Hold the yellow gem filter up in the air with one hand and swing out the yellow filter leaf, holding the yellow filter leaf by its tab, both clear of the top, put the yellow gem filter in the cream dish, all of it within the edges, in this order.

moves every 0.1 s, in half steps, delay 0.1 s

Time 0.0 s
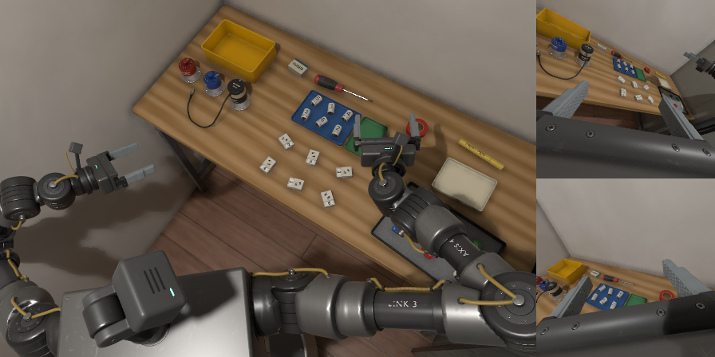C566 R537717377509524597600494493110e568670262 L389731367580530551559464428110e284743316

hold
R500496500 L500498500
R500488500e500488500 L500490500e500488500
R500476500e500478500 L500476500e500476500
R500466500e503466501 L500464500e499464498
R499456498e500456500 L499456498e500456500
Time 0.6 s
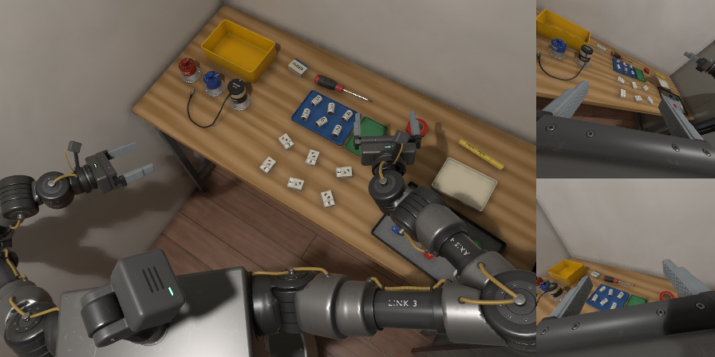C566 R537714377509524597600494493110e568668262 L389728367580530551559464428110e284740316

R500446500e495444498 L499446498e501448502
R500442500e492442496 L500444500e499446504
R500448500e495446498 L500448500e501448504
R499454498e498454501 L500454500e501454502
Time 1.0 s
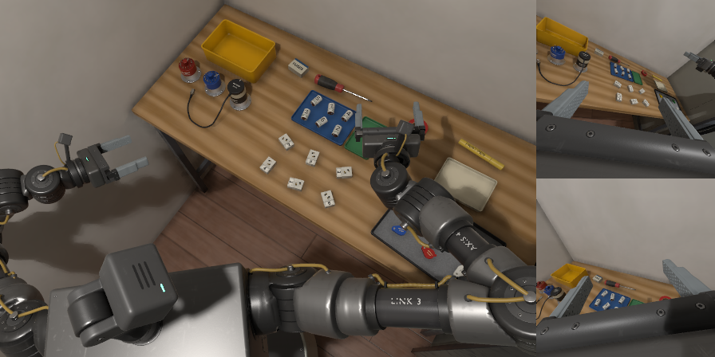C566 R538704377509524597600494493110e567657262 L389718367580530551559464428110e284731317

R500456500e500456500 L500456500e500456500
R500456500e501456502 L500456500e500456500
R500456500e501456502 L500456500e500456500
R500454500e500454500 L500454500e500454500
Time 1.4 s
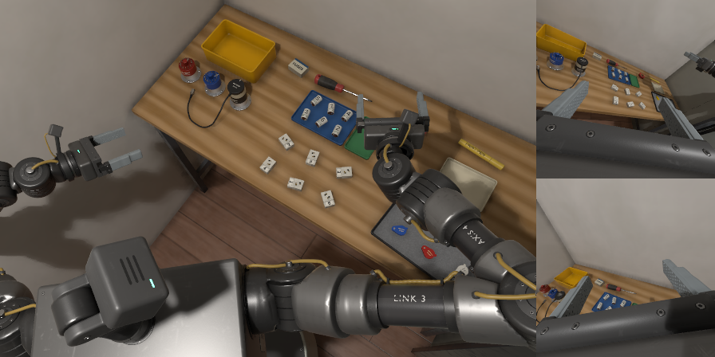C566 R538695377509524597600494493110e566648262 L389709367580530551559464428110e284721317

R500454500e502458499 L500454500e500456500
R500456500e502458499 L499456498e500456500
R500456500e500456500 L499456498e500456500
R500456500e498454501 L500454500e500454500
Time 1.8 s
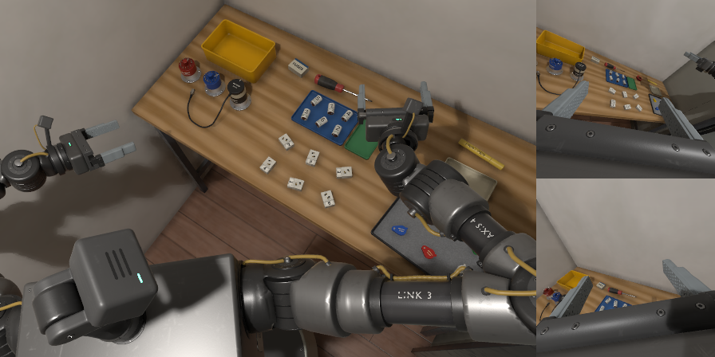C566 R537686377509524597600494493110e567639262 L389700367580530551559464428110e284713317

R498456501e500456500 L500456500e500456500
R500458500e502460499 L500458500e500458500
R500458500e502460499 L500460500e499460498
R500458500e502458499 L500458500e499460498
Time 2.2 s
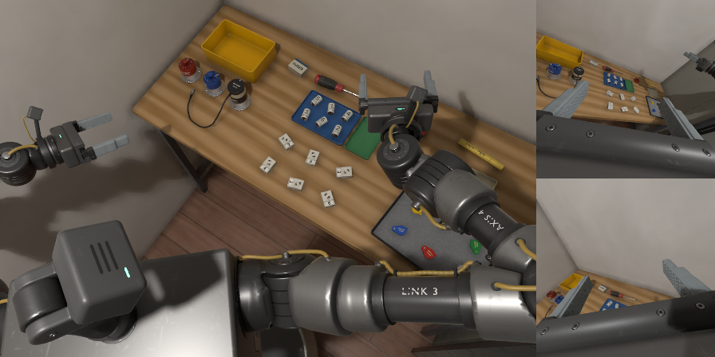C566 R537678377509524597600494493110e566631262 L389692367580530551559464428110e284704317

R499456498e500456500 L500456500e500456500
R499460498e503460501 L500460500e499460498
R500468500e510472503 L500470500e500468494
R500480500e508484504 L500480500e501480496
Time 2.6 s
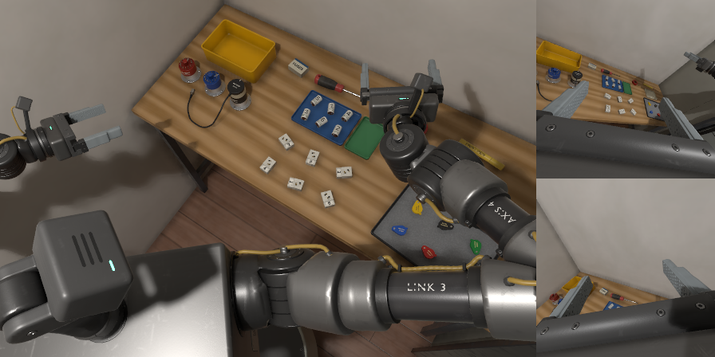C566 R537669376509524597600494493110e567622262 L389683367580530551559464428110e284695317

hold
hold
hold
hold
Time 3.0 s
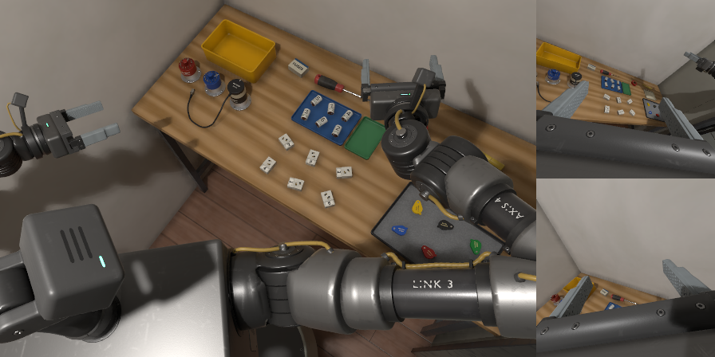C566 R538667377508524597600494493110e568620262 L389681367580530551559464428110e284693316

hold
R501508521498502501460
R503522546494504502460
R506544566493508505460
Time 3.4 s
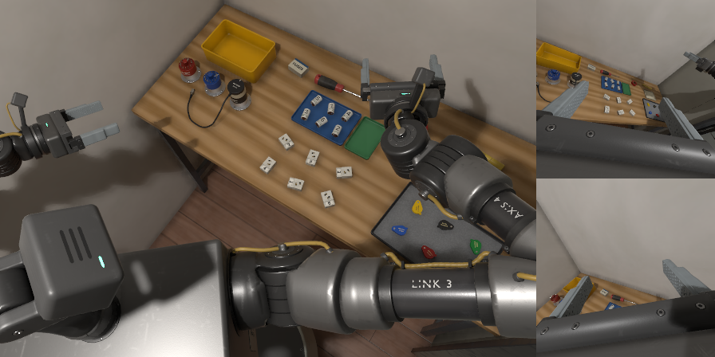C566 R537667377509524597600494492110e568620264 L389681367580530551559464428110e284693316

R509566569491510505460
R517596549489512506460
R524616519487512506466e528582552
R526626485487512506500e526584525 L501498496
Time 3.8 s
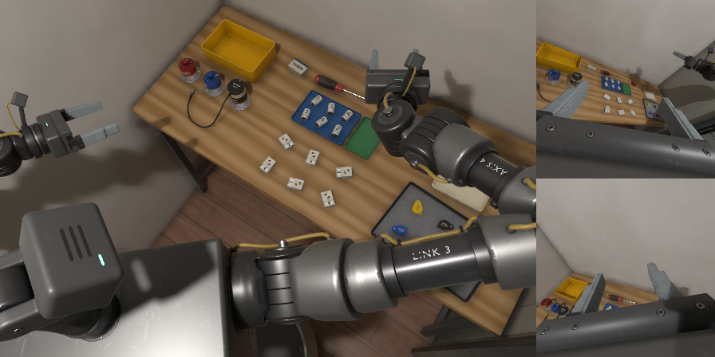C566 R539680390514530594599496486059e572628281 L389681367580530551559464428110e284693316

R529624460487514505500
R526620447489514504500
R524618441489514506500
R526618434487514506500
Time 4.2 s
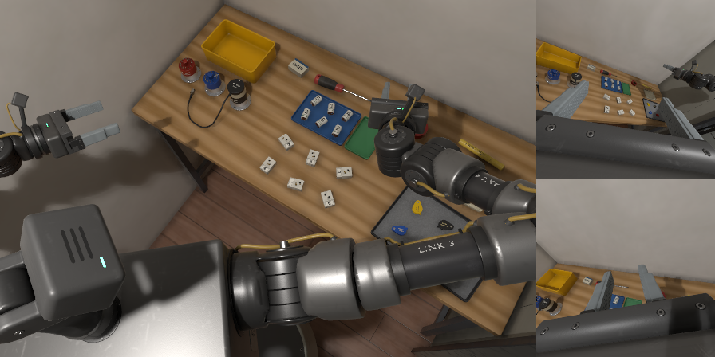C566 R545704384521539590597499478039e576643284 L389681367580530551559464428110e284693316

R527614431487516506500
R528614429489516504500
R528614427489516504500
R530612426489516504500
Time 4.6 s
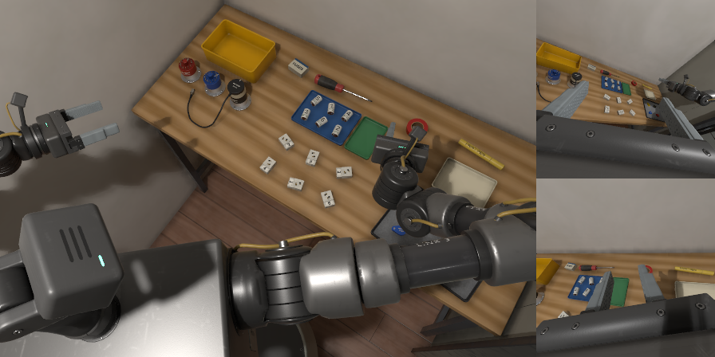C566 R550728371528547584595501468039e578656285 L389681367580530551559464428110e284693316

R528608429489516504500
R528610429489516504500
R529612431489516506500
R528612435491516505500
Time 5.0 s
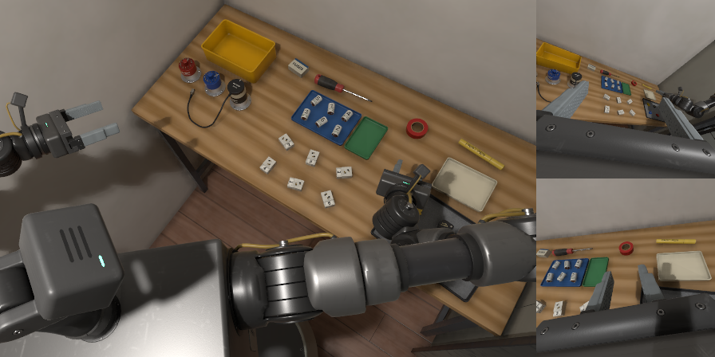C566 R556750356534555576591500459039e577671287 L389681367580530551559464428110e284693316

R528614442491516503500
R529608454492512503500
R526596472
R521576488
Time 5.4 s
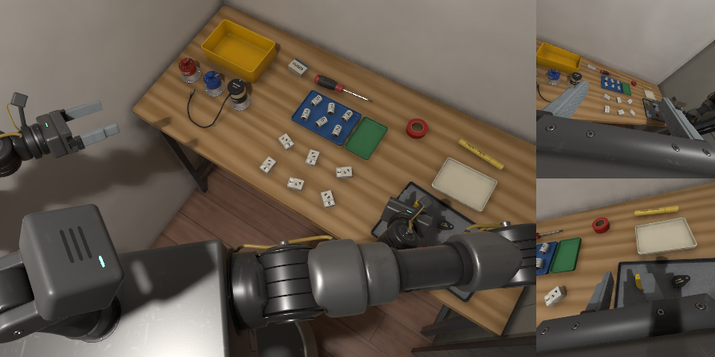C566 R561773344540560569587500450039e575684286 L389681367580530551559464428110e284693316

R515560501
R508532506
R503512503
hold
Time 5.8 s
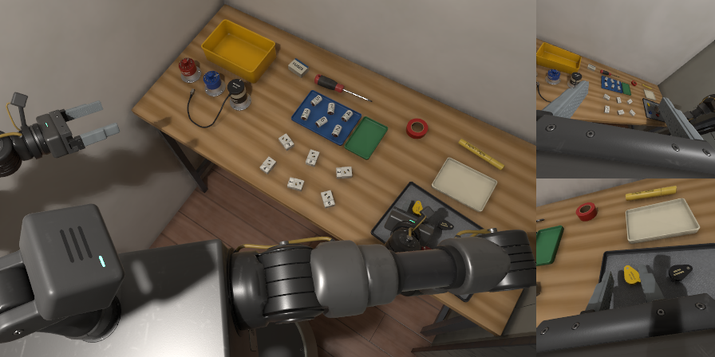C566 R565785344540561569586501449039e573692286 L389681367580530551559464428110e284693316

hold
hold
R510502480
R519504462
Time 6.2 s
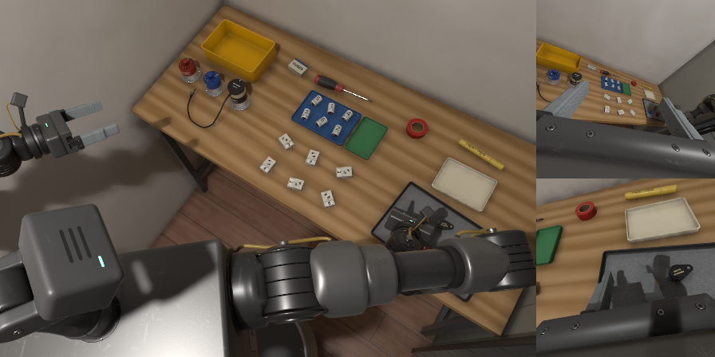C566 R565785344540561569586500449039e573692286 L389681367580530551559464428110e284693316

R524506452
R521504457
R514502472
hold
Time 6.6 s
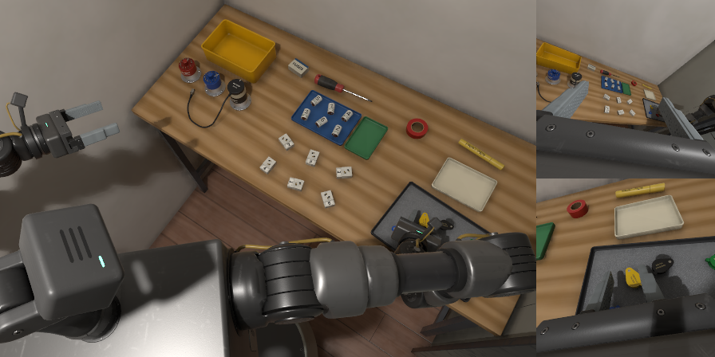C566 R569786336540561569586500449039e574691284 L389681367580530551559464428110e284693316

hold
hold
hold
R501510502500496500500
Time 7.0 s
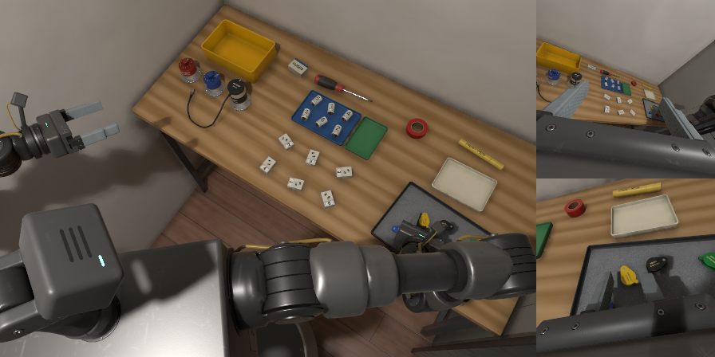C566 R570786334540561569586500449039e574691283 L389681367580530551559464428110e284693316

R504520505500490500500
R505526509500484500500
R505524509498484501500
R503520509498490501500
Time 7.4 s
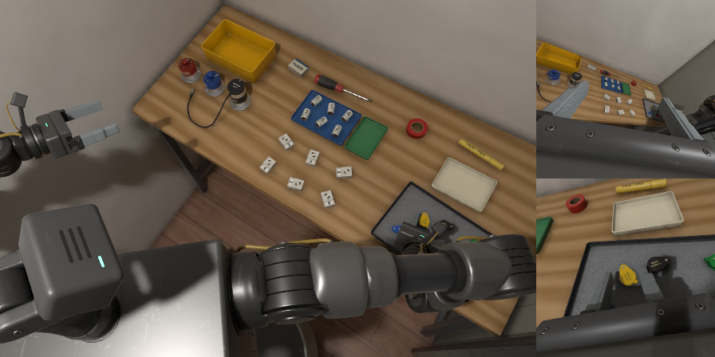C566 R570789335536561571589500455039e573692283 L389681367580530551559464428110e284693316

R503518508
R502512506500498500500
hold
hold
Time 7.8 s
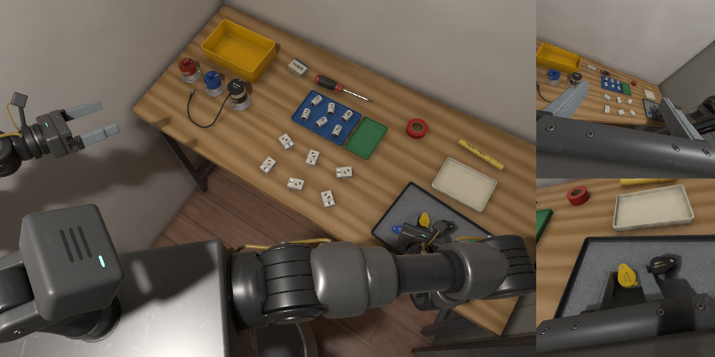C566 R571793337532561572591500459039e573693283 L389681367580530551559464428110e284693316

hold
R499498498500500500461
hold
hold
R500500500
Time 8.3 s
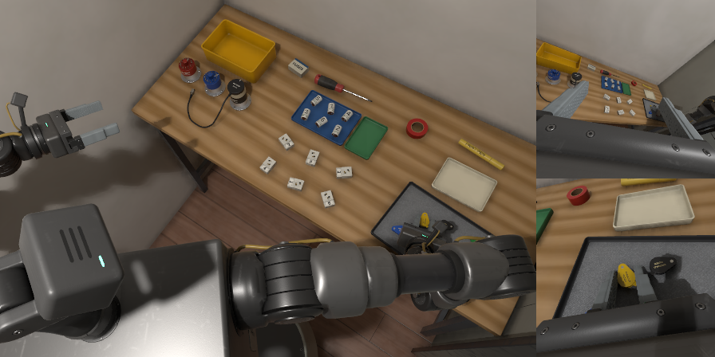C566 R571793337532561572591500459028e573693283 L389681367580530551559464428110e284693316

hold
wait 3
R494478502 L508502510495500498460
R487456506 L514504521490498497460
R472438516 L521512531484498495460
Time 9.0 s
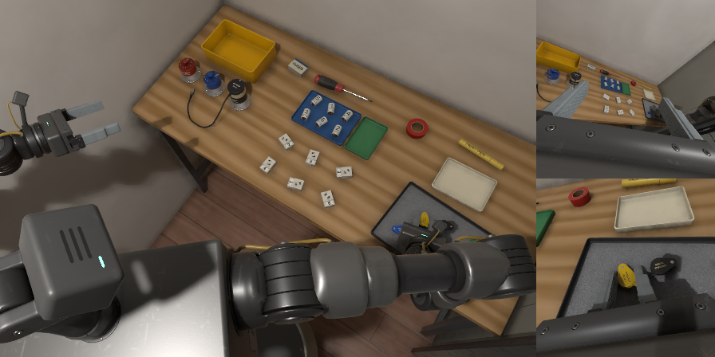C566 R570791337532561572591500459027e573692283 L390681368581531550559462429110e285693316

R452434527 L525520536481496494460
R429432539499494504500 L528530539478496493460
R411434550499486509500 L529538541476496491460
R397442557496480514500 L530548543471494491460
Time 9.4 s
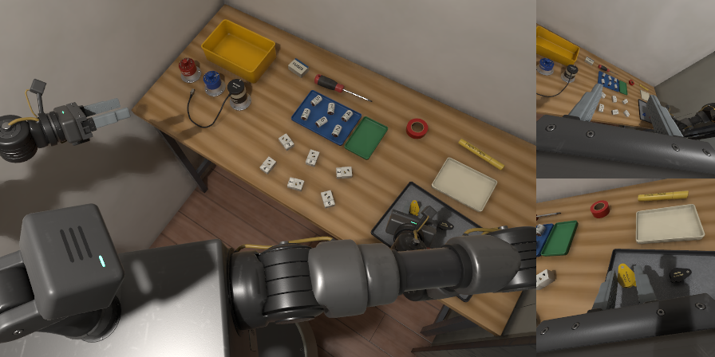C566 R559778343530562572592501461027e575685285 L395685375581534548559451436070e291695322

R392452561495476516500 L532556544470494491460
R388460562496474518500 L534560543468492492460
R388464562496474518500 L533562541468492492471
R386468561496474518500 L533564539468492492500
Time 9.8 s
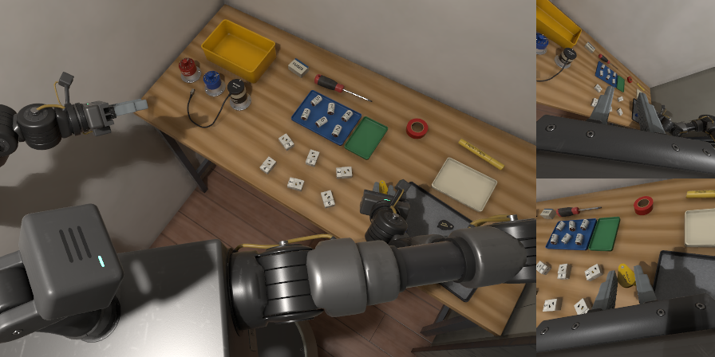C566 R538768355511566574596510476027e576679288 L402697384581539543557435451029e299700327

R384472561496474518500 L532566538468492492500
R382474562496474518500 L532568538468490492500
R384476563496474518500 L532568538468490492500
R384480563496476518500e482534551 L531568536466490495500
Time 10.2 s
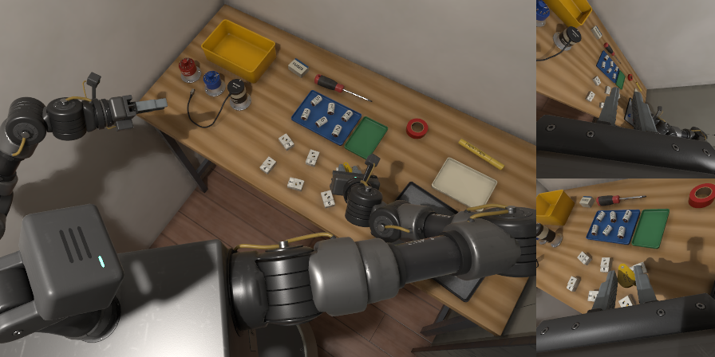C566 R515762367491568573597521492027e575681292 L408710392581544539556422470022e308705330

R385482565496476520500e473540562 L531570534466490495500
R385484565496474518500 L531568534468490494500
R385484565496474518500 L533570533468488494500
R384486563498476518500 L533568533467488497500
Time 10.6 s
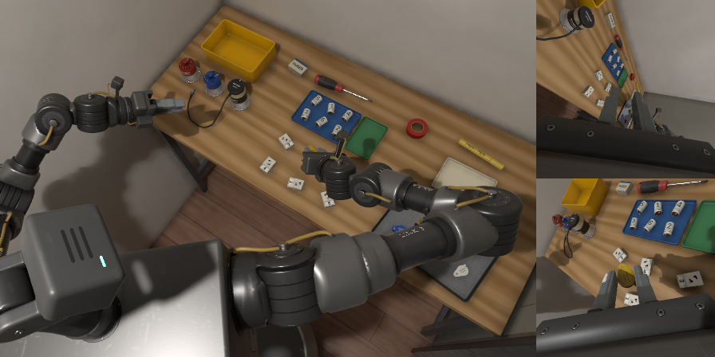C566 R492759380470567568594534508027e570689304 L415724399581548533553416493022e317709333

R386488563498476518500 L532568531467488497500
R384488563498474518500 L532566531469488496500
R385488565498476518500 L533568529469488496500
R387490564498476518500e431530577 L532560525472488497500
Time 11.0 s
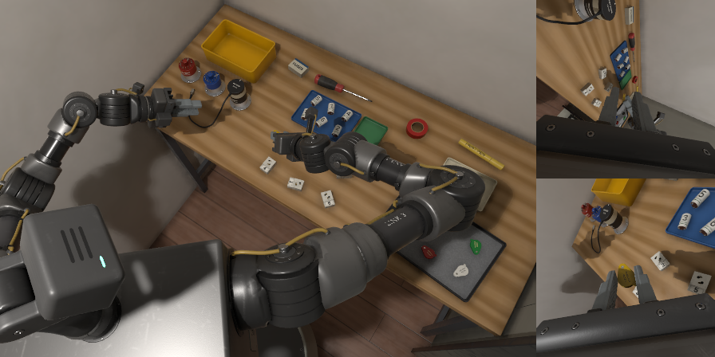C566 R469756393451564560586545523027e560698318 L422737405580553528550415516022e328711337

R390492561500478517500 L529554524474490498500
R403494555499480515500 L526546519481492500500
R413496547499482515500 L525540517487494500500
R431496541499484511500 L524528513494496500500
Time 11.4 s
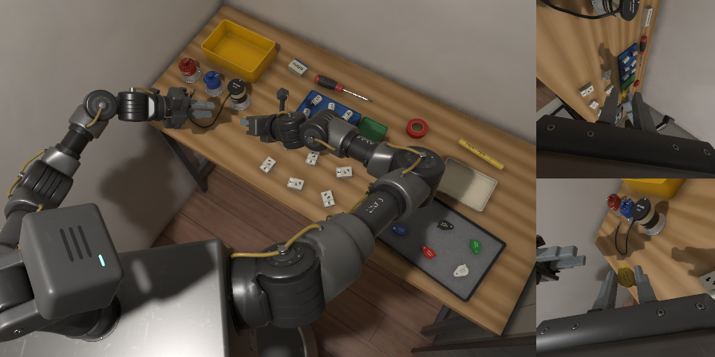C566 R448755405436558551577555534027e546704332 L427748410579556524548418533022e339710340

R447498531501488508500 L520520510
R470496519 L512512504
hold
hold
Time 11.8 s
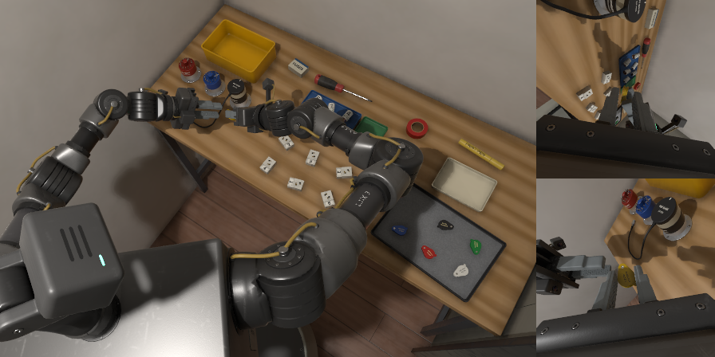C566 R439755410430555546571558539027e537707339 L431752412579556524547419535022e345709342

hold
hold
L510506505
L522514507
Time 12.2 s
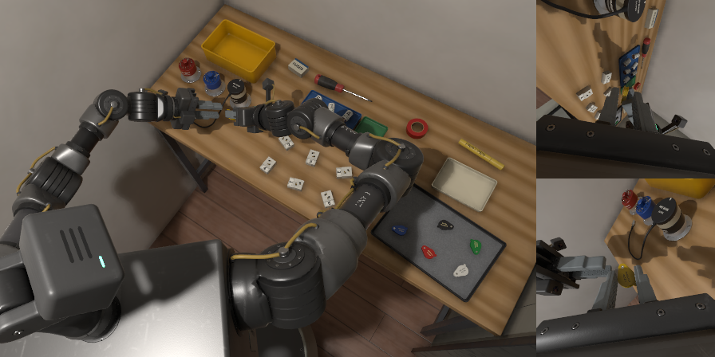C566 R439755410430554546571558539027e537707339 L431752411579556524547419535022e345709342

L529516509
L524516509
L519512506
L514510504
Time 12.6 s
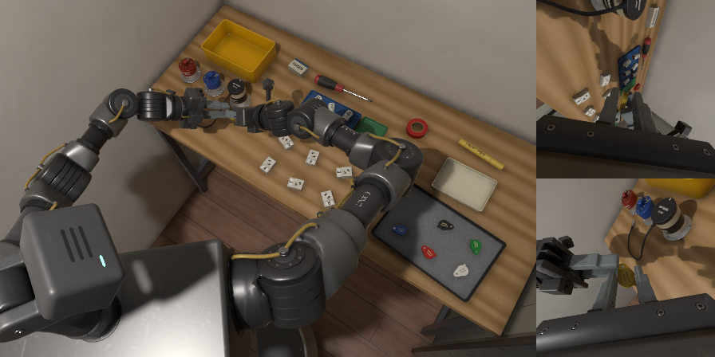C566 R439755410430554546571558539027e537707339 L436755413579556524547419535022e351708343

R497500499
L503502501
hold
hold
hold
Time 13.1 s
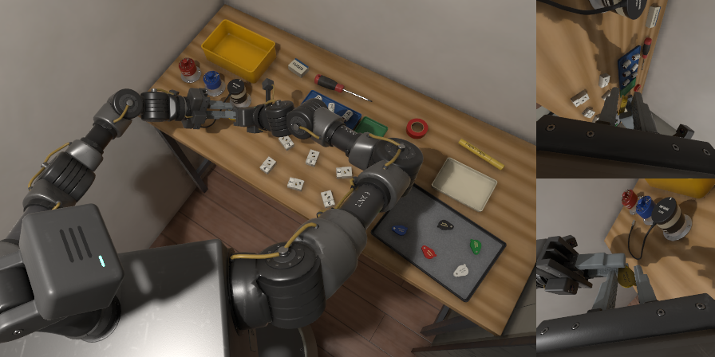C566 R439755410430555546571558539027e536707339 L437756414579556524547419535022e354707343

L499500498500500500478
L497500499500502500500
L497500499
hold
L499500498
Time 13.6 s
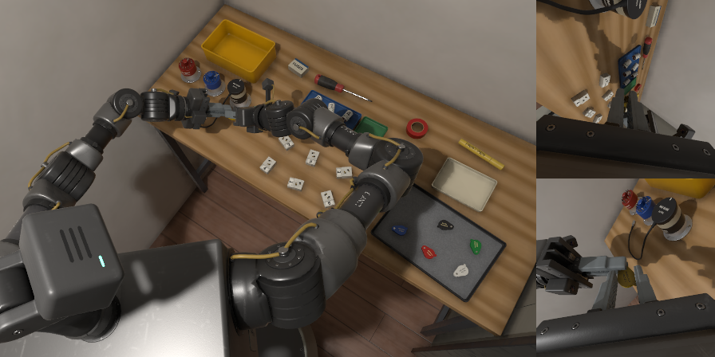C566 R439755410430554546571558539027e536707339 L437756414579556523548419534007e354707343

hold
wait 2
R500500500500500500512
hold
hold
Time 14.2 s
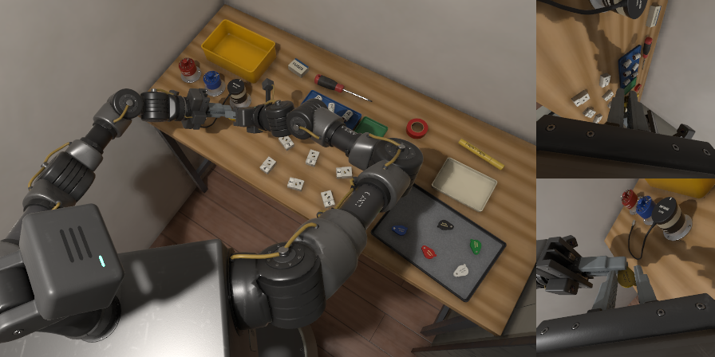C566 R439755410430554546571558539031e536707339 L437756413579556523548419534007e353707343

hold
R502498499498500501500
R506494498493502505500 L500500500504500501500
R512488498488506508500 L500498500507502502500
R515486495481512513500 L501498497510502503500
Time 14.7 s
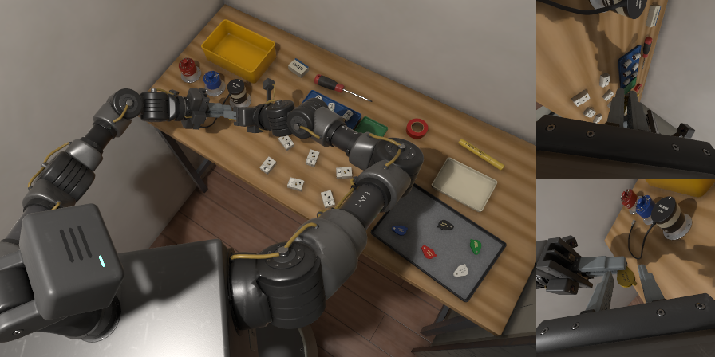C566 R440755410430554546571560538039e537706339 L437756413579556524548419533007e353707343

R517488494474516515500 L500496500512502504500
R516490492467520520500 L500498500517502507500
R520490491460522524500 L500498500520504508500
R523492488456524526500 L501498497522504507500
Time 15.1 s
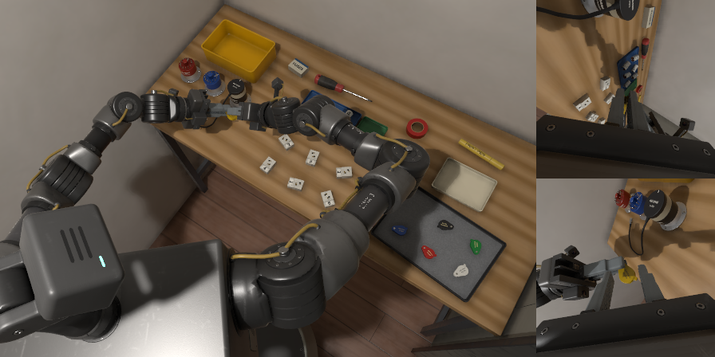C566 R443752409428555544567572519039e539706338 L437756413578557527551418526007e351709342

R528494488453526525500 L501496497522504509500
R527498486453528525500 L502496499522504509500
R529506486452528525500 L502496499522504509500
R528514488451528523500 L500496500523504511500
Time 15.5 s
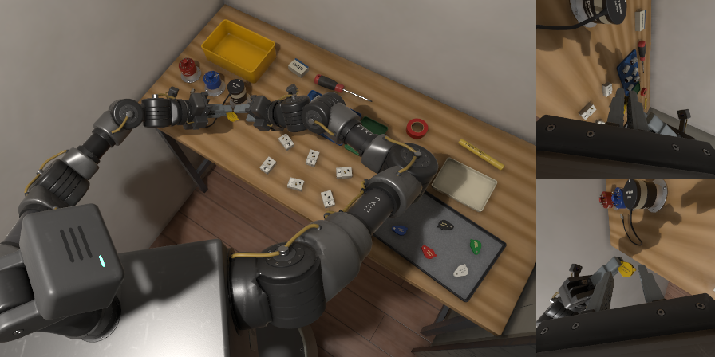C566 R448751407426555540553583484039e543706335 L438755413575557534557418512007e348711341

R525520493451530523500 L500496500523504511500
R513528495450530521500 L500496500521504512500
R504534501450530521500 L501498497521504512500
R493534505450528521500 L502496499521504512500
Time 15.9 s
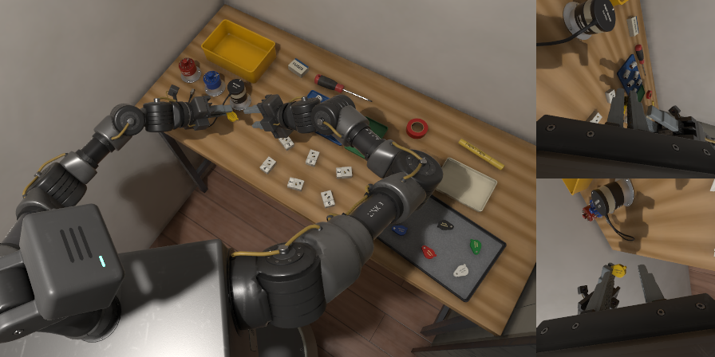C566 R453755405425556536532578447039e544707332 L438755413572557540563422498007e345713340

R486530509450530520500 L500498500521504512500
R476522510451530517500 L500496500521504512500
R472518512451530517500 L500496500521504512500
R472512512455528516500 L499496498519504512500
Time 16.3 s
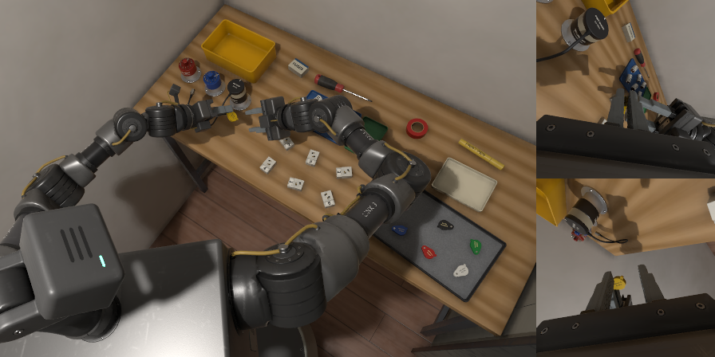C566 R450761406424557532509557419039e539712334 L438754413568556546569429485007e344713339

R474508509458526514500 L501496497517502511500
R477502508466524512500 L502496499514502510500
R481502507472520510500e481502513 L500498500511502509500
R480498505477514508500 L500498500509502507500
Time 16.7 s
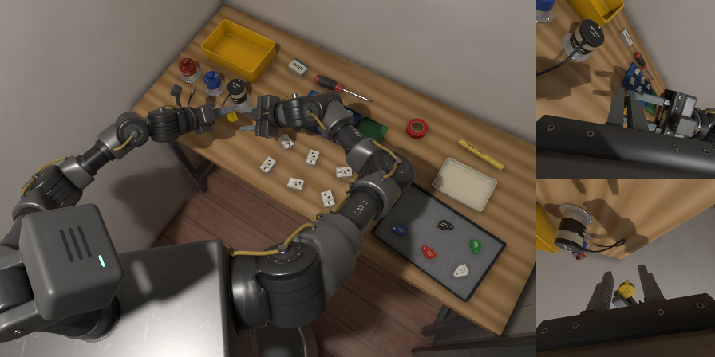C566 R445763408424558529488531406039e532715337 L438753413565556552574437476007e343714339

R482498504485510505500 L500500500506502504500
R488498502490506501500
L500500500503500501500
R498498501500500500500
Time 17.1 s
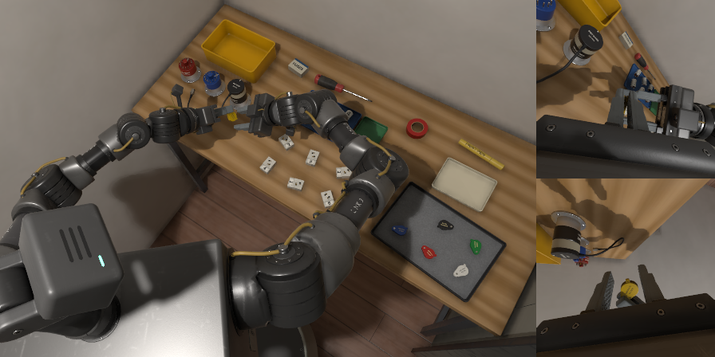C566 R442763409424559528479519404039e529715339 L438753413564556553576441472007e342713339

hold
hold
R500500500500500500461
R497500499500502500500
hold
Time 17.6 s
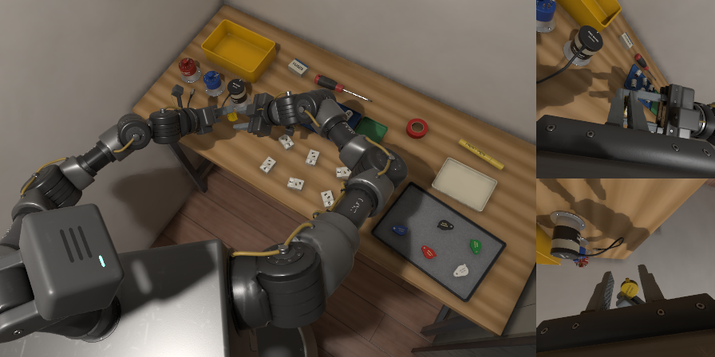C566 R442762409424559528479519404039e529715339 L438753413563556554576442472007e342713339

hold
R500500500
hold
hold
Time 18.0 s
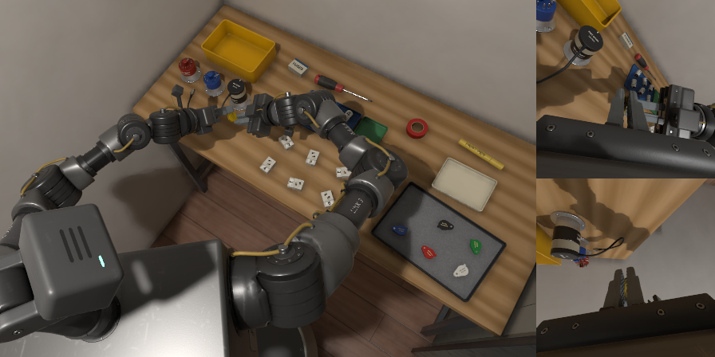C566 R441763409424559529478519404006e529715338 L438753413563556554576442472007e342713339

hold
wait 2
R501500502506494498500
R502500506515488495500
R503500509523482492500
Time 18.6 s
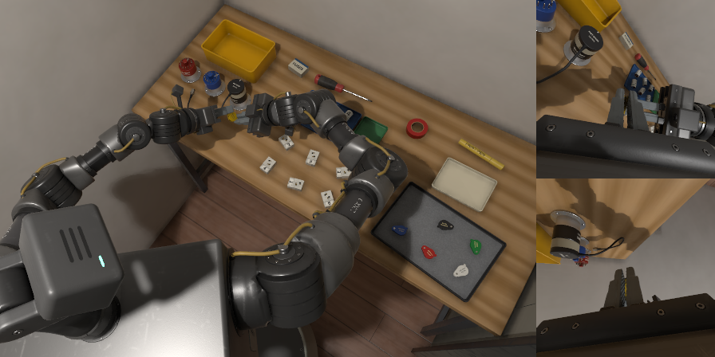C566 R441763409424558528481521404005e529715339 L438753413563556554576442472007e342713339

R505498513528478490500
R503496516536472488500
R504496518542470486500 L499498498498500501500
R502494518543468485500
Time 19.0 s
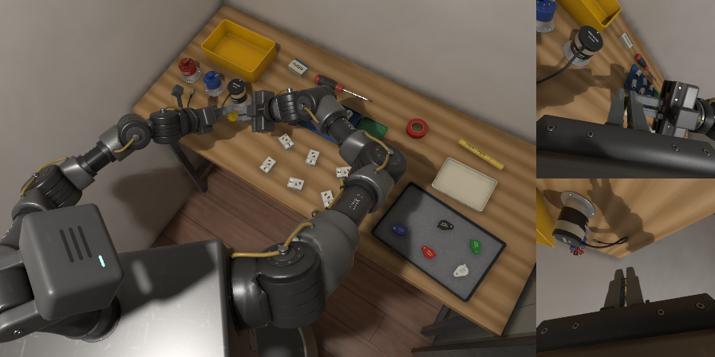C566 R442762412424558528499542409005e529712341 L438753413563556554576442472007e343713339

R501492521543468485500 L500498500
R500492519543468483500
R498490518543468485500 L500500500501500502500
R497488516543468485500
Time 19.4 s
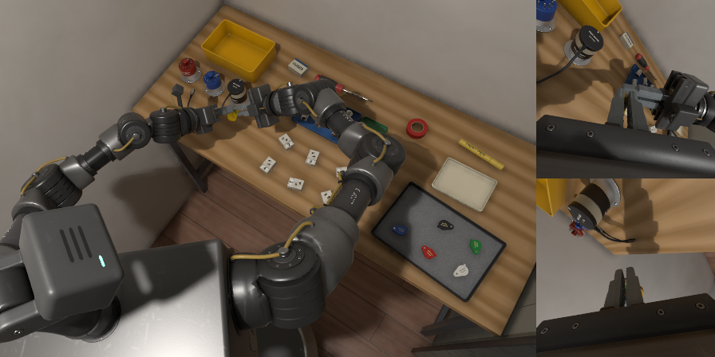C566 R442761416423558528523566428005e528708344 L438753413563556554576442472007e343713339

R495488516543468485500
R494486515545468484500
R494486513543468485500 L500500500498500501500
R493484511543468485500
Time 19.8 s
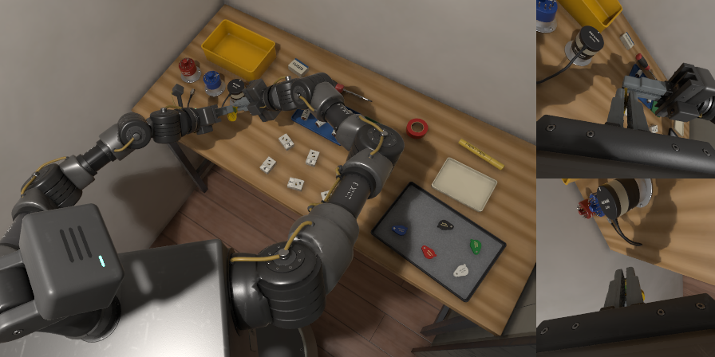C566 R442758419423557528544580459005e527704347 L438753413562557554577442472007e343713339

R491482511543468485500 L500498500499500503500
R490484508546468486500
R489482506546468486500 L500500500
R491484503543468485500
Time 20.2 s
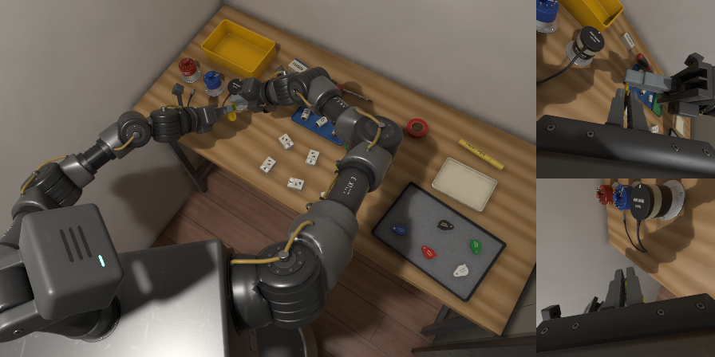C566 R440755421422557528558581496005e527700350 L438753413561558554578443472007e343712340

R488482502543466485500
R487484500543466485500
R487482498544468487500 L500500500
R488484496542468488500 L500500500501500502500
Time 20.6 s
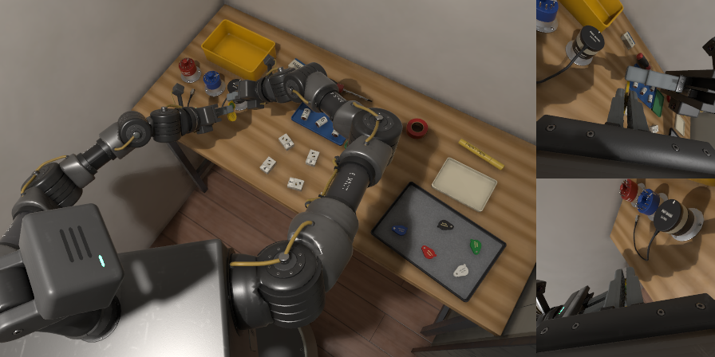C566 R438752421422557527563570533005e526696352 L438753413561558554577443473007e343712340

R490484495540470486500
R490488495536474488500
R492490494530478490500 L500500500
R494492494523482494500 L500500500498498501500
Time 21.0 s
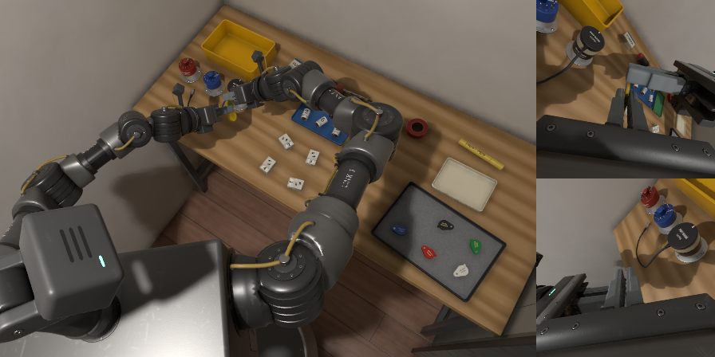C566 R436749421422556527559552562005e527693353 L438753413561558554578444472007e343712340

R494492496518486496500
R497496497509492497500
R497498499504498499500 L500500500500500500500
hold
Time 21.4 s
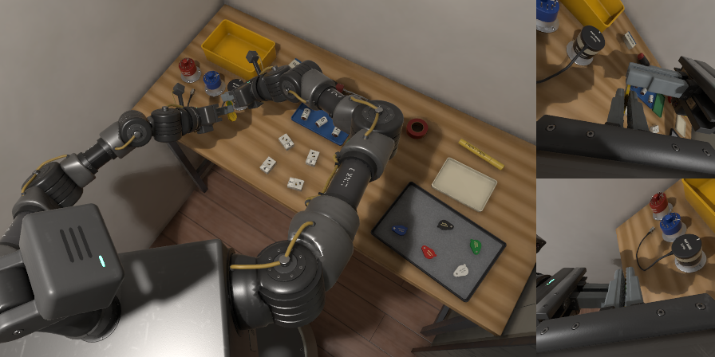C566 R435748420421556527555543572005e527692353 L438753413561559554578444473007e344712340

hold
R500498500
hold
hold
R500498500
hold
L500500500
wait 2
R499498498500500500534 L500500500
hold
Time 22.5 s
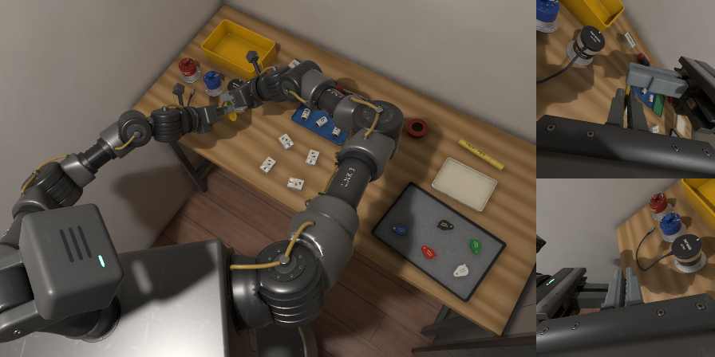C566 R435748420422556527555543571005e527692353 L438753413561559554578444473007e344712340

hold
hold
hold
hold
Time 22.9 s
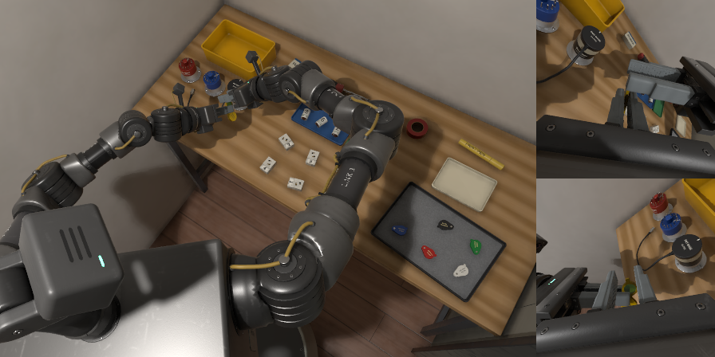C566 R435748420422556527555543571035e527692353 L438753413561559554578444473007e344712340

R503496501 L500500500499498498500
R504488505 L500500500494496496500
R509480507498502501500 L497502499488494489500
R512478504496504501500 L497502499481490481500
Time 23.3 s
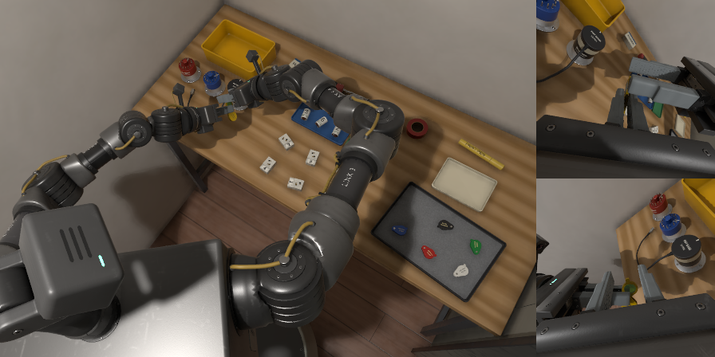C566 R435747420422556527555543571039e527691353 L438753413561559554578443475007e344712340

R516486497494506502500 L497506499474484473500
R520496485493508505500 L497506499466482469500
R524508473491510505500 L496506499461480467500
R528514465491512505500 L496508499459478466500
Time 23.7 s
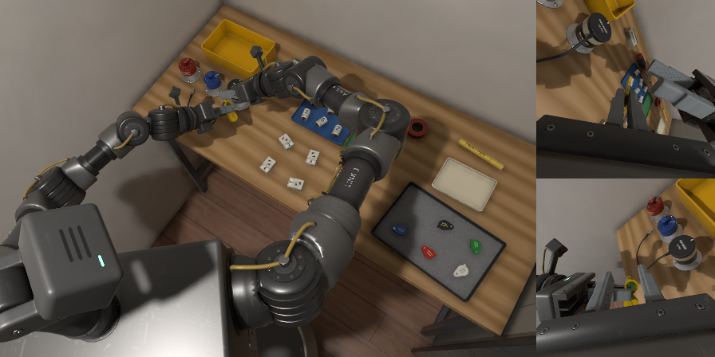C566 R438744420422555528557546568039e531690352 L438754413565557550569428493007e344715338

R523520462491512503500 L497508499457478466500
R515526463491512503500 L497508499458480470500
R500528470491512503500 L497504499461482473500
R490530482492510503500 L496506501467486478500
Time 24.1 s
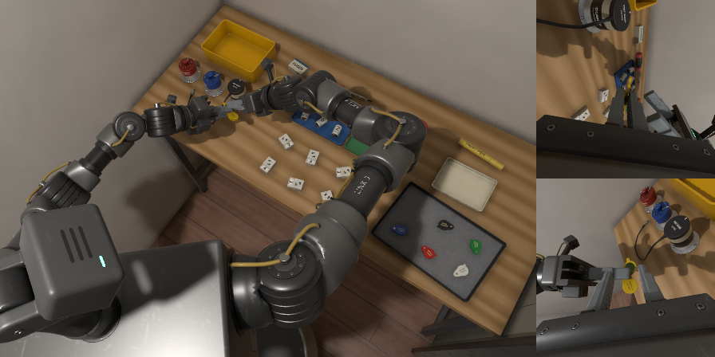C566 R443748413423555531561552560039e537693346 L437756413571555543549417525007e346718336

R482528491494508502500 L496504501475490483500
R482524496496506501500 L498504501486494490500
R487516498 L499502498492496494500
R494508500 L499500498
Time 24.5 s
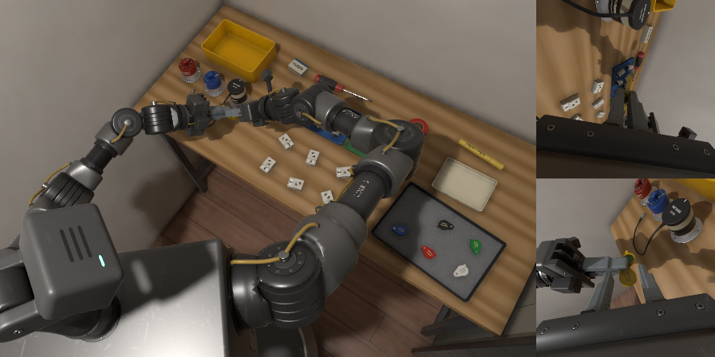C566 R440754410424556533564556553039e536698345 L437757413575554539536418543007e348719336

hold
hold
hold
R500500500498498501461
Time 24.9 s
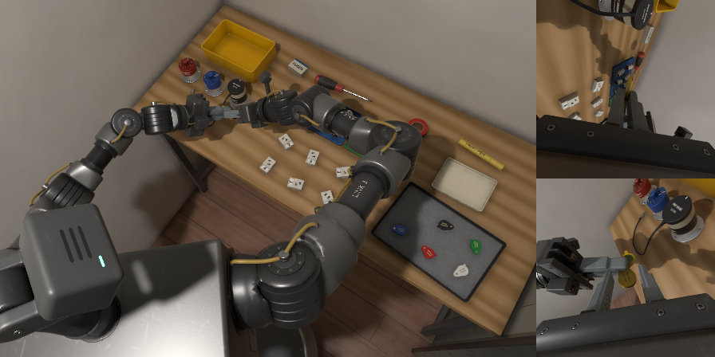C566 R439755410424556534564556553039e536698345 L437757413575554539535418545007e348719336

R498502501
hold
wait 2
L502498499500500500521
hold
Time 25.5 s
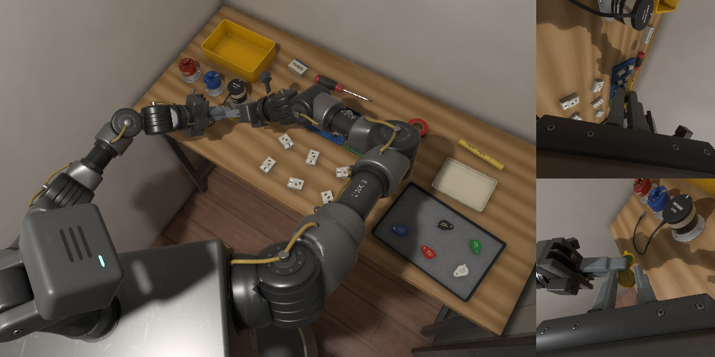C566 R439755410423555533563556553027e535698345 L436757413575554539535418545007e348719336

hold
hold
hold
hold
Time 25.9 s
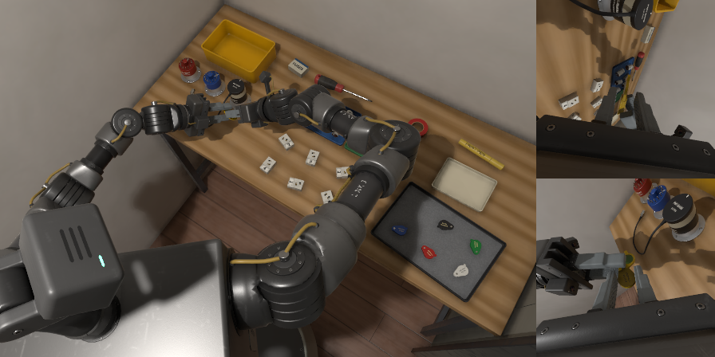C566 R439755410423556532563556553027e535698345 L437757413575554539535418545028e348719336

L492496496
L479486488
R511500496 L463478479
R528500490 L450472473
R552502484499502498500e539486478 L445470468
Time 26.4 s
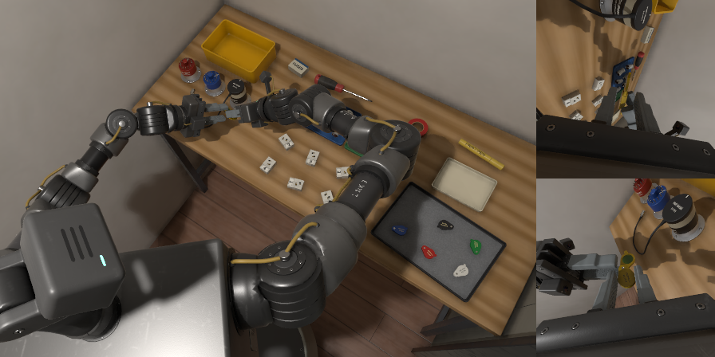C566 R440755410423556532563556553027e536698345 L433755411575554539535418545028e344720334

R575504478499508496500e552480467 L443472465
R596506473494516489500 L450478466
R617508466492528482500 L459484474
R627508463492536475500 L474492479
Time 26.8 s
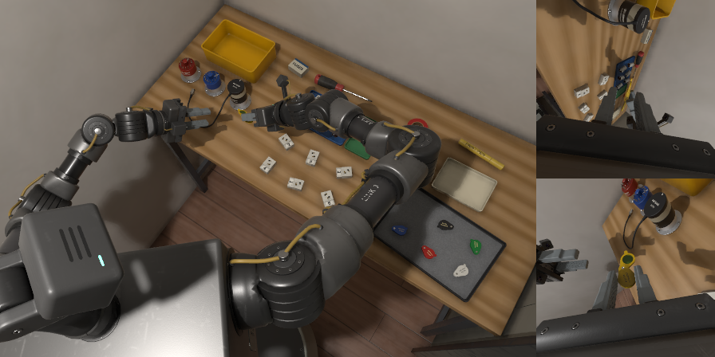C566 R453756406427559536568555549027e545695338 L422749405575554539535418545028e332722330

R634508460493540473500 L486496490
R636510457493542475500
R637512457493544475500
R639512456493544475500
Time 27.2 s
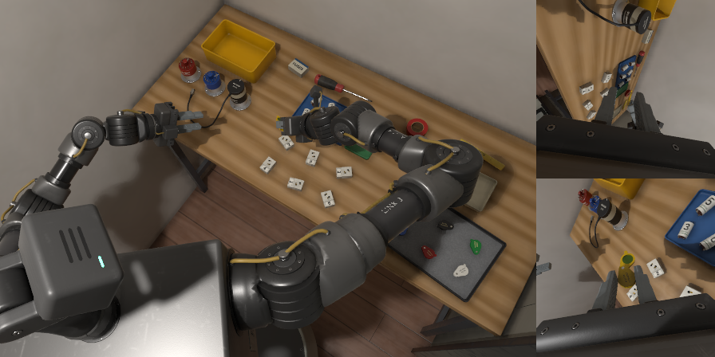C566 R479757399449571549586544526027e559688325 L419748402575554539535418545028e328722328

R638510459498544475500
R638514459500544475500
R636516457500546477500
R639516456502546476500
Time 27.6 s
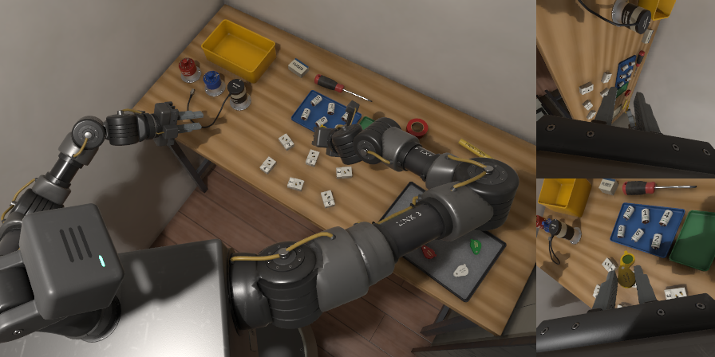C566 R507760390478578558596529497027e568682312 L419748402575554539535418545028e328722328

R637516457505546477500
R637518457505546477500
R639520456507546477500
R639520456509546476500
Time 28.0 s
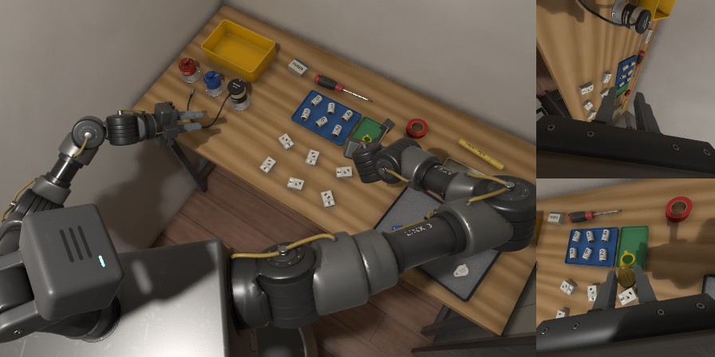C566 R534763381510578562593514467027e573677302 L419748402575554539535418545028e328722328

R636524457510544475500
R636526457513544476500
R634530458515542476500
R633534456516540478500e499516496
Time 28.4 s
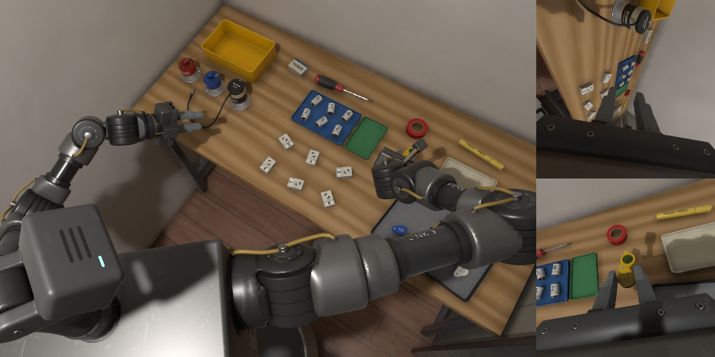C566 R561768373541570559580503441027e575676297 L419748402575554539535418545028e328722328

R625540459512532481500e496522506
R615544465510522486500
R599552468506510492500
R572552477
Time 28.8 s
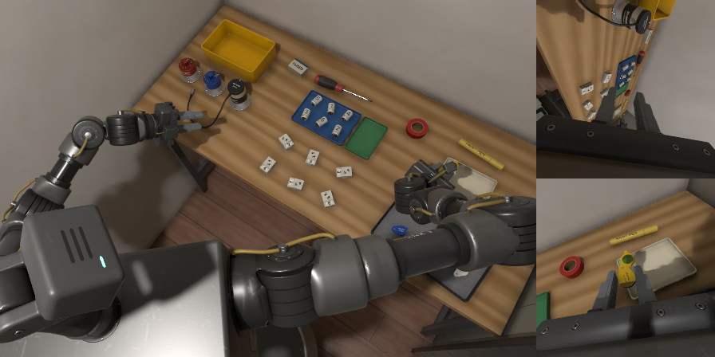C566 R587775365562558553565500424027e574680296 L419748402575554539535418545028e328723328

R544552487
R521542493
hold
R500506500
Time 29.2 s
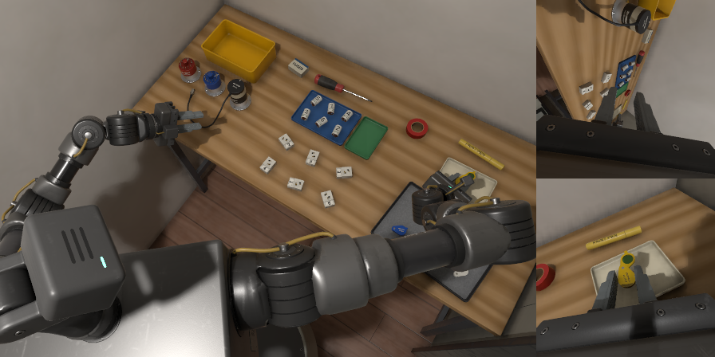C566 R598785361563557553564500423027e573685298 L419748402575554539535418545028e328723328

hold
hold
hold
hold
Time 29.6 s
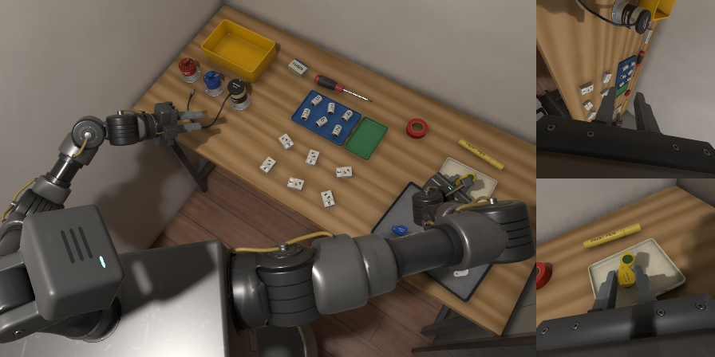C566 R598786361563557553564500423027e572686298 L419748402575554539535418545028e328723328

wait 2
R498512501
R497522499
R497528499
R499524498
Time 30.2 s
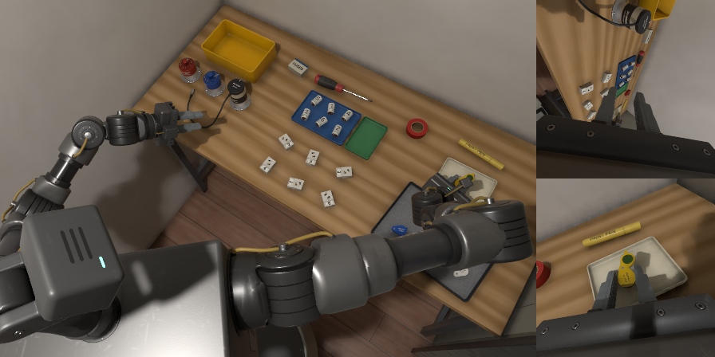C566 R598788361563557553564500423027e572688299 L419748402575554539535418545028e328723328

R501520497
R499514498
R500508500
hold
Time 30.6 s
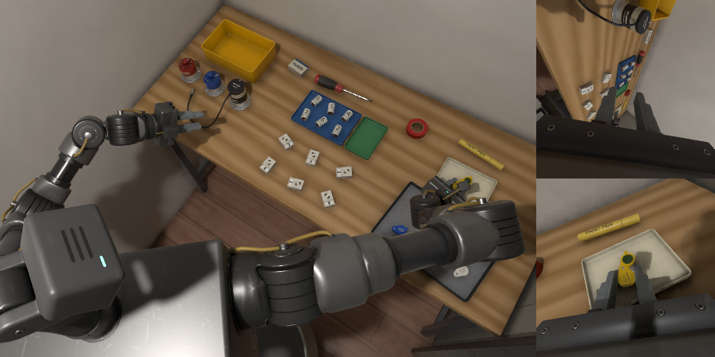C566 R598792361563557553564500423027e570691300 L419748402575554539535418545028e328723328

hold
hold
R498502501500500500512
hold
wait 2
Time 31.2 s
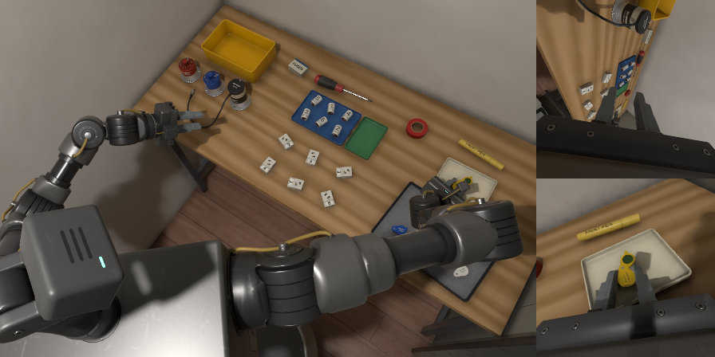C566 R598793361564557553564500423029e570692300 L419748402575554539535418545028e328723328

hold
hold
R499490498
R497476497
R492458494
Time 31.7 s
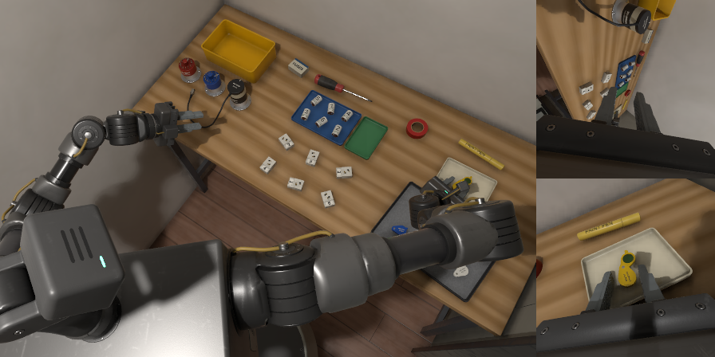C566 R598792361563557553564500423039e570691300 L419748402575554539535418545028e328723328

R484444491
R475430483
R466420480
R461420478
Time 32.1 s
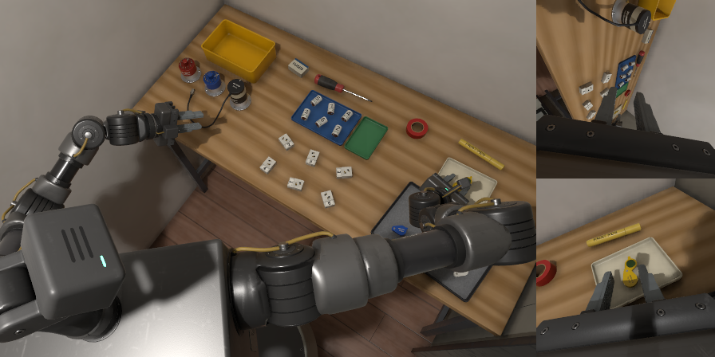C566 R595782359563557553564500423039e574683296 L419748402575554539535418545028e328723328

R461430480
R471450483
R485476493
hold
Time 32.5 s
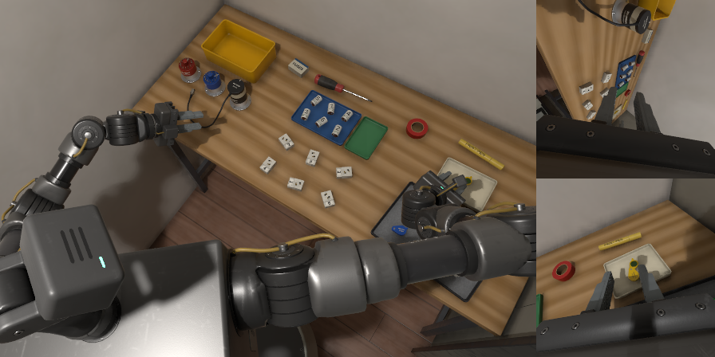C566 R588768355563557553564500423039e577673290 L419748402575554539535418545028e328723328

hold
hold
hold
hold
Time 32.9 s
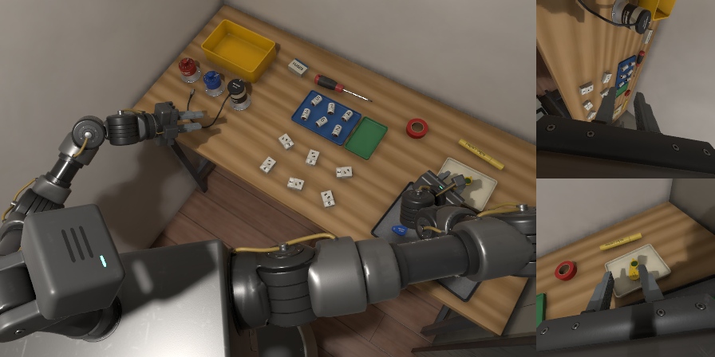C566 R587768355563557553564500423039e577673290 L419748402575554539535418545028e328723328

hold
hold
hold
hold
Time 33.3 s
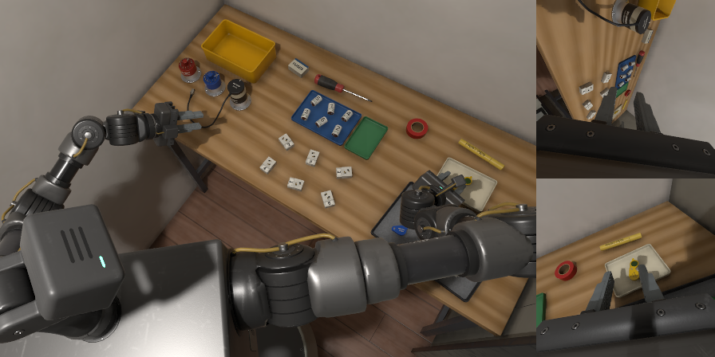C566 R587768355563557553564500423039e577673290 L419748402575554539535418545028e328723328

hold
hold
hold
hold
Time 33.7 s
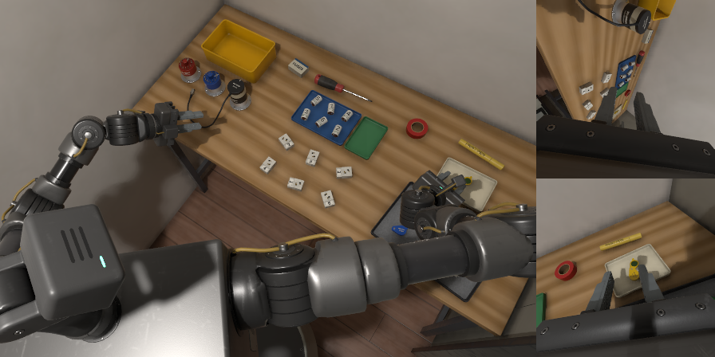C566 R587768355563557553564500423039e577673290 L419748402575554539535418545028e328723328

done
